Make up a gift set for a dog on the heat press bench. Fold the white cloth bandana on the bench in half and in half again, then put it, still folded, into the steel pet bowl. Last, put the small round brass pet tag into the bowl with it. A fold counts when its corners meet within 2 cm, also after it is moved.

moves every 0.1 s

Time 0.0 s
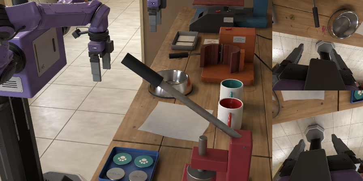C527 R463640553500600500474500403094e398574500 L515630648500600500475500403094e448576698

R500500500500500500497 L500500500500500500497
R503502498500497500500 L500501492500504500500
R508504494500492499495 L499504480499510499495
R513507491500487498500 L499506468498516498500
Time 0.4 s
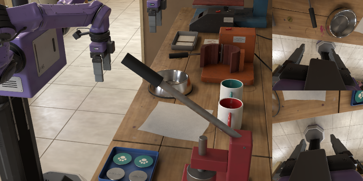C527 R464641552501600500480500402086e399575500 L515631644501600499468500405086e449576697

R517508488500484498496 L499508461498520498496
R518509488500483498500 L499508458498521498500
R518509488500483498496 L498509458497521497496e515506483
R517509488500483498500 L498509458497521497500e515508484
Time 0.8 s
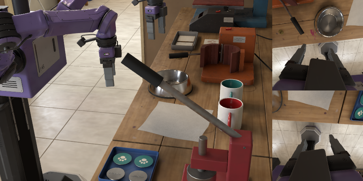C527 R471644548503600501502501400078e403579498 L516634629503600497444499417078e454577691

R517509488500483498496 L498509458497522498496
R517509489501483498500 L498508457497522498500
R518510488501482498496e509516492 L498509457497522498496
R518510489500482497500e509517492 L498509458497521497500
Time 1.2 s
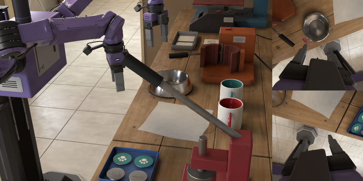C527 R478648544505600503524501403070e406584495 L516637613504600493423498436070e460579683

R518509490500483497496 L499510459497521497496
R517509491500483497500 L499511459497521497500
R518510492500483498495 L499512460497521498496
R518511492500483498500 L499514461497521498500e514516477
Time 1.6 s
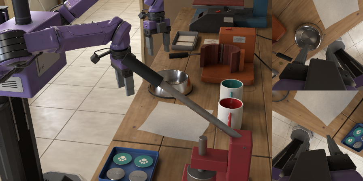C527 R484651541507600504545500410061e410589493 L516641598505599488409499459062e464583674

R519511493501483498496 L500516464496521499495
R519512494502483498500 L501518466496521499500
R519513495502483498496 L501519468496521500496
R519513495501483498500e512518499 L501520468496521500500
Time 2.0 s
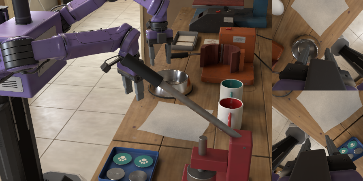C527 R491656539508599508563501422053e414594493 L516648585501599483401499485053e470590666

R520513495501483498496 L501522469495521500496
R520513496502483498500 L501523469495522500500
R520514498502483498496 L501523470495522500496
R519514498502483497500 L501523470496521500500
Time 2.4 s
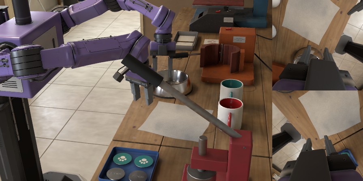C527 R499661538507599512578501438045e419601494 L517656574495597478401498513045e473598658

R519514498502483497497 L501523470496521500497
R519513497502483498500 L501522471496520500500
R518512497501484498500 L501521473496519500500
R514509499501489498500 L501516480497514500500
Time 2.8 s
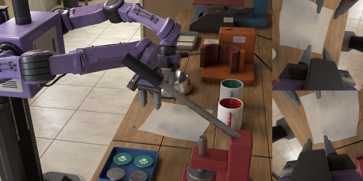C527 R506665537507599515590500456042e424606496 L518665564489596476407499538042e474608646

R507505500500494499500 L500509490
hold
hold
hold
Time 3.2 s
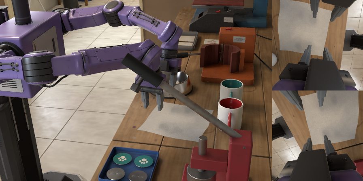C527 R507666537507599516591500459042e425607497 L518666562488596475409500541042e473611642

hold
hold
R500501500 L500501500
R500507500 L500507500
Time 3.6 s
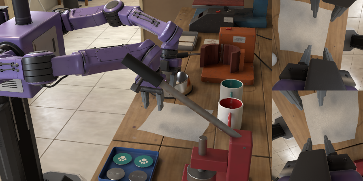C527 R507667537507599516591500459042e425607497 L518666562488596475409500541042e473611643

R500515499 L500516500
R500524499e501513497 L500525499
R500530498501500500500 L501530498e502517501
R500528499 L500528498499500499500
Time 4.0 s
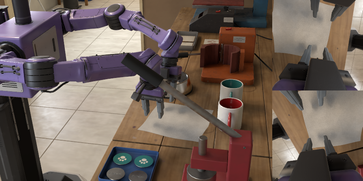C527 R507675536507598516591500459042e426611497 L518675562488596475409500541042e474614642

R500523499 L500523499
R500518500 L500518501
R500514500 L500514501
R500510500 L500510500
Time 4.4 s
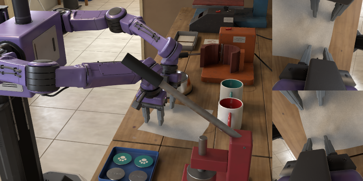C527 R507682536507598516591500459042e426614496 L518682562489596474409501541042e475618643

hold
hold
hold
hold
hold
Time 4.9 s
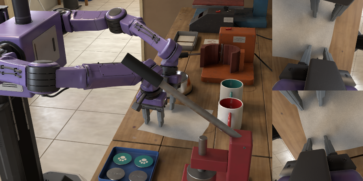C527 R507683536507598516591500459042e427614496 L518682562489596474409501541042e475618643

L500500500
R500501500 L500501500
R500502500 L500502500
R500503500 L500503500
R497503500500499500500 L496503500500499500500
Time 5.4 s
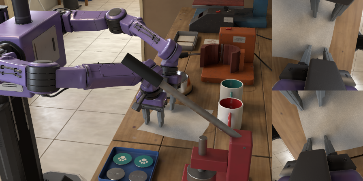C527 R507683536507598516591500459042e427614496 L518683562489596474409501541041e475619643

R493503499500497500500 L490504500501497500500
R488503498500495500500 L485503499501496500500
R486503496500495500500 L481503499500495501500
R485503496499494500500 L481503499500495501500
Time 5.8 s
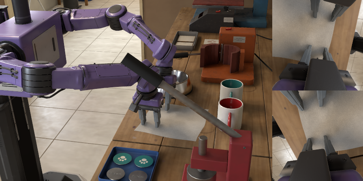C527 R503683536507598517593500464042e424614494 L513683561490596474407500536041e475616646

R486503496499494500500 L481503499500495500500
R486503497500494500500 L481503499500495500500
R486503497500495500500 L480503499500494500500
R485503497500495500500 L480503499500494501500
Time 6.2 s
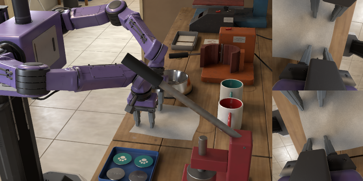C527 R498683535506598517595499470042e421613491 L506683561492596474404501530041e476612649

R486503496500495501500 L481503499500495501500
R489503497500495501500 L485503499500496501500
hold
R497502499
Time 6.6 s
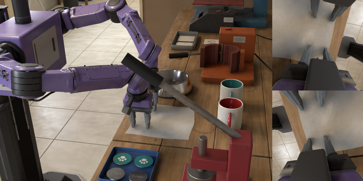C527 R495683534504598517597500475042e418613489 L502683560493596473403500525041e475609651

hold
hold
hold
R500494499 L499494500
R502485499 L501485500
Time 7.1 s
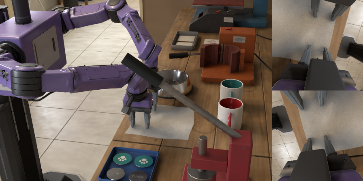C527 R495682533504598517597500475042e418613489 L502682560493596473403500525042e475609651

R509478497499500500500 L508478497
R517477496498500500500 L516477495501500500500
R528481492497500500500e520497516 L528481492
R536487489497501501500 L536486489501500499500
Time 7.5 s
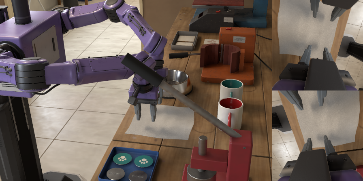C527 R502674532504599514597500475042e421610492 L509674559493596474403499525042e474607647

R536491489 L536491489501500499500
R530493491498500501500 L529493491
R517495495498500500500 L517495495
R507497498
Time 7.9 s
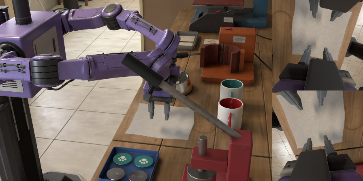C527 R511672529503599512597501475042e429610500 L518671556493597475403500525042e472612637

hold
hold
hold
R499509500 L499508500501500500500
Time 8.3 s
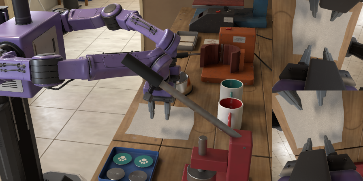C527 R512672529503599512597500475042e429610500 L518671556493597475403500525042e472613637

R498516501500499499500 L498516500502499499500
R498522501 L498522500503499499500
R499522500 L499522501
R499520500e501511498 L499520501
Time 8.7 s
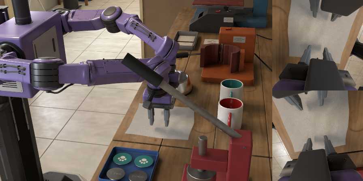C527 R511679529504599512597499475042e429613500 L518679556494597478403500525042e471615635

R499516501 L499517501501500500500
R499510501 L500510500
L500505500
Le501505502
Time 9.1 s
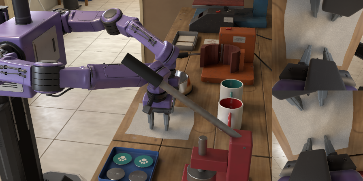C527 R511683529504599512597499475042e429615499 L518682556494598479403500524042e471617635

R500500500
hold
hold
hold
R500501500 L499501500
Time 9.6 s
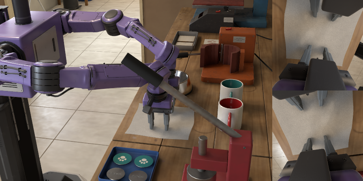C527 R511683529504599512597499475042e429615499 L518683556494597478403500524042e472618635

R500503500 L500502500
R500504500 L500503500
R500505500500500500493 L500504500500500500493
R500505500501500500500 L500504500499500500500
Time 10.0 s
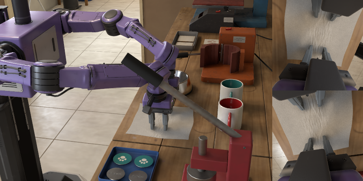C527 R511683529504599512597499475035e429615499 L518683556495597478403500524035e472618635

R500504500502500500490 L500504500498500501490
R501504499502500500490 L501504500498500501490
R501504499502500499494 L501504500498500501495
R501504499502500499500 L501504500498500501500
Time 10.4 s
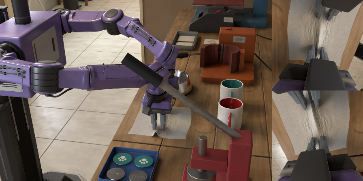C527 R511683529504599514597499475020e429616499 L517683556494597475403500524020e472618637

R501504499502500499493 L501505500498500501492
R501504499502500500500 L501504500498500501500
R501503499503500500494 L501504500499500501495
L501504500499500501500
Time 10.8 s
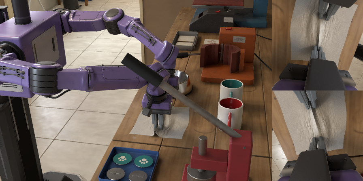C527 R511683529505598517597500475010e428616498 L517683556494596473403500524006e473618638

R501504499502500499495 L501504500498500501495
R501504499502500499495 L501504500498500501500
L501504500498500501500
R501504499502500500500
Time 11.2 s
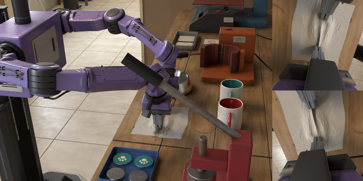C527 R511683529506598519597499475002e428617497 L517683556493595470403500524002e474618640

hold
hold
R504494498 L504494500499500499500
R506483497 L507483499498500498500
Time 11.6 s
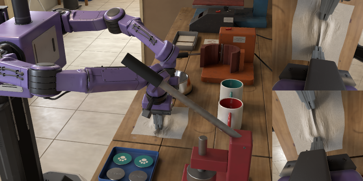C527 R511682529506598520597500475002e428617497 L518682556493595470403501524002e474618640

R509470496500500501500 L510470498497500497500
R509463496 L509462498496500497500
R510460497 L510459499496500496500
R510461496e507489511 L511460499495500495500
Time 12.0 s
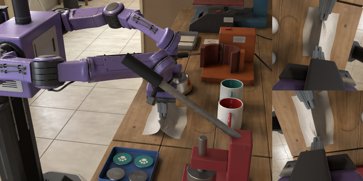C527 R515669528505598521597500475002e430612501 L522669555497594465403506524002e473612642

R508466497499500499500 L509465499495500494500
R504473498498500497500 L505472500496500493500
R495486500496500492500 L495484502499500492500
R486498502495500486500 L486497505502500491500e501484518
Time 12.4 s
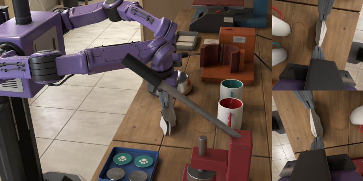C527 R516660528511598518597494475002e429608501 L522660555506592462404516524002e473606646

R478510505495500482500 L479509507503500490500
R474516506495500481500 L476516508501499488500
R472521507495500482500 L474520508499499486500
R472523508495500483500 L472523509497500485500
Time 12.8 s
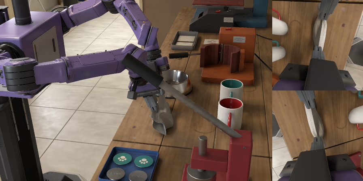C527 R507666530533593513592470476002e415608488 L514666557521591463408530523002e473599653

R472524509495500484500e465513478 L472524510496500484500e493476514
R471524509495500484500e467516481 L471524510495500484500
R471522509495499483500 L471522509495500483500
R471521509495499482500 L471521510495500483500
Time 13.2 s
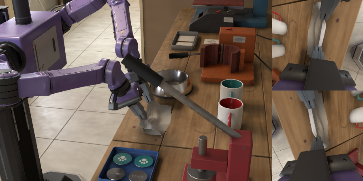C527 R497674532552585508584450479002e402613480 L504674560539582458416551521002e469590656

R471518509495500481500 L470519510495500482500e485481487
R471516509494500481500 L471517510495500481500e494495490
R473513509494500482500 L473514509495500482500
R477510508495500484500 L478510508495500484500
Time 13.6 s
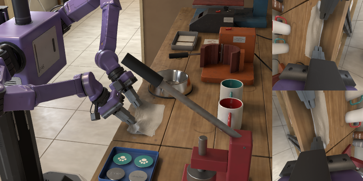C527 R487680535570571503570431482002e392620476 L493680562556569454430569518002e466586651

R485506505498500489500 L485506505496500490500
L493502502498500495500
L498501501
R499501501
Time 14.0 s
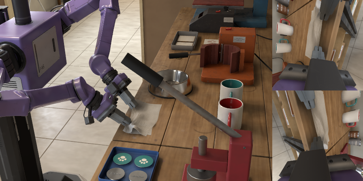C527 R484681536575566502565426483002e388623475 L491681563561564452435574516002e467588650

hold
hold
hold
R499500501499500500514 L500500501500500500514
hold
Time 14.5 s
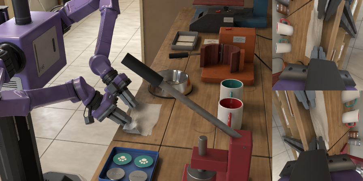C527 R485680535576565502564425484015e388623475 L491680563561563452435574516014e467588650

hold
hold
R496502502 L498502502
R491496502 L493496506
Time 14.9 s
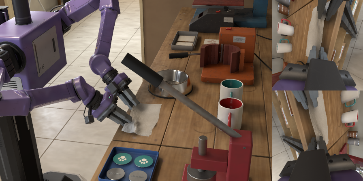C527 R484680535576565501564425484015e388623475 L491680563561563452435575516015e467588650

R484490502501500502503 L487489512501499501503
R483485503503502502500 L486479518500496504500
R487483504505505503505 L488473522499492508504
R494485504508510505500 L494471525498488512500
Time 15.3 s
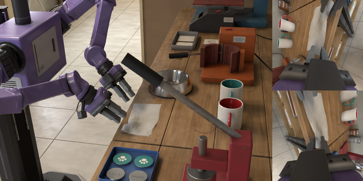C527 R479675536574567501566428478023e383622474 L486673569560567455430570511021e464582656

R499487505510513508504 L498471526498486514504
R501488506511514509500 L499471527498485515500
R501488506511515509504 L499470527498485516503e486483536
R501486505511515508500 L499471528497484516500e487488538
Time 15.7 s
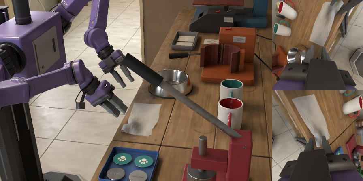C527 R479670538566575498567440457031e388618475 L485662579554576463417556495028e457574668

R501487506511516509505 L501472529497484516500e488492538
R502487506512515509500 L504476532498483514500e488495538
R502488507512515509504 L508478536498483513504e489498538
R503488507512515508500 L513482542498481511500e488501540
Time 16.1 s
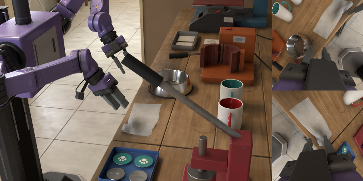C527 R479666540556583498563456436040e394613477 L486653591547583470412541474032e452572681

R503488507511516508504 L516484546498480510500e488503540
R503489506509516508500 L519486549498480509500e487506540
R504490505507517508504 L520488550498480509504e487508538
R504492505506518508500e519488510 L521489550498479509500e487510536
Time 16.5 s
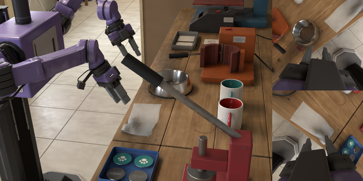C527 R481662542547588496552470420048e400607480 L492648609544587479418530452036e447574696

R504492505506519508503 L521489550498479509500e489515535
R504492505506519507500 L520489550499479509500e494523535
R505491505506519507504 L520489551499479509503e497528535
R505492506506519507500 L520489551499479509500e498531532
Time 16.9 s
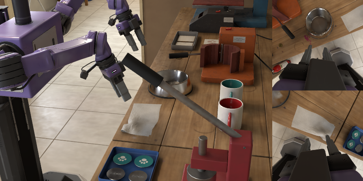C527 R482659544536593493533480408055e406603485 L498643627539591487430519431039e444581709

R505492506506519508504 L521489551498479509500e497529528
R505493506506518508500 L521490550498479509500e497528524
R505492506506518507504 L520490550498479509503e496524520
R505492506506518507500 L520490550499479509500e497523517
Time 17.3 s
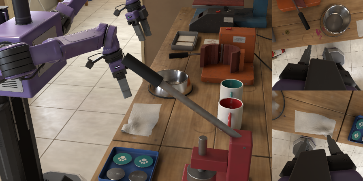C527 R484656547525596493512489401063e411598490 L505639645531595492448510415042e442592719

R505492506506519507503 L520489551499479509500e497519513
R505491507506519507500 L520489551499479509500e497514510
R505492507506519508504 L519489550498480509503e496509507
R505492507506518508500 L518490546498481508500e498508505
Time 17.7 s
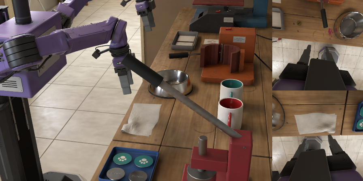C527 R486653549514599495488497401070e416594495 L511635664522598496471502404045e440598724

R505492506506517507500 L515491540499483507500e500507503
R503494504504512504500 L510494526500489505500
L505497512
hold
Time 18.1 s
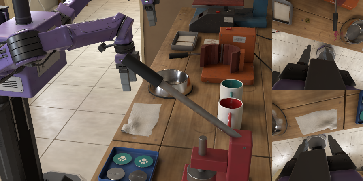C527 R487651551508600498475500403070e418592498 L514633672517599497483500402045e440599724

hold
hold
hold
R505509499
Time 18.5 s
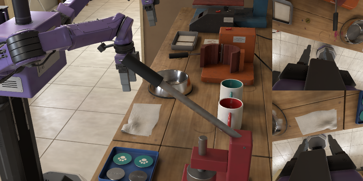C527 R487651551508600498475500403070e418592498 L514633672517599497483500402045e441599724

R510518497500499501500
R515528495
R519533494501499501500
R520536494501499501500e517521503
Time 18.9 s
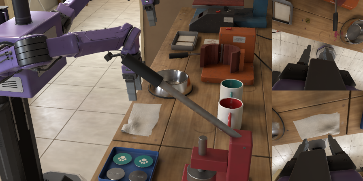C527 R492661549507600498476500403070e422595499 L514633672517599497483500402045e441599724

R520536493500499501500e517522504
R520536494500499501500e517522506
R519535494500499501500e516521507
R516531495
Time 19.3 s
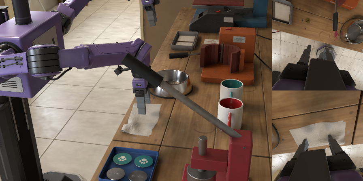C527 R500675547505600499477500403070e428603502 L514633672517599497483500402045e441599724

R511526496
R506521498500500500500
R502517499
R500511500
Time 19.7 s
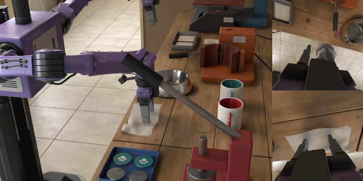C527 R502682547504600499477500403070e431608503 L514633672517599497483500402045e441599724

hold
hold
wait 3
R500502500
R500505500
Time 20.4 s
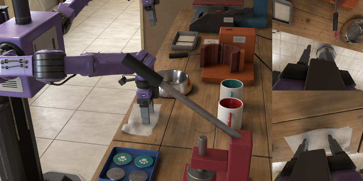C527 R502683547505600499477500403070e431608503 L514633672517599497483500402045e441599724

R500508500
R500509500500500500490
R500509500500500500490
R501508499500500499490
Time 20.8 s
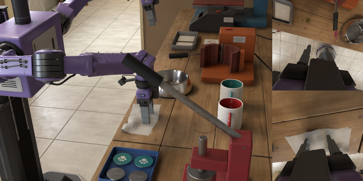C527 R502683547505600499477500403060e431608503 L514633673517598497483500402045e441599724

R502508499
R503507499499500498490
R503507499499500498491
R503507498499500497490
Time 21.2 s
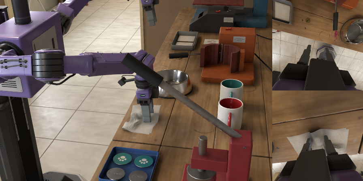C527 R502683547507600498477500403041e431608503 L514633673517599497483500402045e441599724

R503508498500500498493
R503507498499500498490
R503507498499500498500
R503507498499500498490
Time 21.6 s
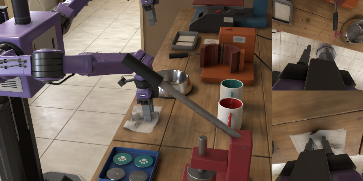C527 R503683547510599498477500403023e430608503 L514633673517598497483500402045e441599724

R502508498499500497490
R501508498499500498490
R501508498499500498500
R501507498499500498493
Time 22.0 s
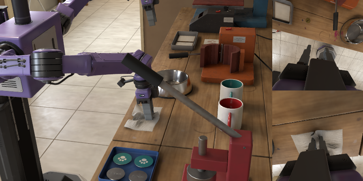C527 R503683547513599497477500403013e430607502 L514633673517598497483500402045e441599724

R501508498499500498500
R501508499499500498493
R500508499499500498493
R500508499499500498494
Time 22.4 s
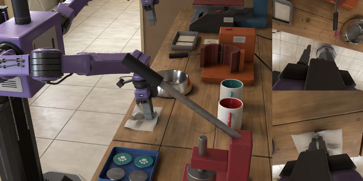C527 R503683547516599496477500403013e429607502 L514633673517598497483500402045e441599724

hold
hold
R501508498500500500500
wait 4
R501503499500500500510
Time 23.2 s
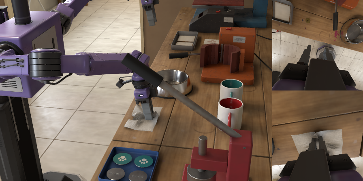C527 R504683547517599496477500403013e429607501 L514633673517598497483500402045e441599724

R501505499
R501505500
R500505502500500500496
R501505503
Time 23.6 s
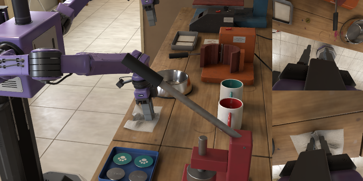C527 R504683547517599496477500403023e429606502 L514633672517599497483500402045e441599724

R501505504
R501505502500500500506
hold
hold
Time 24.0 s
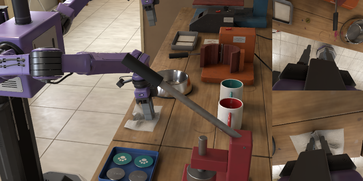C527 R504683548517598496477500403025e429606502 L514633672517599497483500402045e441599724

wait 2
R501505503
R502505505500500500509
R502505507
R502505506500500500509
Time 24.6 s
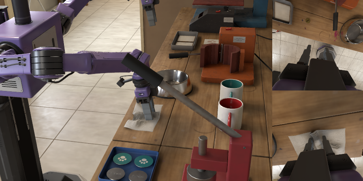C527 R504683549517598496477500403042e430606503 L514633672517599497483500402045e441599724

R502505507
R502505506500500500509
R502505507
R502505507500500501510
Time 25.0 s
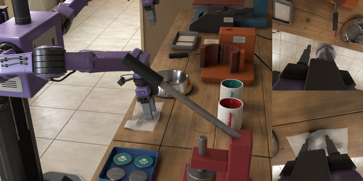C527 R505683551517598496477500403061e431606505 L514633672517599497483500402045e441599724

R502505507
R501505506500500500509
R501505505
hold
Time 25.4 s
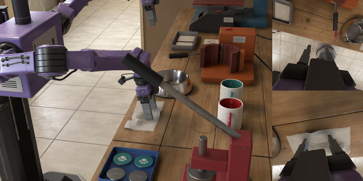C527 R505683553517598496477500403069e432606506 L514633672517599497483500402045e441599724

hold
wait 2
R500506502
R501507503500500501506
R501508503
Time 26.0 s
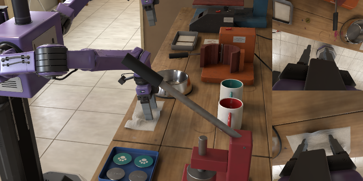C527 R505683554517598496477500403074e432605507 L514633672517599497483500402045e441599724

hold
hold
R500508501500500500492
hold
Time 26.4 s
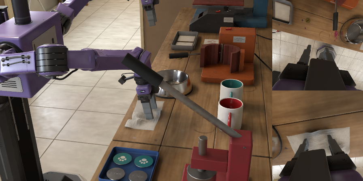C527 R506683554517598496477500403067e433606507 L514633672517599497483500402045e441599724

R500508500500500499490
R500507500500499499490
R500508499500499499491
hold
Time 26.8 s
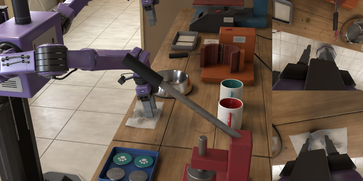C527 R505683554519598496478500403049e432605507 L514633673517599497483500402045e441599724

R500508499499500499491
hold
R500507499500500499490
R500508499500500499500
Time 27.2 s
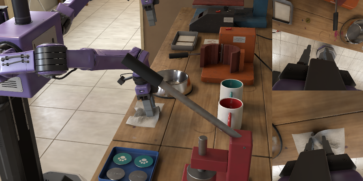C527 R506683554520598496478500403031e432605506 L514633673517599497483500402045e441599724

R500508499499500499492
R500508499499500499500
R500508500500500499490
R500508499500500499490
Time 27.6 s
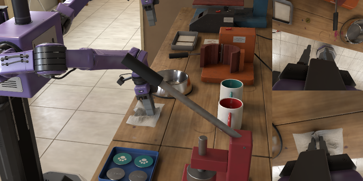C527 R506683554522597495477500403016e432605506 L514633673517599497483500402045e441599724

R499508499500500499492
hold
R500508500499500500495
R500508500499500500495
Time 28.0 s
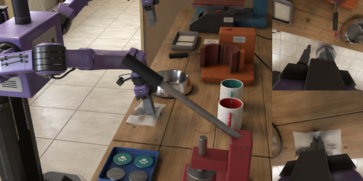C527 R505683554523597494477500403006e431604506 L514633672517599497483500402045e441599724

R500508500499500499500
hold
hold
hold
R500497500
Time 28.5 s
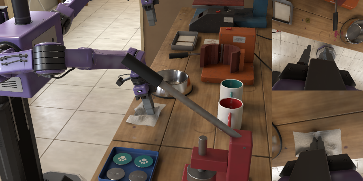C527 R505682554525597494477500403006e431604506 L514633673517598497483500402045e441599724

R500491501501500501500
R501483502
R500478502
R500473503e497491501
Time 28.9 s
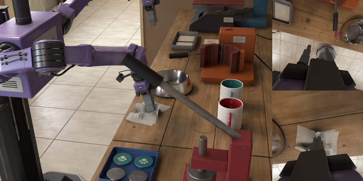C527 R506678555524597495477500403003e430601506 L514633672517599497483500402045e441599724

R500472503
R501471503
R501471503
R501473504
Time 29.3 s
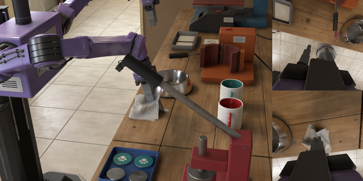C527 R506667556524597495477500403003e429597507 L514633672517599497483500402045e441599724

R501477504
R500485502
Re501501500
hold
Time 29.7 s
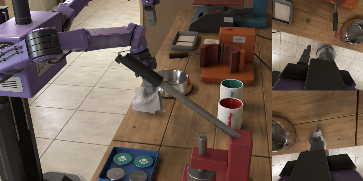C527 R506661557524597495477500403003e428594508 L514633672517599497483500402045e441599724

hold
hold
hold
hold
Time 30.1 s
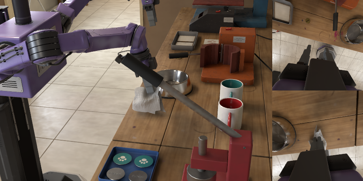C527 R506661557524597495477500403003e428595507 L514633672517599497483500402045e441599724

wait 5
R500500500
hold
hold
hold
hold
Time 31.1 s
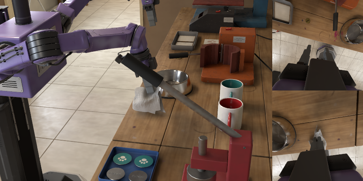C527 R506661557524597495477500403003e428595507 L514633672517599497483500402045e441599724

R499501496507500498500
R498501491514500496500
R497502487519500495500
R496502486520500495500
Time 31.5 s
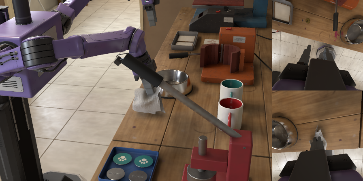C527 R506661554527596508478514404003e424598500 L514633673517599497483500402045e441599724

R496503486519500495500
R496505486518500495500
R496510484517500495500e475529473
R495515481518500495500
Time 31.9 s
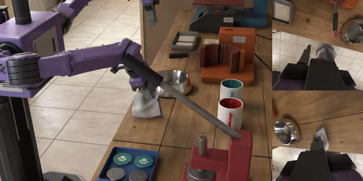C527 R504663549532590530479538410003e415607489 L514633673517599497483500402045e441599724

R494519478518500495500
R493520477518500495500
R493518477517500495500
R493517477516500496500
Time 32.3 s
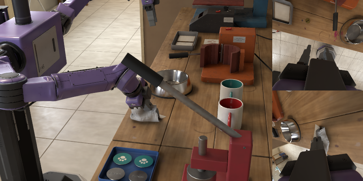C527 R502670541537579549482558421003e405618481 L514633672517599497483500402045e441599724

R494515476514500496500
R494514476513500496500
R494512476512500496500
R493512476512500497500
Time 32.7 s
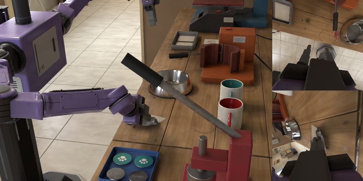C527 R500675532540568562485572432003e398625478 L514633672517599497483500402045e441599724

R494510478511500497500
R494509481509500498500
R497506487506500498500
hold
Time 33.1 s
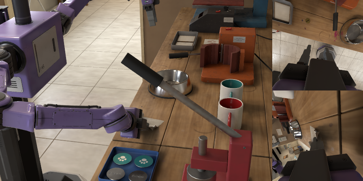C527 R499679525542559569486580441003e394629476 L514633672517599497483500402045e441599724

R500500499
hold
hold
hold
R500500500500500500516
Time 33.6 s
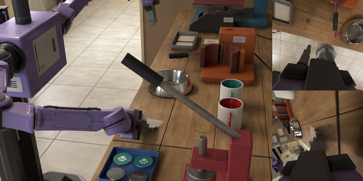C527 R499679524542558570487580442003e394629476 L514633672517599497483500402045e441599724

hold
hold
hold
hold
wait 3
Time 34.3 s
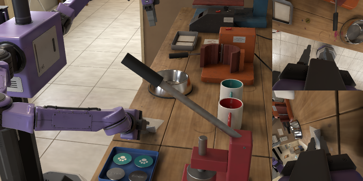C527 R499679524542558570487580442019e394629476 L514633672517599497483500402045e441599724

L497503487500505500500
L495505473499510499500
L492508459499516499500
L491509452499519499500
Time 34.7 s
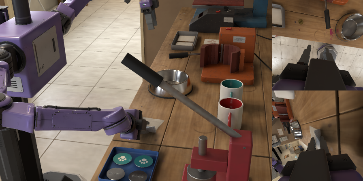C527 R499679524542558570487580442019e394629476 L513636662517598494469500405045e442597722

L490510448499521499500
L490510448498521498500e516493483
L490510448498521498500e517495482
L490510448498521498500e518495480
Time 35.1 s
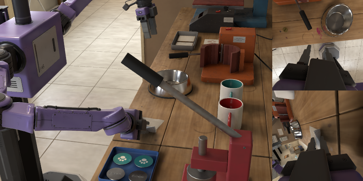C527 R499679524542558570487580442019e394629476 L510639643517598489446500416045e448594716

L490510447498522499500e518494477
L489510447498522499500e519494475
L489511447498521499500e519495473
L490511448498521498500e519497471
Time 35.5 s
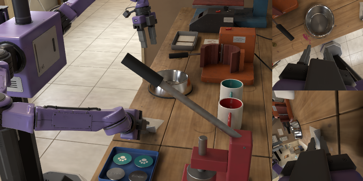C527 R499679524542558570487580442019e394629476 L507643624514598483425500434045e456591707

L491512448498521498500e520499469
L492512448497521499500e520502468
L492513447496521499500e520505467
L493515448496521499497e519509467
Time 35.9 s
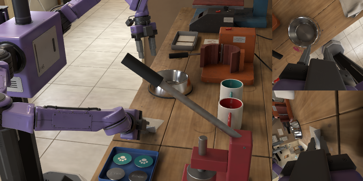C527 R499679524542558570487580442019e394629476 L504648604510597477410499456045e463591695

L494516448496521499500e519511465
L495517449496521500500e518513464
L495517449495521500500e517516463
L495518449495521499500e515518462
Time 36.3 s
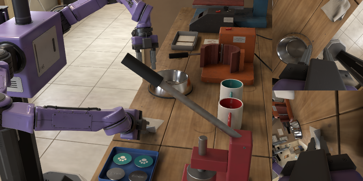C527 R499679524542558570487580442019e394629476 L503654586504596471402498481042e471596682

L495518449495521499500e513520461
L495518449495520499500e511521459
L495517449495520499497e509524457
L495517450496520499500
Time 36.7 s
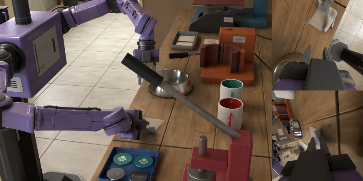C527 R499679524542558570487580442019e394629476 L502661567496594466400499508039e475603667

L495516455496518499500
L496513463496515500500
L498508477497509500500
hold
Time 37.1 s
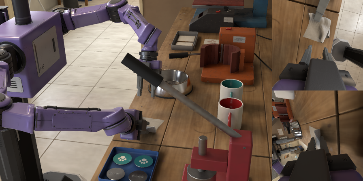C527 R499679524542558570487580442019e394629476 L501665555490593464403499525039e476610654

hold
hold
hold
hold
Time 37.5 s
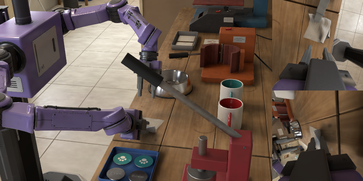C527 R499679524542558570487580442019e394629476 L501665555490593463403500525039e476610653

R498495498500500501513
R495489496
R491486488
R488482483
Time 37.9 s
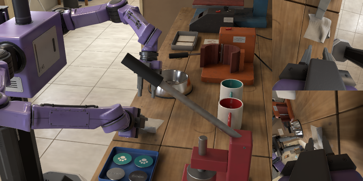C527 R497675522541558570486580441032e392628476 L501665555490593463403500525039e476610653

R487480480
R488477481
R491476485
R493477489
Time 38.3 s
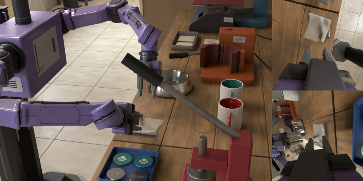C527 R493667515542558570486580442032e387626475 L501665555490593463403500525039e476610653

R496485493
R498493497
hold
hold
hold
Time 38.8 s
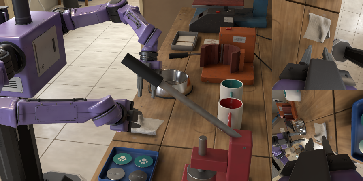C527 R492664514541558570486580442032e386625475 L501665555490593463403500524039e476610653

R498501506492501500504e496500499
R497503511485502500508e494498499
R495503515480503500500
R495502516478503500504
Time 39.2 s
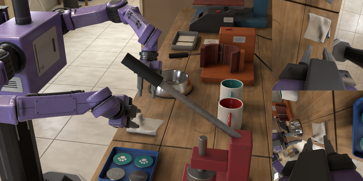C527 R491665517543568560485571431040e384624474 L501665555490593463403500524039e476610653

R495502516478504500500
R495502515478504500504
R495502515479503500500
R495502515478503500504
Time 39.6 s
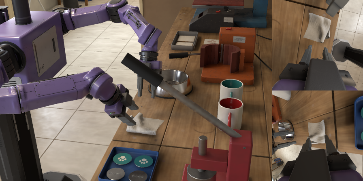C527 R489666522546581537482549415048e384621474 L501665555490593464403500525039e476610653

R495501515478503500500
R495501514478503500504
R495500514479503500500
R495500514479504500504e524490506
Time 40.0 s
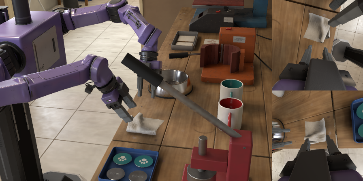C527 R487666528548587512479524405056e390617476 L501665555490593463403500524039e476610653

R495500514479504500500e528490508
R495500513480503500500
R497499509486502500500
hold
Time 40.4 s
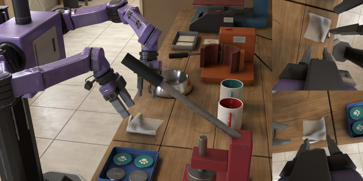C527 R485666532549587489476501403060e399613479 L501665555490593463403500524039e476610653

hold
hold
R500501498500492500494 L497500499501501500500
R501502498500485499487 L495500498501501499497
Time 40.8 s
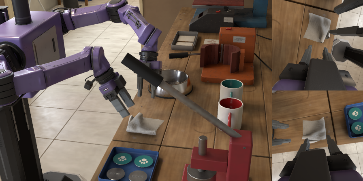C527 R485666532549586488477500403056e399613479 L501665555490593464403500525039e476610653

R502502496501480498500 L494501497
R502502496501479498494 L493501496501500499500
R501502495501479498500 L494501496
R501503496501479499494 L494500497502500500500
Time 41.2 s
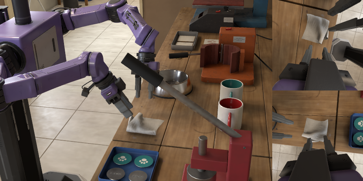C527 R486667531552585502503501400041e392616476 L498666553491593465403500525036e476609652

R501502496500479499500 L494500497
R501502496500478498494 L493500497502500500497
R501502496501478498500 L494501497501500499500
R500502496501478498493 L494501497501500499496
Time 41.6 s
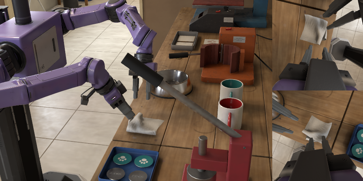C527 R486668529551584517530501405029e387619475 L496666552491594467403500525036e475609650

R500503497500479498500 L494501497
R500503497500479498494 L493501497501500500500
R500503497500479499500 L493502497502500500500
R500503497501478499494e502506500 L494502496
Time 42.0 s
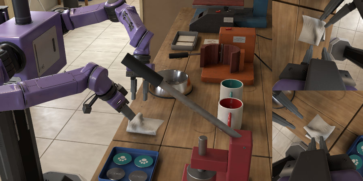C527 R486669528546583531554501416016e385620475 L494666551492595468403500525032e475608649

R500504498501478499500 L495502496
R500504499501479498500 L494502496501501499496
R500506498500484498500 L492503495502501499500
R500510497500489499500 L490505493503500499497e497502490
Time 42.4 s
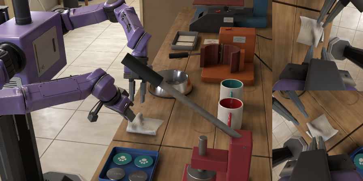C527 R486671527538582542574501433010e387622475 L492667549492595470403500526028e474608646

R501515497 L487508490503500499500
R503519499500498500503 L485512488504500499500
R503521501 L486514487504500499500
R503519501500500500496 L487512488504500499500
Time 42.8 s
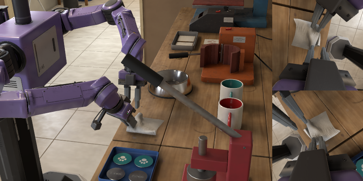C527 R487677527536582544577500436013e388623475 L487671545493597475403500526025e472609640

R502512501 L491508492
L495503497501500499497
hold
hold
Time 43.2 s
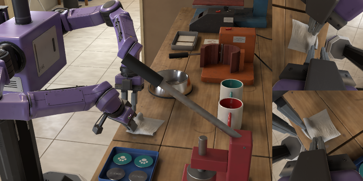C527 R488680527536582544577501436008e389624475 L485673543494597477403500526022e471609637

L500500500
R500500500
hold
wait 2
R500501500
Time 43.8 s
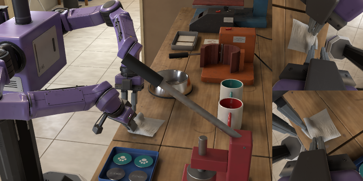C527 R488680527536582544577501436008e389624475 L485673543494597477403500526022e471609637

R500502500
R500503500
hold
hold
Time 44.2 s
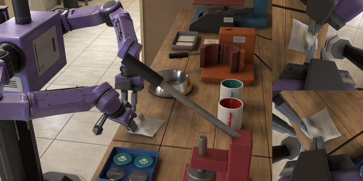C527 R488681527536582544577501436008e389624475 L485673543494597477403500526022e471609637

hold
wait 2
R500501500 L502506499
R500502500 L503512498
R500503500 L503516497500499501500
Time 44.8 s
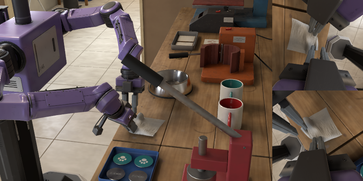C527 R488681527536582544577501436008e389624475 L486676542494597477403500526022e471610636

R500503500 L502515498
L500515498
L500513499
L502509498
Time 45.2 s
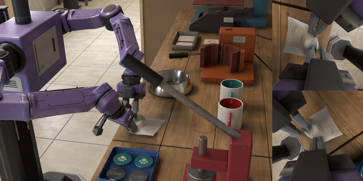C527 R488681527536582544577500436008e389624475 L486681542494597477403500525022e471613635

L505504498499500500490
L507501498e501507499
L506500498
L504500499
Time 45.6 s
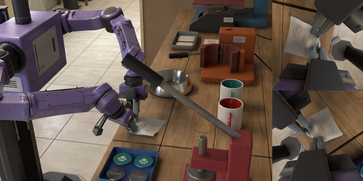C527 R488681527536582544577500436008e389624475 L488681541494597476403500525012e471615635

hold
hold
L501500500501500500494
L501500500501500500494
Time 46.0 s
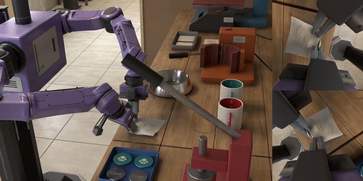C527 R488681527536582544577500436008e389624475 L488681541494597477403500525004e471615634

L500501500500500500495
hold
hold
L500501500
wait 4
L501500501
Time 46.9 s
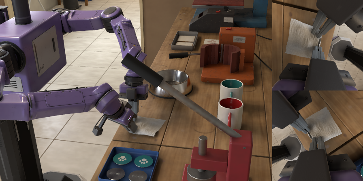C527 R488681527536582544577500436008e389624475 L488681541494597476403500525002e471615634

L501499503
L502499505
L502499506
L503500506
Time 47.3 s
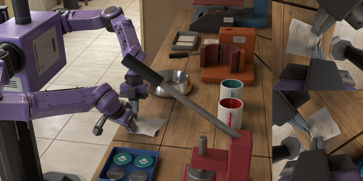C527 R488681527536582544577500436008e389624475 L488681542494597476403500525002e471614636

L502500505
L501500503
hold
hold
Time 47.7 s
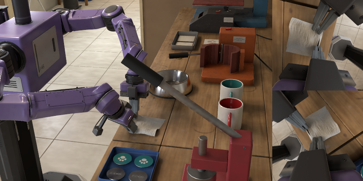C527 R488681527536582544577500436008e389624475 L489681544494597476403500525002e472614637

L501499503
L502498505
L503498506
L503498507
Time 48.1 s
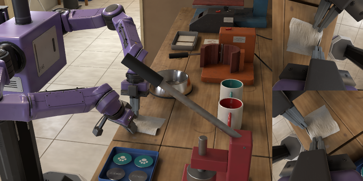C527 R488682527536582544577501436008e389624475 L489681545494597476403500525002e472613639

L501499506
L501500506
L502500506
L502500505
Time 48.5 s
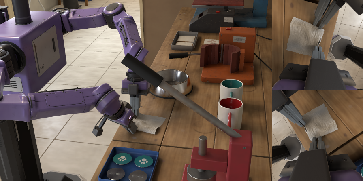C527 R488682527536582544577501436008e389624475 L490680547494597476403500525002e473613641

L501500503
hold
hold
R501493497 L500500500498500493500
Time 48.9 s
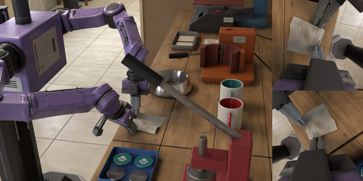C527 R488682527536582544577501436008e389624475 L490680548494597476403500525002e473613641

R503486494499499499500 L500501501496500486500e501487509
R509483492499495499500 L499501501495500481500
R515486493500489499500 L498501501494500480500
R521492494500483500500 L498501500494500480500
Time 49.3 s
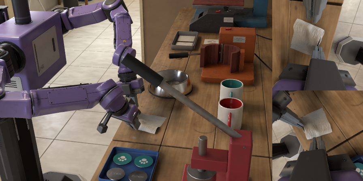C527 R491676524533582547582500443008e392623476 L490681548516594471406524524002e473607644

R525496495500480500500 L499501500494500480500e494480502
R527497495500479500500 L499501500494500481500
R526498496500480500500 L498500501494501481500
R523500500500483500500 L498499501495501480500
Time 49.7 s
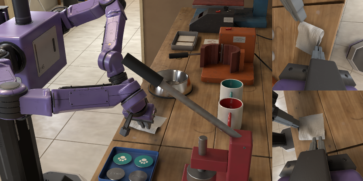C527 R501675523519582554594500466008e406623481 L489681548539585465415548522002e470599644

R518503505500488500500 L498499501495500480500
R513506510500493500500 L498499500494500480500
R508507513 L498499500494500480500e491494487
R506508515 L498499500494500480500
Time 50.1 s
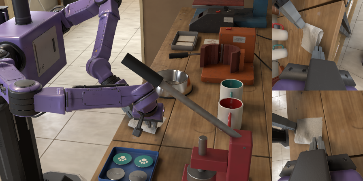C527 R505678527514582556597500475008e415624486 L489681549559571460430569519002e466594640

R505508515 L498498501494500482500
R505506514e505505503 L498498500496500487500
R505504513
R505503512
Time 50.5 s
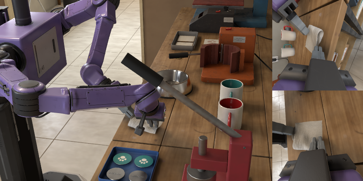C527 R507680532514582556597500475008e417626487 L488681548568560458441579516002e464595636

R505502512
R504502511
R504502511
R504501511
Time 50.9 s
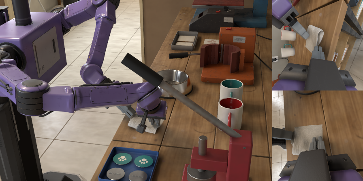C527 R509681536514582555597500475008e419626489 L488681549568560458441579516002e464595636

R504501510
R503500510
R503501509
R502500507
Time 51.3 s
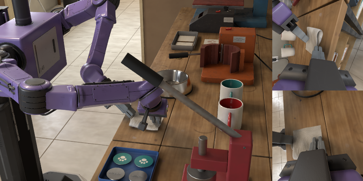C527 R510681539514582555597500475008e421626490 L488681549568560458441579516002e464595636

hold
hold
R500500500
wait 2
R499492500
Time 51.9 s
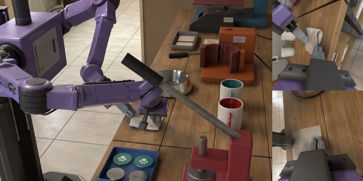C527 R510681540514582555597500475008e421626490 L488681549568560458441579516002e464595636

R495485501
R486483501
R475488502e477495485
R467493502e471500482
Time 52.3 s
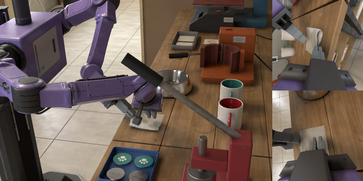C527 R504676540515582555597500475008e417623487 L488680549568560458441579516002e464595636

R464497502500500500500e468501482 L499500500
R465500501e471500485
R470502500
R480507498
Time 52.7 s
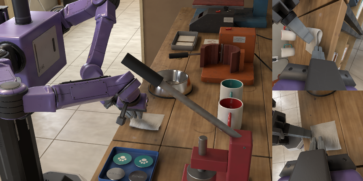C527 R492676540515582555597499474008e406623481 L488681549568560458441579516002e465594635

R489511495
R495511494
R498508494
R498506493
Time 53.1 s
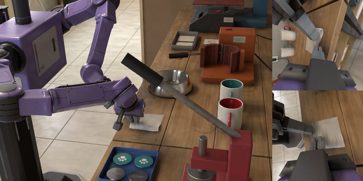C527 R490679538515582555597500474008e403624480 L488681549568560458441579516002e465594635

R498505493
R497505493
R498505493
R498506494
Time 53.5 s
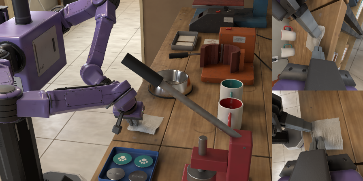C527 R489681535515582556597500474008e402625479 L488681548568560458441579516002e465594635

R499507496
R499507497
hold
hold
hold
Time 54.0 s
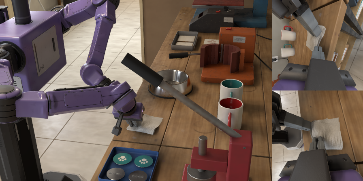C527 R489681535515581556597499474008e402625479 L488681549568560457441579516002e465594635

hold
R499498499
R500490500499500501497
R504483504497500501500
R509481509494500501506
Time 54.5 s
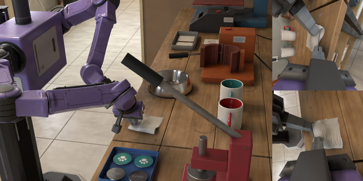C527 R490678534515582555597500474000e402624479 L488681548568560458441579516002e465594635

R517486517488500503500
R525494523483500505500
R529499527480500506495e551483530
R530501527479500506500
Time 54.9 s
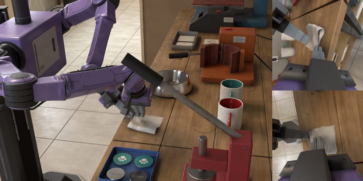C527 R497675542510592539597500475000e415618486 L488681549568560458441579516002e464594635

R526502526482500505500
R521505523486500504500
R514510519492500502500
R508513515
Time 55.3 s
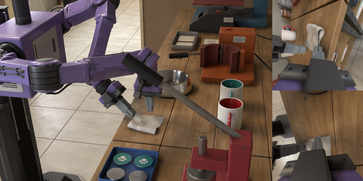C527 R505677551505598521597500475000e429613499 L488680549568560458441579516002e464594635

R504511509
hold
hold
hold
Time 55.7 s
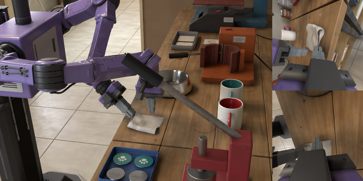C527 R506679553506598520597500475000e431614501 L488681549568560458441579516002e464594635

R499503501
R500507502
R500509502499500501500
R500508501
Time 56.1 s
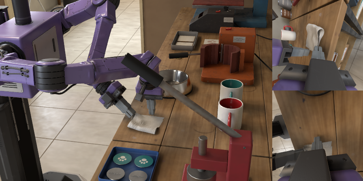C527 R506682554505598520597500475000e431615501 L488681549568560458441579516002e464594635

R499505500
hold
hold
R500500500
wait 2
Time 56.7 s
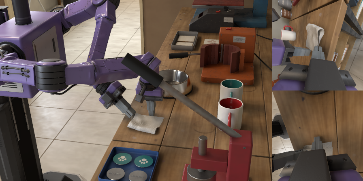C527 R506683554505598519597500475000e431615502 L488681549568560458441579516002e464594635

R500502500
R500503500
R500505500
hold
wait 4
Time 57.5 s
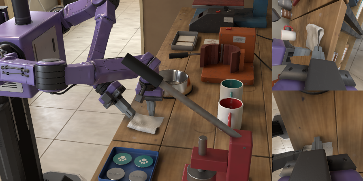C527 R506683554505598519597500475000e431615502 L488680549568560458441579516002e464594635

hold
L501500500500500500509
hold
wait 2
L498500500
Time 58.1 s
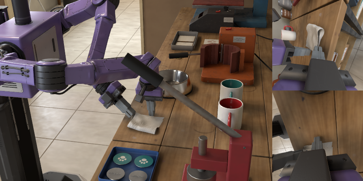C527 R506683554505598519597500475000e431615502 L488680549568560458441579516002e464594635

L496500501
L494501501
L494501502
L492501502
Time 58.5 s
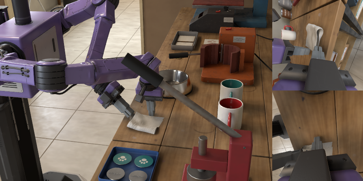C527 R506683554505598519597500475000e431615502 L487680549569559458441579516002e464594635

L492500502
R500504500
L496500500
hold
hold
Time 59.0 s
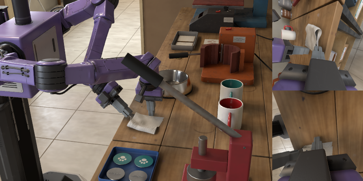C527 R506683554505598519597500475000e431615502 L485680550568559458441579516002e464594635

hold
L498500500500500501509
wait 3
L497500500
L495500501
L494500501
L494501501500500500509
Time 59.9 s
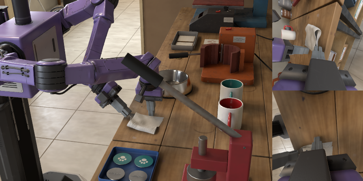C527 R506683554505598519597500475000e431615502 L484680550568559458441579516002e464593635

L494501501500500501509
L494501502500500501509
L496500501500500501509
L499500501500500500497
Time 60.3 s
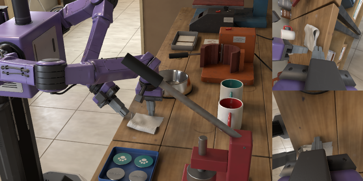C527 R506683554505598519597500475000e431615502 L482680550568560458441579516002e463593635

hold
hold
R501505500
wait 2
R502505499 L503499500505495503500
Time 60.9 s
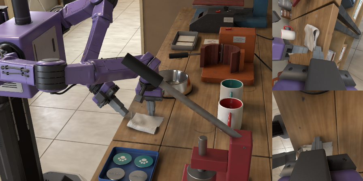C527 R506683554505598519597500475000e431615502 L482680550568560458441579516000e463593634

R503505499 L505498500510491506500
R504505499 L506497499512490507500
R505505498 L506498498510492507500
R505505498 L507499498506495504500
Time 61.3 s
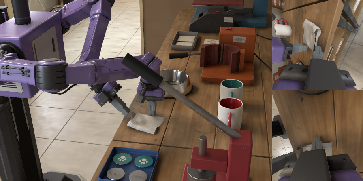C527 R507683554505598519597500475000e432616503 L484679550567570474432571518000e461592632

R505505498 L509500498
R505505498 L509501498
R505505498 L508501498
L506501498
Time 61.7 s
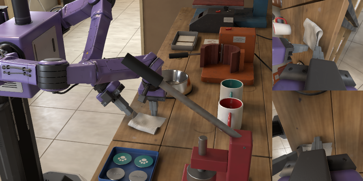C527 R508683553505598519597500475000e433616503 L487679550566571476432571518000e461592631

hold
hold
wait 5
L502501499
hold
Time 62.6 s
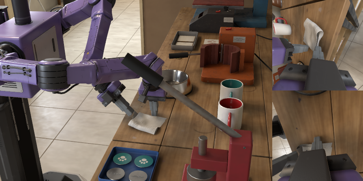C527 R508683553505598519597500475000e433616503 L487679549567570475432571518000e461593631

hold
L501501500
hold
R501501499
R501495499501500500500
R503491496
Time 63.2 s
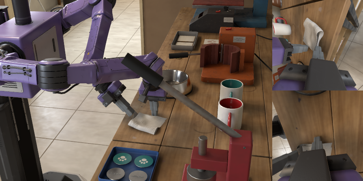C527 R509682553505598520597500475000e433616503 L488680549566571475432571518000e461593631

R506488491501500499500
R509491484
R513496477
R515501476
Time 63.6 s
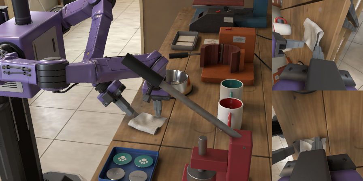C527 R512679547506598521597500475000e432615503 L487679549566571475432571518000e461593631

R514505478
R510508485
R505510492
R501510497
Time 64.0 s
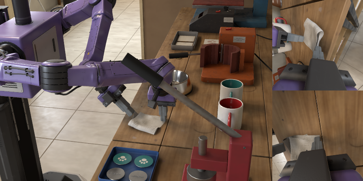C527 R516682542505598521597500475000e434617505 L488680549566571475432571518000e461593631

R500506499
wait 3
R500503500
hold
R500504500
hold
hold
R500505500
hold
hold
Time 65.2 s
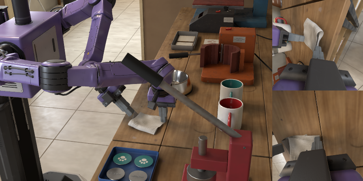C527 R516683542506598520597500475000e434618505 L487680549567571475432571518000e461593631

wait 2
L503500499
L506500499
L509500499
L509501499e505505503
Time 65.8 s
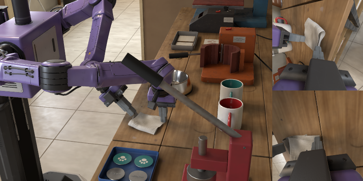C527 R516683542506598520597500475000e434618505 L489679549567570475432571518000e461593631

L508502498
L507502498
hold
hold
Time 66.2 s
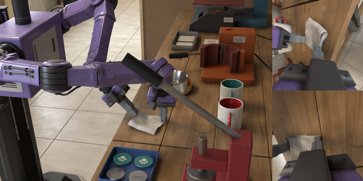C527 R516683542506598520597500475000e434618505 L491680549567571475432571518000e463595632

L501501500
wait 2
L501502500
L501505500
L501508499
L500510499
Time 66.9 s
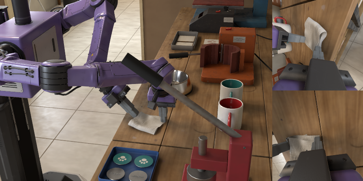C527 R516683542506598520597500475000e434618505 L491681549567571475432571518000e463595631

L500509499
L500508500
L500507500500500501500
L500506500
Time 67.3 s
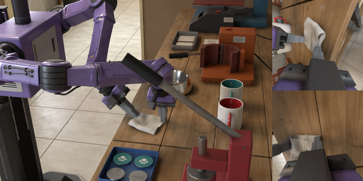C527 R516683542506598520597499475000e434618505 L491682549567570475433572518000e462596631

hold
L500505500
hold
hold
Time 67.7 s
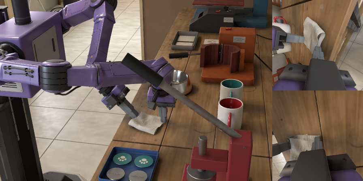C527 R516683542506598520597499475000e434618505 L491682549567570475432571518000e462596631

hold
R501497500
R500493501500500501500
R498491506499500501500
R494492513497500502500
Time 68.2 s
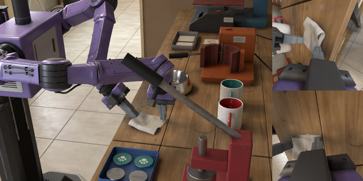C527 R515680543505598520597500475000e434616505 L491682549567570475432571518000e462595631

R491496520495500502500
R490500523494500502500
R490503522494500502500 L501505500
R491505519495500502500
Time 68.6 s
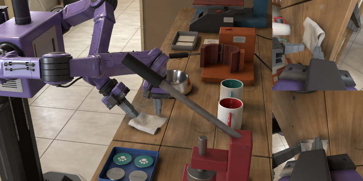C527 R511680551503599512597500475000e435613508 L491682549567570475432571518000e462595631

R493508513
R495510508
hold
hold
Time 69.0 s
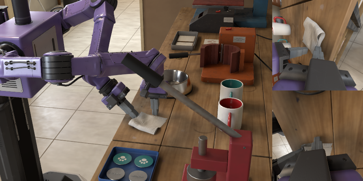C527 R509682554502599510597500475000e436612509 L491682549567570475432571518000e462595631

hold
hold
hold
R502502499
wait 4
R501503499
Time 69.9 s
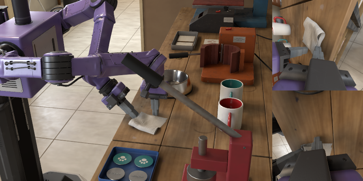C527 R509683554502599511597501475000e436612509 L491682549567570475432571518000e462595631

R501506499
R501507499
R501507499
R501506499
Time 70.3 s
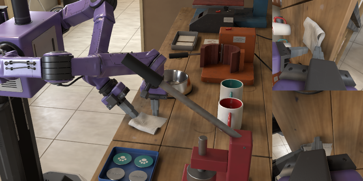C527 R509683554502599510597500475000e436612509 L491682549567570475432571517000e462596631

R501505499
R503505499
R504505498
R506504498
R506504498
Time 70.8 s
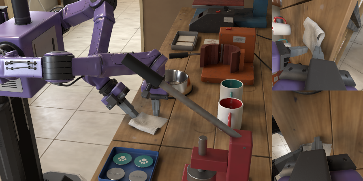C527 R510683553502599510597501475000e436613510 L491682549567570475432571518000e462596631

R507505498
R506504498
hold
hold
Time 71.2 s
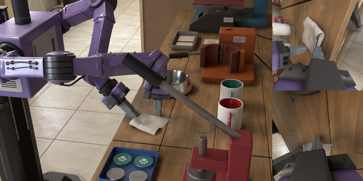C527 R512683553502599511597501475000e437613511 L491682549567570475432571518000e462596631

hold
R502498499
R502496499
R503496501
R503498502
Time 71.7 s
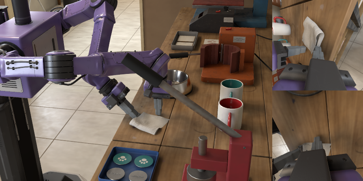C527 R512682553502599510597501475000e437612511 L491682549567570475432571518000e462595631

R502500502
L502504500
hold
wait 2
R501504500
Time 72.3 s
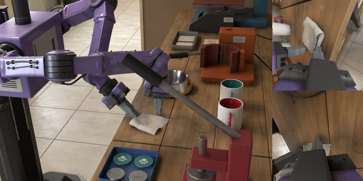C527 R512682554502599511597501475000e437612511 L491682549567570475432571518000e462595631

R501507499
R501508499
R501507499
R501506499
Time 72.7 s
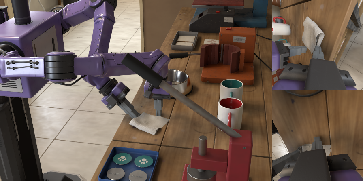C527 R512683554502599511597500475000e437613511 L491682549567570475432571518000e463595631

L501505500
R501504499
hold
R503504499
R504504499
R505504498
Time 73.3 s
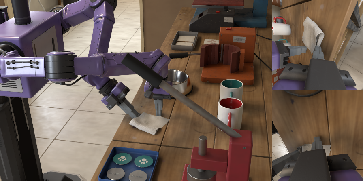C527 R513683554502599510597500475000e438613512 L491682549567570475432571518000e462595631

R505503498
R505503498
R505504498
hold
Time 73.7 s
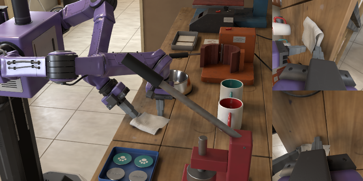C527 R514683553502599510597501475000e438613513 L491682549567570475432571518000e462595631

R503503499
hold
hold
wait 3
R503504499
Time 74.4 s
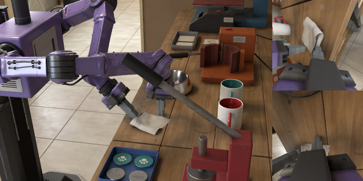C527 R514683553502599510597501475000e438614513 L491682549567570475432571518000e462595631

R505504498
R506504497
R506504497
R506504497
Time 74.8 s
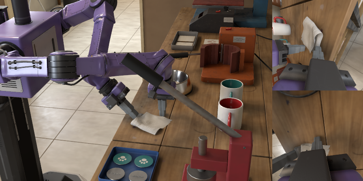C527 R516683552502599510597501475000e439614514 L491682549567570475432571518000e462595631

R507504497
R507504497
R506504497
R504504498
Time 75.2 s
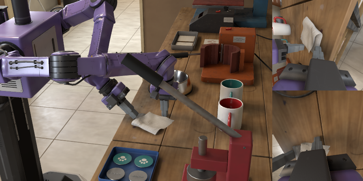C527 R518683552502599511597501475000e440615516 L491682549567570475432571518000e462595631

hold
R502505499
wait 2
L501496501
R502504499 L502490502501500502500
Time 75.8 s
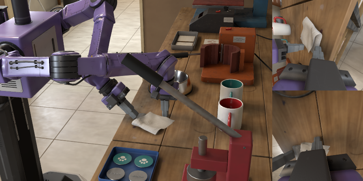C527 R518683552502599510597500475000e440615516 L491682549567570475432571518000e462595631

R501504499 L509486505502498501500
L516488508503497500500
L525493510503496498500
L530498511504495497500e504503504
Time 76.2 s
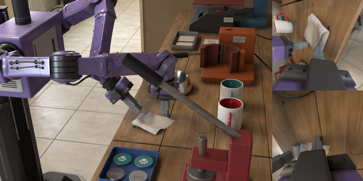C527 R518683552502599510597500475000e440615516 L496678552568571479431571518000e462593633

L531501511504495497500e504505502
L528503510504495497500e504507500
L521505507
L513508503
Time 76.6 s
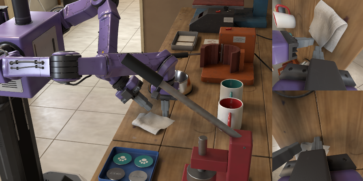C527 R518683552502599510597500475000e440615516 L506678556571569487433572517000e464595634

L507507501
L503504500
hold
hold
L501501499
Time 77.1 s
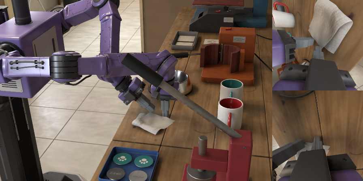C527 R518683552502599510597500475000e440615516 L507680556571569487433572517000e464596634

L501505499
L502508498
L501509498
L501506499
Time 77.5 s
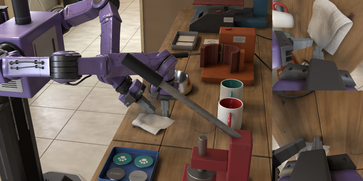C527 R518683552502599510597500475000e440615516 L508682556571569487433572517000e465597633

L500505500
hold
L500504500
hold
L497504500
L494503501
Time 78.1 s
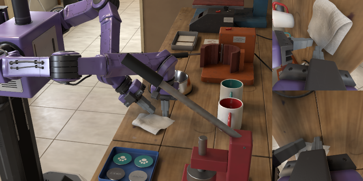C527 R518683552502599510597500475000e440615516 L507682556572568486434573517000e464597633

L492503502
L491503502
L491504502
L491503502
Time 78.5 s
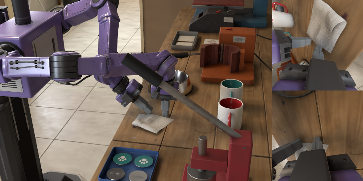C527 R518683552502599510597500475000e440615516 L505682556572568486434573517000e464596632

L491503503
L491503503
L493504502
hold
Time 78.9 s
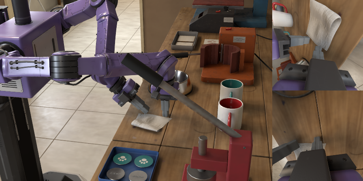C527 R518683552502599510597500475000e440615516 L502682557572568486434573517000e463594632

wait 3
L499503500
hold
L497503500
L495503501
L493503501
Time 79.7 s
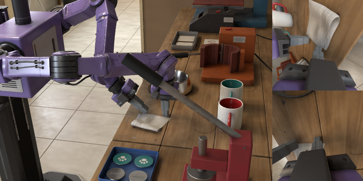C527 R518683552502599510597500475000e440615516 L501682557572568487434573517000e462594632

L493503501
L492503501
L493503501
L494503501
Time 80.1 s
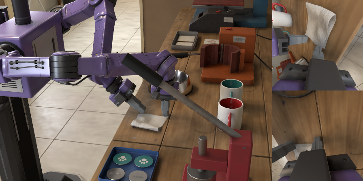C527 R518683552502599510597500475000e440615516 L498682558572568487434573517000e462593632

hold
hold
hold
R501498501500500500500 L499496501
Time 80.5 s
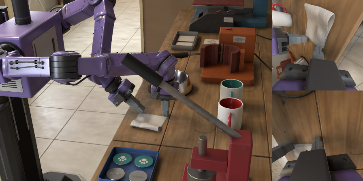C527 R518683552502599510597500475000e440615516 L498682558572569487433573517000e461593632

R501492502 L498489503500500500510
R501486502500502500500 L493483506499502498506
R498482501500504500510 L485482508498505496509
R494479497499509500509 L474485509496510492500e493481510
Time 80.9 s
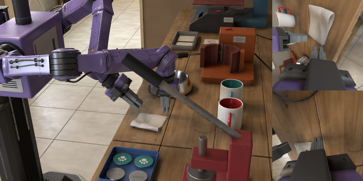C527 R518678552503599510596500472010e440612516 L494676560573566483436575518008e460588634

R490479492499515500510 L466489509494513489505e491483507
R488481489499518500500 L461492510493515488500e490484504
R488485488499519501506 L459492510493515487506e488486500
R490490490499519501500 L459493510493515487500
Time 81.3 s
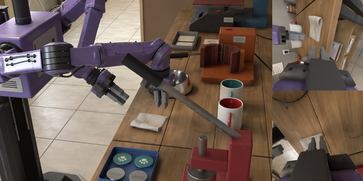C527 R514672548504600508587500451015e436606512 L480673563577552464453585522019e456582636

R492494491499520501503 L461497510492515487506
R492497492499520501500 L468506510492515487500e496507485
R492499491500520501503 L476514509491514488505e510524484
R492501492500520500500e493494493 L483520508492512489500e520537486
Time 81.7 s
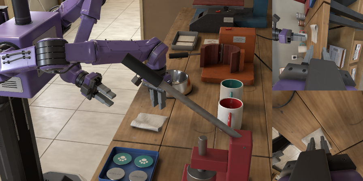C527 R511670545505600506572500431021e433602509 L469675566576535445472594521030e455584631

R493502491500520500504e493495493 L488521506492509491500e522540489
R492501491499520501500e493494494 L493515504495506494500e514529493
R492500492499519501500 L496507502e507514497
R494500495500513501500
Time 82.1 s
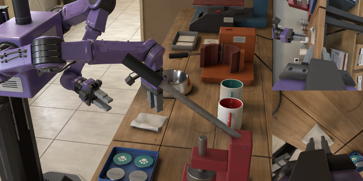C527 R509671542506600504553500415025e430600507 L466680567574526438480596517030e461594629

R497500498500506500500
hold
hold
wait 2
R500500500
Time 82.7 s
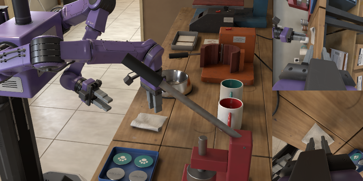C527 R509671541506600504550500414025e430599507 L466680567574526438480596517030e461594629

hold
R500500500 L500499500
hold
R499499500 L499499501
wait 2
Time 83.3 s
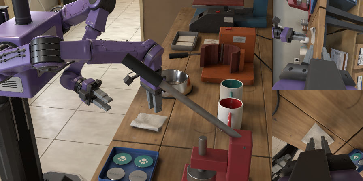C527 R508671541506600504550500414025e430599507 L466679567574526438480596517030e461594629

hold
R497509501
R494518502
R494523502
R495522501
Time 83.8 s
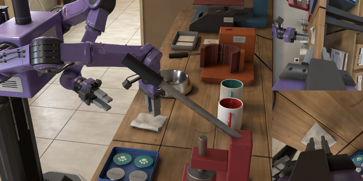C527 R507676542506600503550500414025e430600506 L466679567574526438480596517030e461594629

R497519500
R499516500
R500510501
hold
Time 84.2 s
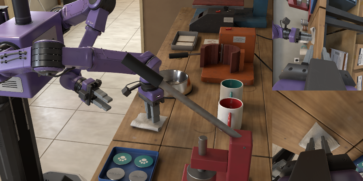C527 R506682542506600504550500414025e430602506 L466680567574526438480596517030e461594629

L500500500
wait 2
R500500500
R500501500
R500502500
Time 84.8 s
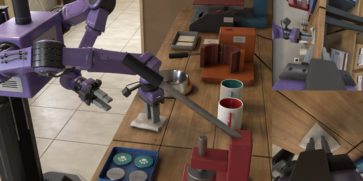C527 R506682542506600504550500414025e431602506 L466680567574526438480596517030e461594629

R500503500
R499503500500496500500
R498503501500489500497
R496503502500483500509
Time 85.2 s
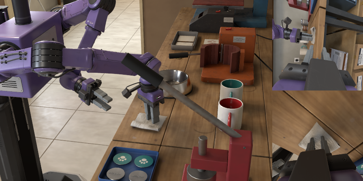C527 R506683542506600504557500418024e431603505 L466679567574526438480596517030e461594629

R496503503500480500500
R496502502500479500500
R496502502500478501500
R495503502500478501500
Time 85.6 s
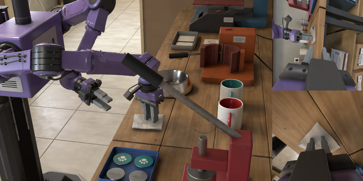C527 R504683543505600505577500436024e430604504 L466680567574526438480596517030e461594629

R495503503500478500500
R495502502500479500500
R495502502500479500500
R495503503500479500500
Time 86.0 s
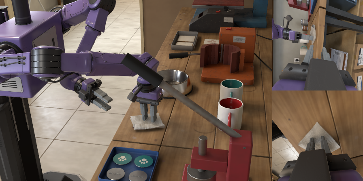C527 R503683544503600506591499458024e430605503 L466680567574526438480596517030e461594629

R494503503500478500500
R492502504500478501500
R491502504500478501500
R491503504500479501500
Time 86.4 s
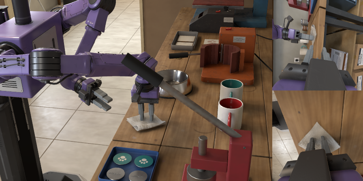C527 R500683545501600506599500484024e429606502 L466680567574526438480596517030e461594629

R491503504500479500500
R491502504500479500500
R491502504501478500500
R492502504501478501500
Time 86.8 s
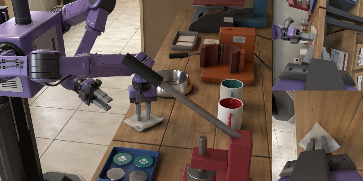C527 R497683546500600507599499511024e428607500 L466680567574526438480596517030e461594629

R492503503500479501500
R491503504500479500500
R489503505500479500500
R488502505500478501500
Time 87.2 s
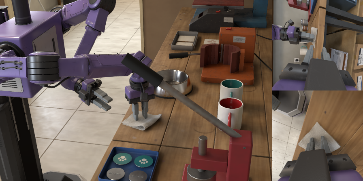C527 R494683548498600506593499536024e427608499 L466680567574526438480596517030e461594629

R488503505500478501500
R488503505500479501500
R488502505501479500500
R488502505501479501500
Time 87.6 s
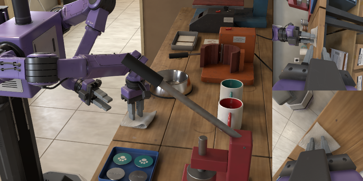C527 R490683549497600505580500560024e427608498 L466680567574526438480596517030e461594629

R488503505500479501500
R488502505500479501500
R488502505500478500500
R490502504500482500500
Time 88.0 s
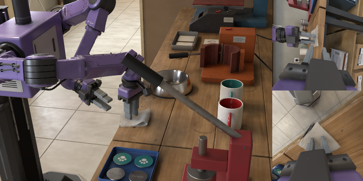C527 R486683551495600504562500579024e426609497 L466680567574526438480596517030e461594629

hold
hold
R499503500501499501500
hold
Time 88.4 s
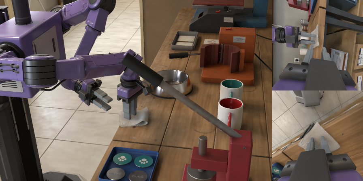C527 R485683551495600504557500582024e425609497 L466680567574526438480596517030e461594629

hold
hold
hold
R498503501 L500510499498500497500e508521496
R496503501 L500521498495500494500e515543493
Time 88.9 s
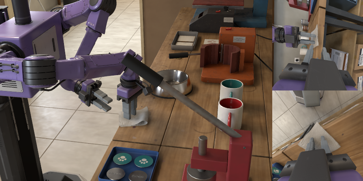C527 R485683551495600504557500582024e425609496 L466681567575524438482597516030e461596629

R495503501 L500530497492500492500e521564496
R495503501 L500533497492499491500e517570498
R495502501 L500534497491499491500e514571503
R495502501 L499534497492500491500e506565503
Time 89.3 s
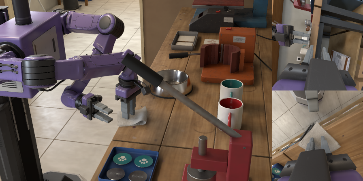C527 R483683552495600504557500582024e425609496 L466693566577509437493600506030e468620628

R496503501 L499532498492500491500
L498529499493500492500
L498518499
L499509500498501498500
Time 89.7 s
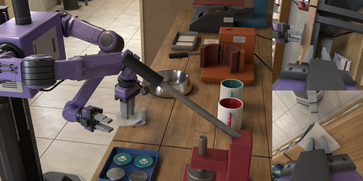C527 R483683552495600504557500582024e424609496 L465702565578497437502600498030e467638628

hold
hold
hold
R500503502500508501500 L501495501501498501500
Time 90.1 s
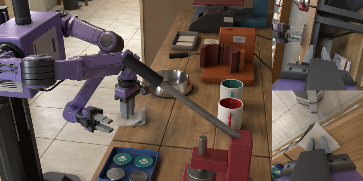C527 R483683552495600504557500582024e424609496 L465703565577497436502600498030e467638628

R502503505500516501500 L500490503501495501500
R504502506500521501500 L500486504501494501500
R505503507500523501500 L500486505501494502500
R505503507500523501500e504497505 L501486505501494502500
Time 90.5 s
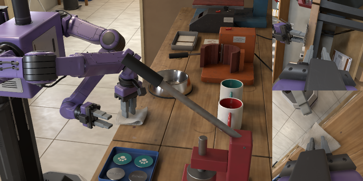C527 R484683554495600505576500565024e425607498 L465698567581499442500600500030e469638631

R505503506501523500500 L501487505501494502500
R505503506501523500500 L500487505501494501500
R505503506500523500500 L499487504501494501500
R505503506500523501500 L500487504501493502500
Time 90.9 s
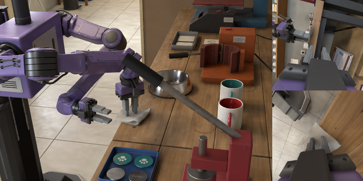C527 R486683556497600506591500541024e427605500 L465693568586502449498600501030e470639635

R505503506500523501500 L501487504501493502500
R505503506501523501500e504497505 L503486504501493502500
R506503506501523500500e504497505 L504486503502493502500
R506503505500523500500e504496506 L505487502502492503500
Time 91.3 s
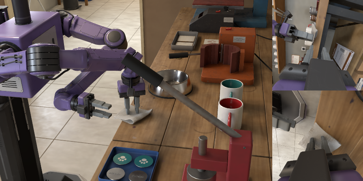C527 R488683559499600507599500514024e428603502 L465688570590506457495600503030e472641639

R506503505500523500500e504495507 L505488502502492503500
R505503505500523501500 L506488502501492503500
R505503505501523501500 L506489502501493503500
R505503505500523500500 L505492501501495502500
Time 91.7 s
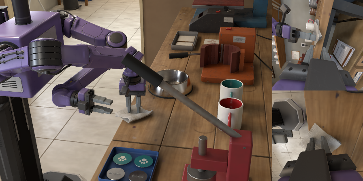C527 R489683560501600507599501485024e429600505 L467684571593510466491599504030e472645642

R506503505500523500500
R506503505500523500500
R505503505501523500500e503496507
R505503505501523500500e503496507
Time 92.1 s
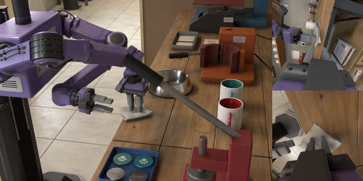C527 R491683562503600507591500458024e430597508 L467683571594511467490599504030e472646643

R505503504501522500500e503495508
R504503503500515500500e503497506
Re502500503
hold
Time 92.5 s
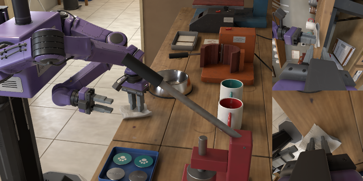C527 R492683563504600506583500444024e431596510 L467683571594511467490599504030e472646643

hold
hold
hold
L509501497
L517502493
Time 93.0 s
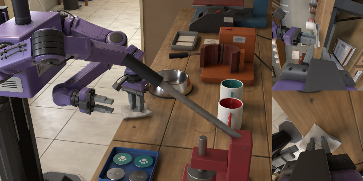C527 R492683563504600506583500444024e431596510 L469683570594510467490599504030e472645643

L524502490
L526502489500500501503
L526502490
L523503491500500501487
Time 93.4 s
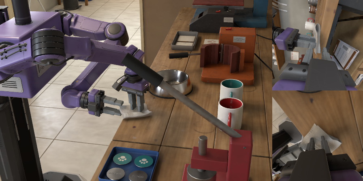C527 R492683563504600506583500444024e431596510 L478684567594511467490599504033e473633639

L515501494
L507500497500500500481
L501498499
R500502500 L500498500500500500495
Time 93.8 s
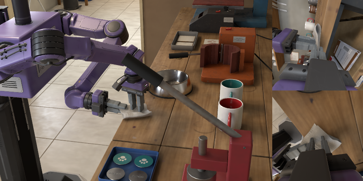C527 R492683563504600506583500444024e431596510 L481684566594510467490599504006e473630638

R500496501 L500498500500500500495
R500491502501499500496
R501489503501494500500
R501492505501488500494
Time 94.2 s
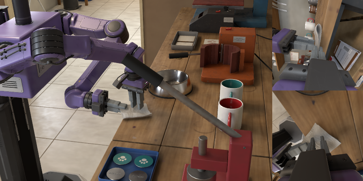C527 R492680564504600507585500447017e430595510 L481683566594511467490599504006e473630638

R502496506500483500500
R503499507500481500496
R504500508500480500500
R503499508501480500496
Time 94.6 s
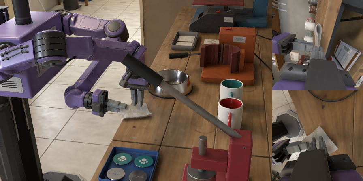C527 R493679567502600508595501469008e431597511 L481683566594511467490599504006e473630638

R503499508501480500500e506511500
R503499507501481500500e506512500
R503500508500481500500
R504500508500480499492
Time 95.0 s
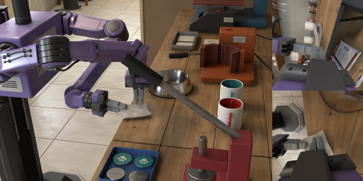C527 R494679569500600509600501493000e434601511 L481683566594511467490599504006e473630638

R503500508500480499500
R503500508501481500500
R502500505500487500500
hold
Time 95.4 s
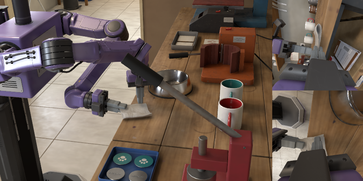C527 R495679572498600509599501515000e436603513 L481683566594511467490599504006e473630638

hold
hold
R504501506
R508504512
R509507513
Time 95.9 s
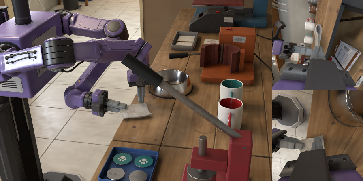C527 R496680574498600509599500515000e437603515 L481683566594510467490599504006e473630638

R507509510500501499500
R503507505
L500500500
hold
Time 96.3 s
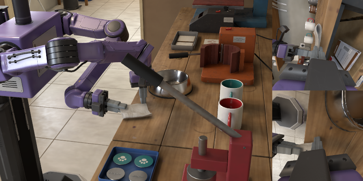C527 R498682576499600509599500514000e438605518 L481683566594511467490599504006e473630638

hold
hold
R500501500
R500503500
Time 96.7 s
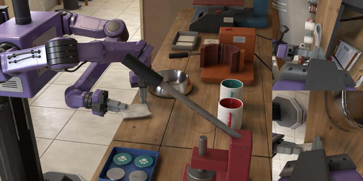C527 R498682576499600509599500514000e438605518 L481683566594511467490599504006e473630638

R500504500
R500505500
R500505500
R500506500
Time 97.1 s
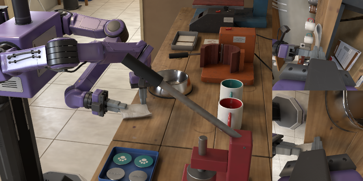C527 R498683576499600509599499514000e439605518 L481683566594510467490599504006e473630638

hold
R500505500
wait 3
L501499500
hold
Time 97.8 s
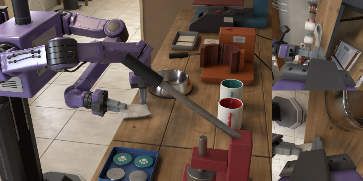C527 R498683576500600508599499514000e439605518 L481683566594510467490599504006e473630638

L501498500
L499499499
L498500499
L497501499
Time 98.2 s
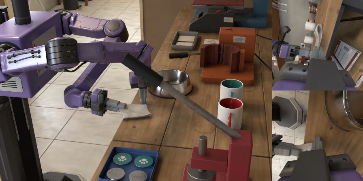C527 R498683576500600508599499514000e439605518 L480683566594510467490599504006e473630638

L497500499
L497500499
L496500499
L496500500
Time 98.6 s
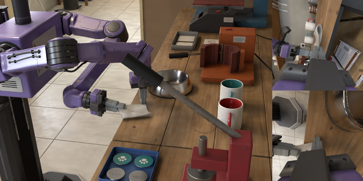C527 R498683576499600508599500514000e439605518 L480683565594510467490599504006e473631638

R500504500 L495500499
hold
hold
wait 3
L500500500
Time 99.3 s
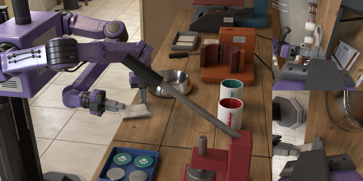C527 R498683576499600508599500514000e439605518 L479683565594510467490599504006e473631637

hold
L500500500
hold
L501500500
hold
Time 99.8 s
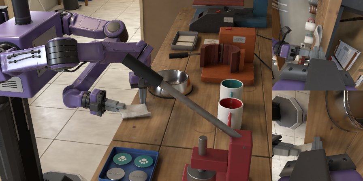C527 R498683576499600508599500514000e439605518 L479683565594510467490599504006e473631638

L500500500
hold
hold
L501500500
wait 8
R501505500
hold
hold
L500501500500500500507
hold
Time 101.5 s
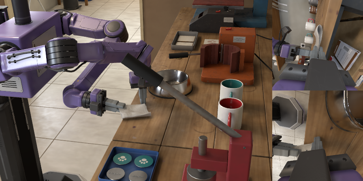C527 R498683576499600508599500514000e439605518 L479683565594510467490599504013e473631638

hold
hold
L501500500500500500497
L501500500500500500496
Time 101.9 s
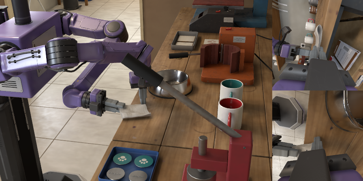C527 R498683576499600508599500514000e439605518 L479683566594510467490599504008e473631638

hold
L502501499500500500497
hold
hold
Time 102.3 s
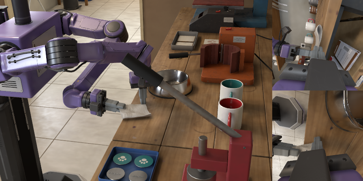C527 R498683576499600508599499514000e439605518 L480683565594510467491599504005e473631637

hold
L500500500
L500500500500500500509
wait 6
L502501500500500501500
hold
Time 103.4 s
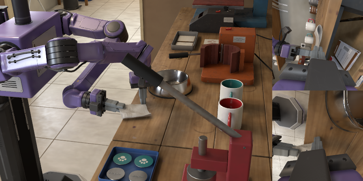C527 R498683576499600508599499514000e439605518 L479683565594510467491599504005e473631637

hold
hold
L497501499
L493501499
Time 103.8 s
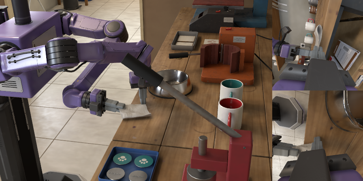C527 R498683576499600508599499514000e439605518 L479683565594511467490599504005e473631638

L492501499
L494501499
L496500499500500500497
L496500499
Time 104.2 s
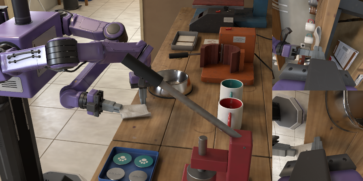C527 R498683576499600508599500514000e439605518 L476683565594511467490599504003e472633637

L496501500
L495501500
hold
R501504500 L497500499500500500509
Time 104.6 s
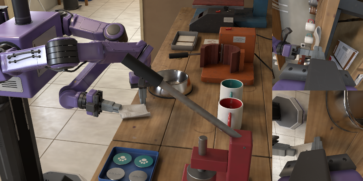C527 R498683576499600508599500514000e439605518 L476683565594510467490599504003e472634637

hold
hold
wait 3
L501500500
hold
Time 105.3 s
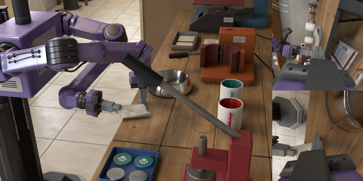C527 R498683576499600508599500514000e439605518 L476683565594510467490599504003e472634637

L500500500
hold
L501500500
hold
hold
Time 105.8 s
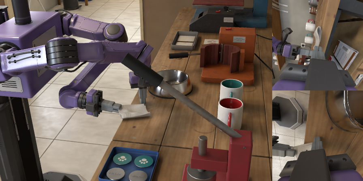C527 R498683576499600508599500514000e439605518 L476683565594510467490599504003e472633637

hold
hold
L500501500500500500519
hold
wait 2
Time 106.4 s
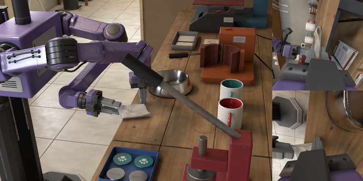C527 R498683576499600508599500514000e439605518 L476683565594510467490599504022e472634637

L496500501500500500503
L486499505500501501500
R501500500 L477500508500502501505
R500492500 L474503510500503500500
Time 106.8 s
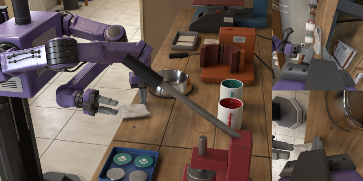C527 R498683576499600508599500514000e439605518 L471682566593511466489599504030e472637638

R499487498500502500510 L479511507499506498500
R497486495500507500507 L488521503497511496500
R495490492500513500506 L496529498496516494500
R495494490500517500500 L502534496496519493500
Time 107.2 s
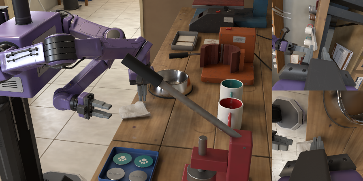C527 R497679575500600509600500506004e437601517 L466689567589506455494600502030e471638635

R494498489500520500508 L505535496497518494500
R493499489500520501500e492492492 L505532497497516495500
R493499488500520501504e491492491 L503523498498512497500
R493498488500520500500e491492492 L501512499
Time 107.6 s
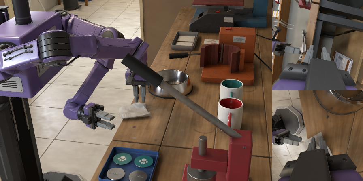C527 R495678571502600508598500481016e434598514 L467700566578497437502600498030e468635628

R493498488499520500505
R493498488499521500500
R493498488500520501504
R493499488500520500500
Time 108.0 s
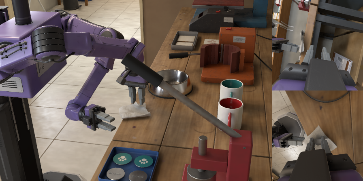C527 R493677566504600507590500456025e430593512 L467701566577497436502600498030e467635628

R495499490500516500500
R496499494499510500500
hold
R500500500
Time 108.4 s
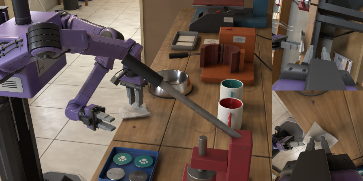C527 R491677563505600506582499443025e428591511 L467701566577497436502600498030e467635628

hold
hold
hold
hold
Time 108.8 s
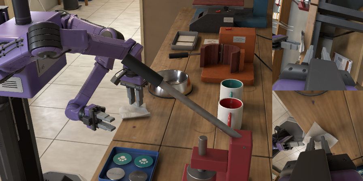C527 R491677563505600506582499443025e428591511 L467701566577497436502600498030e467635628

hold
hold
L499501501
hold
hold
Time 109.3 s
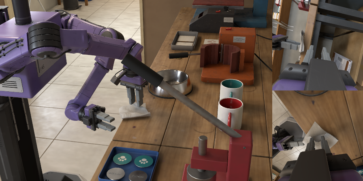C527 R491677563505600506582499443025e428591511 L467701566577497436502600498030e467635628

hold
R503500504500500500508
R507499509500500501515
R509498512
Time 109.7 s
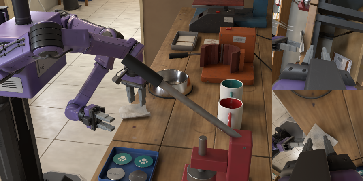C527 R493677565504600506582500443040e429591513 L467701566577497436502600498030e467635628

R509496512e508504508
R508493510
R507492508
R505493505
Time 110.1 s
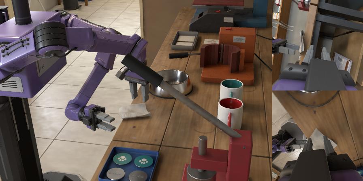C527 R496674569504600506582500443040e432592516 L467701566577497436502600498030e467635628

hold
hold
hold
R493504493500501500491
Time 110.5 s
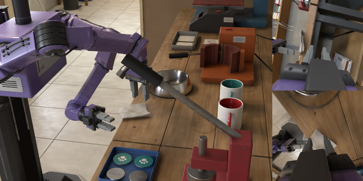C527 R496674569504600506582500443040e432592516 L467701566577497436502600498030e467635628

R487507486500502500485
R484511482500503500500
R485514484500503500500
R490517489
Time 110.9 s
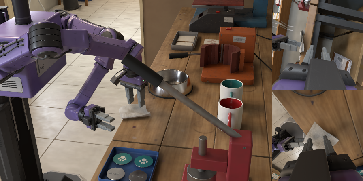C527 R491678563504600506580500441035e429591512 L467701566577497436502600498030e467635628

R496517495
R499512499
hold
hold
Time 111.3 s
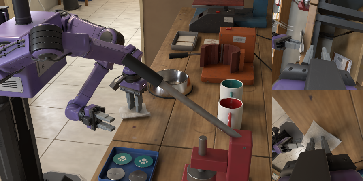C527 R490682562504600506580500440025e429592511 L467701566577497436502600498030e467635628

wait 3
R500501500
hold
R500502500
R500503500
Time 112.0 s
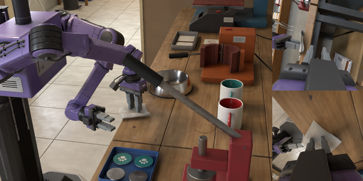C527 R490682562504600506580500440025e429592511 L467701566577497436502600498030e467635628

R500503499500496500500
R499503498500488500500
R498503496500482500500
R498503495500479500500
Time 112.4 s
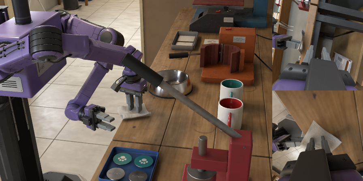C527 R490683562504600506587500450025e429594510 L467701566577497436502600498030e467635628

R498503495500478500500 L500500499
R498502494500478500500
R498502494500478500500
R498503494500478500500
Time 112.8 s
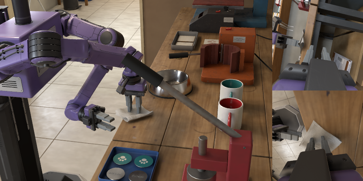C527 R489683560502600507597500475025e429596507 L467701566577497436502600498030e467635628

R498503494500478500500
R497502495500477500500
R497502495500477500500
R497503494500478500500
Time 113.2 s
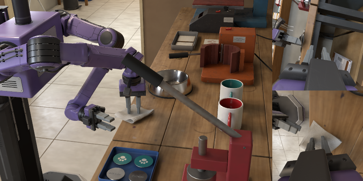C527 R489683558500600507600500503025e428599504 L467701566577497436502600498030e467635628

R497503494500478500500
R496502494500478500500
R496502494500478500500
R496503494500478500500
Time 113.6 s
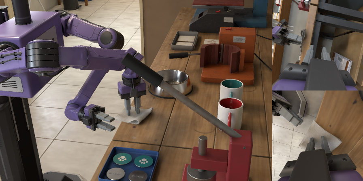C527 R488683556498600507595500530025e427601502 L467701566577497436502600498030e467635628

R496503494500477500500
R496502494500477500500
R496502493500478501500
R496502494500478501500
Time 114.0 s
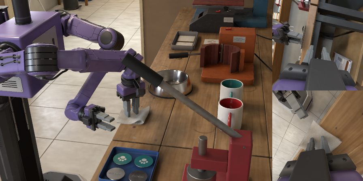C527 R486683554496600506583500555025e426603500 L467701566577497436502600498030e467635628

R496503494500478500500
R496502494500478500500
R496502494500482500500
hold
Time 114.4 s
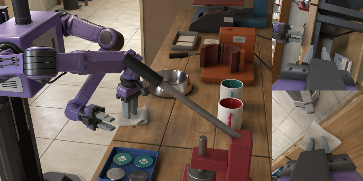C527 R485683552495600505566500575025e426604499 L467701566577497436502600498030e467635628

hold
hold
R500503500500499500500 L501490500
L503481499
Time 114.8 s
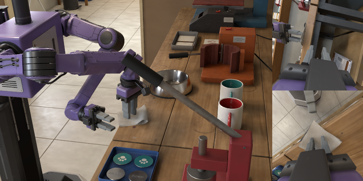C527 R485683552495600505563500577025e425604499 L467701566577497436502600498030e467634628

L504472499
L505469499499500499500
L506468497
L508471495
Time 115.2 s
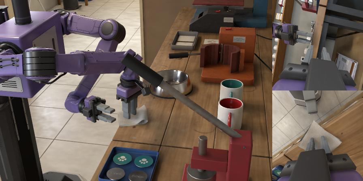C527 R485683552495600505563500578025e426604499 L469690566577497436503600498030e469625630

L511479492
L514488489
L516494487
L516497486
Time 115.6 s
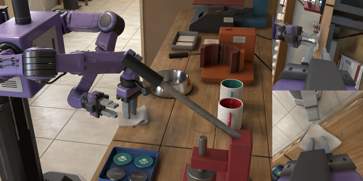C527 R485683552495600504563500578025e426604499 L473684563577496436503600498030e468617629

L516499486
L514500487
L510500491
hold
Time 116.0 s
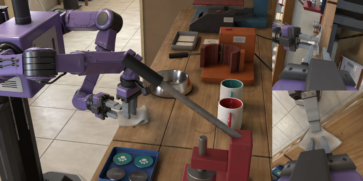C527 R485683552495600505563500578025e426604499 L479684558577496436503600497030e467615627

hold
hold
L500500500500500500470
hold
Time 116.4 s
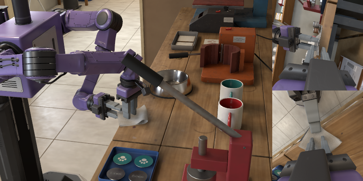C527 R485683552495600504563500578025e426604499 L479683558577496436503600498010e466614627

hold
hold
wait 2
R500493500
R499484499500501501500
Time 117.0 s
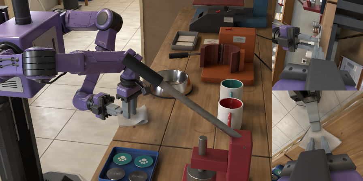C527 R485682552495600505563500578025e425604499 L479684558577496436503600498003e466614627

R499474495500502501500
R498469490500504500500
R496469477500510500500e481489489
R494470464500515500500e474491483 L500499500501500501500
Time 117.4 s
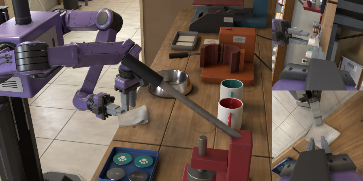C527 R484671547495600505569500572025e421599497 L479683558577496436503600497003e466615627

R493472454500519501500 L502493499504500506500
R492472451500520500500 L504486498508499512500
R490475454500519500500 L505480498511499516500
R489477458500519500500 L506477497513499517500
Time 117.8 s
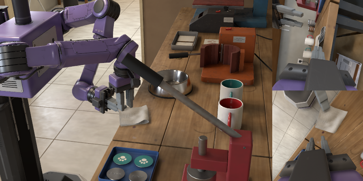C527 R482661529497600507585499553025e410596490 L481678557577514437488599507003e465603629

R488480462500519501500 L506478498513500518500
R487482465500520501500e475499489 L506478498513500519500
R486483466499520501500e475500490 L506478499510498520500
R485483467499520500500e475501491 L507478498508495520500
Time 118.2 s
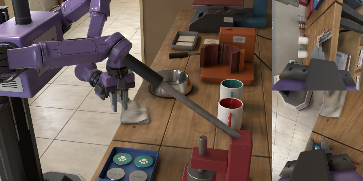C527 R477654516498600508595500530025e401596485 L483670557571540443464591520003e460584638

R484483467499520500500 L508479499506493521500
R484483468500520500500 L510479499505493521500
R486485471500518501500 L510479499505493521500
R489487476500515501500 L511479499505492521500e493485517
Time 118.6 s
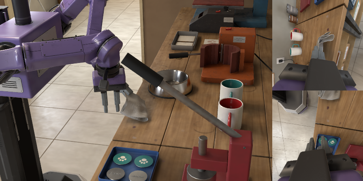C527 R472648504500600508600500506025e391596482 L487663557563561452440577520003e456576647

R493492484499509501500 L511479499505492521500e496490515
L512480500505492520500e502496514
R499500499500501500500 L512481502504492520500e507503513
L512483503504491520500
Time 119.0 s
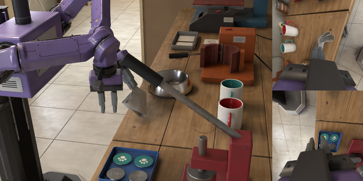C527 R471647501500600508600500500025e389596481 L491655557550578461420559515003e455573652

L512486504502488518500
L512488504500485515500
L512490505499482513500
L513490506498481512500
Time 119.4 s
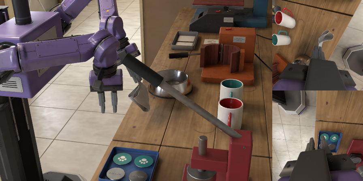C527 R471647501500600508600500501025e389596481 L495651559540586469409542498003e458575654

L513491506498481512500
L514491507498481512500
L515492507499481512500
L515492507499481512500e506507497
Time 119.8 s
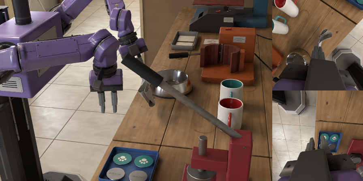C527 R471647502500600508600500501025e389596481 L501647561534591475407528475003e458576653

L515492506499482512500e506507497
L514492506498482512500e505507497
L514492507498481512500
L514493508498481512500
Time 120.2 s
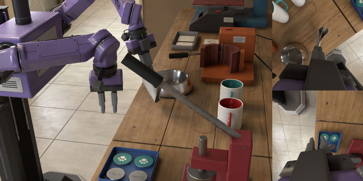C527 R471647502500600508600500501025e389596481 L506644564525595480413513453003e460579652

R500499500 L514494508498481512500
L514495509498481512500
L515496510499480511500
L516496512499480509500
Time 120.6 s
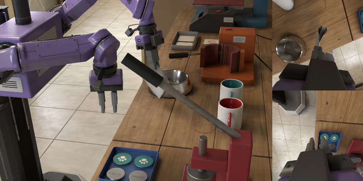C527 R471647502500600508600500501025e389596481 L511643567515597482426499433003e461581650

L516497512499479507500
L516498513499479506500
L515499514500479506500
L516500516500479507500e505505501
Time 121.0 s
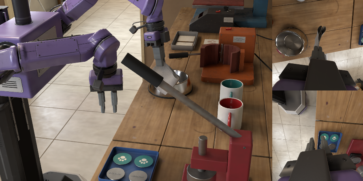C527 R471647502500600508600500501025e389596481 L516642572512598484447493416003e462581650

L515501516500478507500e505506501
L516502516499478507500
L516502516500479506500
L515501515499479506500
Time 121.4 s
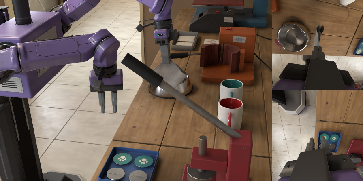C527 R471647502500600508600500501025e389596481 L522642578507599486473489405003e463584650

L515501515500479506500
L515501515499478507500
L516501516500479507500
L515501515500480506500
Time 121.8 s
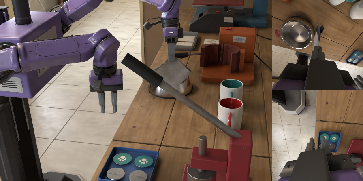C527 R471647502500600508600500501025e389596481 L528643584502599486500486401003e465586650

L510500510500487504500
hold
hold
hold
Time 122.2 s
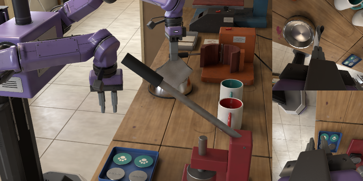C527 R471647502500600508600500501025e389596481 L529643586501599486509486401003e466587649

hold
hold
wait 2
L500505507496499500500
L500511515492499499500
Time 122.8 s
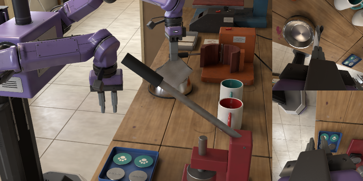C527 R471647501500600508600500501025e389596481 L529643586501599485509485401003e466587650

L500516523489499499500
L499518526487500499500e504495550
L499519526487500500500e504501550
L499519525488500500500e503505547
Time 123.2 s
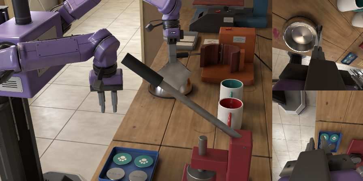C527 R471647502500600508600500501025e389596481 L529650595503596471509470405003e466584668

L499520523489500500500
L498521523489500499500
L498521521490500499500
L498520520492500500500
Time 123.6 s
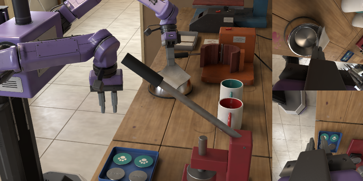C527 R471647501500600508600500501025e389596481 L528657603505591458509457410003e466587682

L499520519494500500500
L499521518495500500500
L499521516496500500500
L499521514
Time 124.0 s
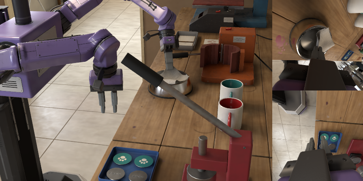C527 R471647502500600508600500501025e389596481 L527665610505587452508451413003e465592691

L499520512
L500520510501500500500
L500518509502500500500
L500516507502500500500
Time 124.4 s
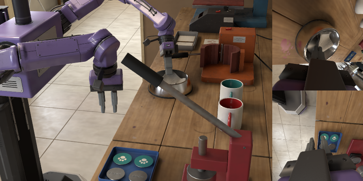C527 R471647502500600508600500501025e389596481 L527672614505588452508452413003e466594693

L499511505
hold
L500502501
hold
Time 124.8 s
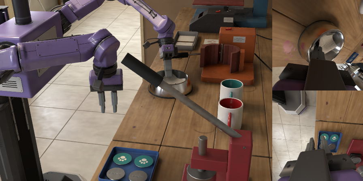C527 R471647502500600508600500501025e389596481 L527675615505588453508452412003e466595693

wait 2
L500499498500500500510
L500498496500500500518
L500497495
L500497495
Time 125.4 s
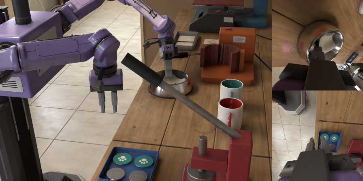C527 R471647502500600508600500501025e389596481 L527675614504588453508452412003e466595692

hold
L500498499e500501501
L500492503e498499504
L500485507e495496507
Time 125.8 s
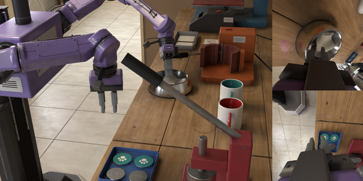C527 R471647501500600508600500501025e389596481 L527674614504588453508453412021e466595692

L500479509e493493509
L499479509501500500504e492492508
L499479509505499500500e493488501
L499481508510498501507
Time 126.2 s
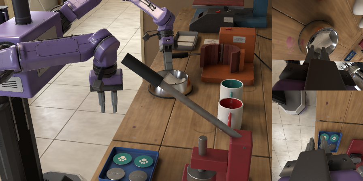C527 R471647502500600508600500501025e389596481 L527666617505589454509454412025e464592695

L499483507515498502500
L498484507519498502507
L498484506521497502500
L499484507522497502507
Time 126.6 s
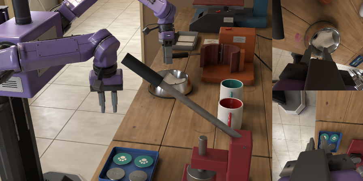C527 R471647502500600508600500501025e389596481 L526660620503597474513474404039e462584685

L499484507522497502500
L499485507521498502500
L499490504514498501500
L499495502507499500500
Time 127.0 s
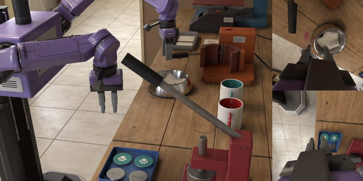C527 R471647501500600508600500501025e389596481 L526654622500600499516499401046e461579673

L499499501502500500500
hold
hold
hold
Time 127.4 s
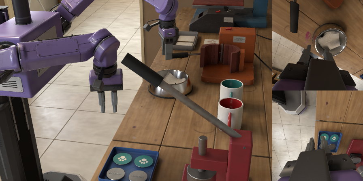C527 R471647502500600508600500501025e389596481 L526654622500600501516501401046e461578672

hold
L505500513
L509499527e501504518
L515499542
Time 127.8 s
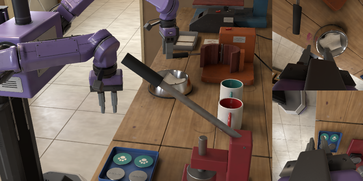C527 R471647501500600508600500501025e389596481 L527654626500600501516501401046e461579674

L517499551
L520499557
L520499557e500509529
L520499557e500511528
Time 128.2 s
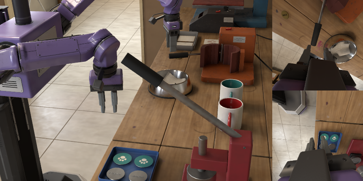C527 R471647502500600508600500501025e389596481 L533654646500600500516500401046e461581685

L520499558e501512525
L520499558500500500500e501513521
L520499558e501514518
L520500557e503515515
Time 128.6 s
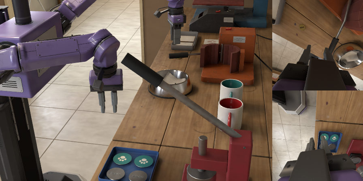C527 R471647502500600508600500501025e389596481 L539653667500600500516500401046e461586693

L519502556e505516512
L517512549e506517510
L513524539
L508535524
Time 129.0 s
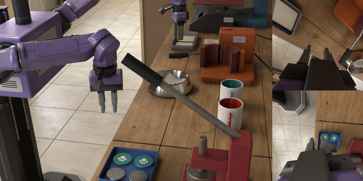C527 R471647502500600508600500501025e389596481 L545657686500600500516500401046e462592697

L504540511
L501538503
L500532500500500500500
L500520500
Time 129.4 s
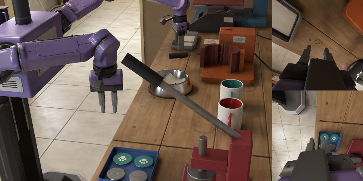C527 R471647502500600508600500501025e389596481 L546671689500600500516500401046e465597698

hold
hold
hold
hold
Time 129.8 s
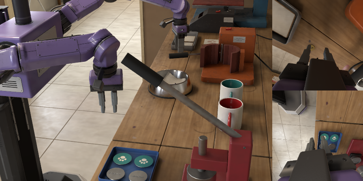C527 R471647502500600508600500501025e389596481 L546673689500600500516500401046e465598698

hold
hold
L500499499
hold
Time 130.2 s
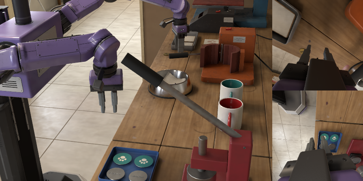C527 R471647502500600508600500501025e389596481 L546673689500600500516500401046e465598698

hold
hold
hold
L492503508
L485506516
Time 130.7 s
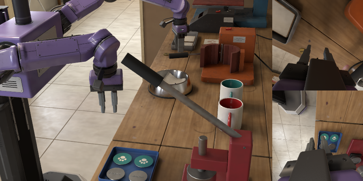C527 R471647501500600508600500501025e389596481 L545673689500600500516500401046e465598699

L477509523e481498529
L474510526
L473511526
L476512523500500500500
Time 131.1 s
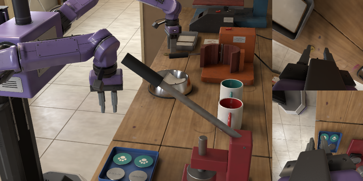C527 R471647502500600508600500501025e389596481 L536677698500600500516500401046e457597709

L483513516
L490514509
L496514504
L498514501
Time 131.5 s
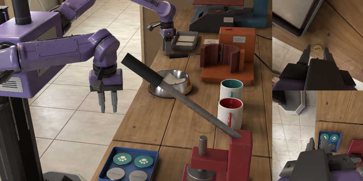C527 R471647502500600508600500501025e389596481 L531682702500600500516500401046e453598714

L500509501
L500504500
L500502500500500500476
hold
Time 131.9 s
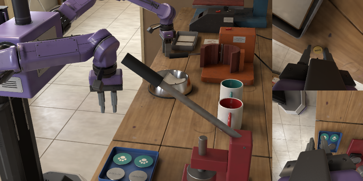C527 R471647501500600508600500501025e389596481 L531684702500600500516500401032e454599714

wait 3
L500501500
hold
hold
L500494500
L500486498
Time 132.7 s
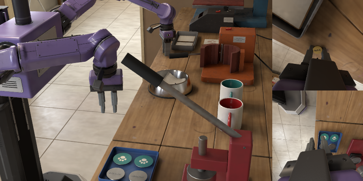C527 R471647502500600508600500501025e389596481 L531683702500600500516500401031e454599714

L500474495e494493502
L499465491
L497459484500501500500
L496458475
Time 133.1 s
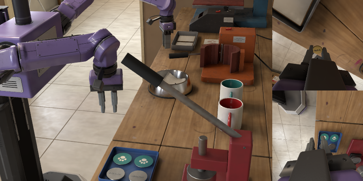C527 R471647502500600508600500501025e389596481 L531670698500600500516500401031e451595714

L495463463500502500500
L494469454500503501500
L493474448500504501500e503483482
L493476446499504500500
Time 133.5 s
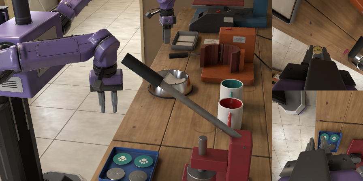C527 R471647501500600508600500501025e389596481 L529659681500600500512500401031e451587708

L493480444499503500500
L494484444499502500500
L496491442
L498496441500501500500e513493467
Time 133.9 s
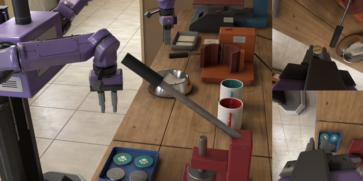C527 R471647502500600508600500501025e389596481 L528654660500600500510500400031e454581698

L500500442e514497466
L500501445e513498466
L500501453e511499470
L499500464
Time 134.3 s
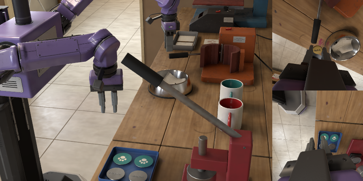C527 R471647501500600508600500501025e389596481 L529654641500600500509500400031e459580686

L500500479
hold
hold
hold
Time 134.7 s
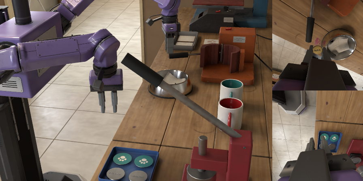C527 R471647502500600508600500501025e389596481 L529654638500600500509500400031e461580682

hold
hold
L498502489500506500500
L497506478500513500500
L496509468500518500500
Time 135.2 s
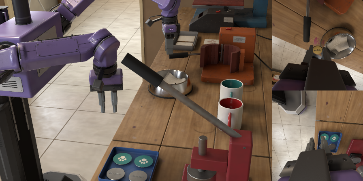C527 R471647502500600508600500501025e389596481 L529655634500600500502500400031e461581680

L495510465500520500500
L495510463500521500500
L495510463500522500500
L495511464500522500500e510513481
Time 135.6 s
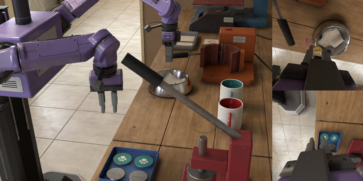C527 R471647502500600508600500501025e389596481 L528659621500600500476500403031e465583673

L496513466499522500500
L497519471499521500500
L498525478499521499500
L499530485500520499500
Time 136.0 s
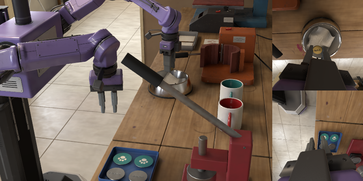C527 R471647501500600508600500501025e389596481 L527665610500600500451500413031e469589667

L499531491500518499500
L500527495500512500500
L500522498
L500517499
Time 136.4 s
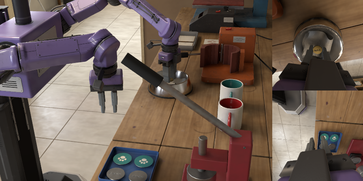C527 R471647502500600508600500501025e389596481 L527675607500600500436500423031e472594665

L499514500
L499509500
hold
hold
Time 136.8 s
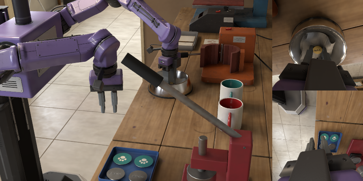C527 R471647502500600508600500501025e389596481 L527679607500600500436500423031e472596664

hold
L501500501500501500511
L502500502
hold
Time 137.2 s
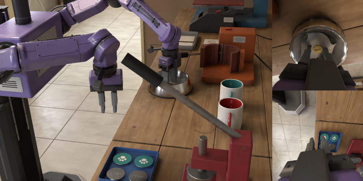C527 R471647501500600508600500501025e389596481 L527679607500600500436500423042e472596664

L501498501
L500490501e499498504
L500481500e497494505
L500472500e496491505
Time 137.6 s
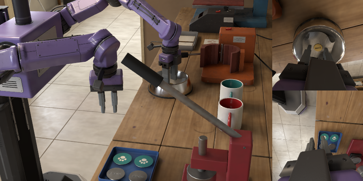C527 R471647502500600508600500501025e389596481 L527675608500600500436500423042e472595665

L500468500
L499466501
L497466503500500500511
L494463506
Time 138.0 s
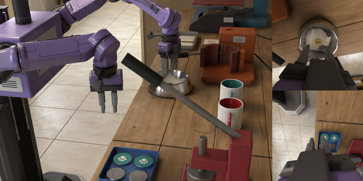C527 R471647501500600508600500501025e389596481 L527663608500600500436500423053e470590666

L490460509500500500510
L487458512
L485458513500500500506e486481518
L486464512
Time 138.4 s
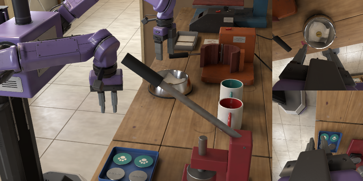C527 R471647502500600508600500501025e389596481 L522648612501600500436500423069e465582671

L489472510
L494483506500500501500
hold
hold
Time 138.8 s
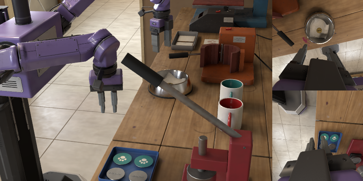C527 R471647502500600508600500501025e389596481 L520642614500600500436500423069e462579675

hold
hold
hold
hold
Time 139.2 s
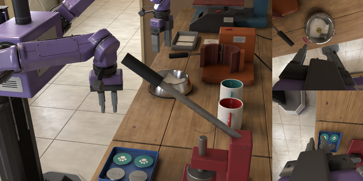C527 R471647502500600508600500501025e389596481 L520642614500600500436500423069e462579674

hold
hold
R500500500
hold
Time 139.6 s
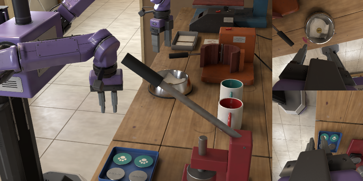C527 R471647502500600508600500501025e389596481 L520642614500600500436500423069e462579674

done
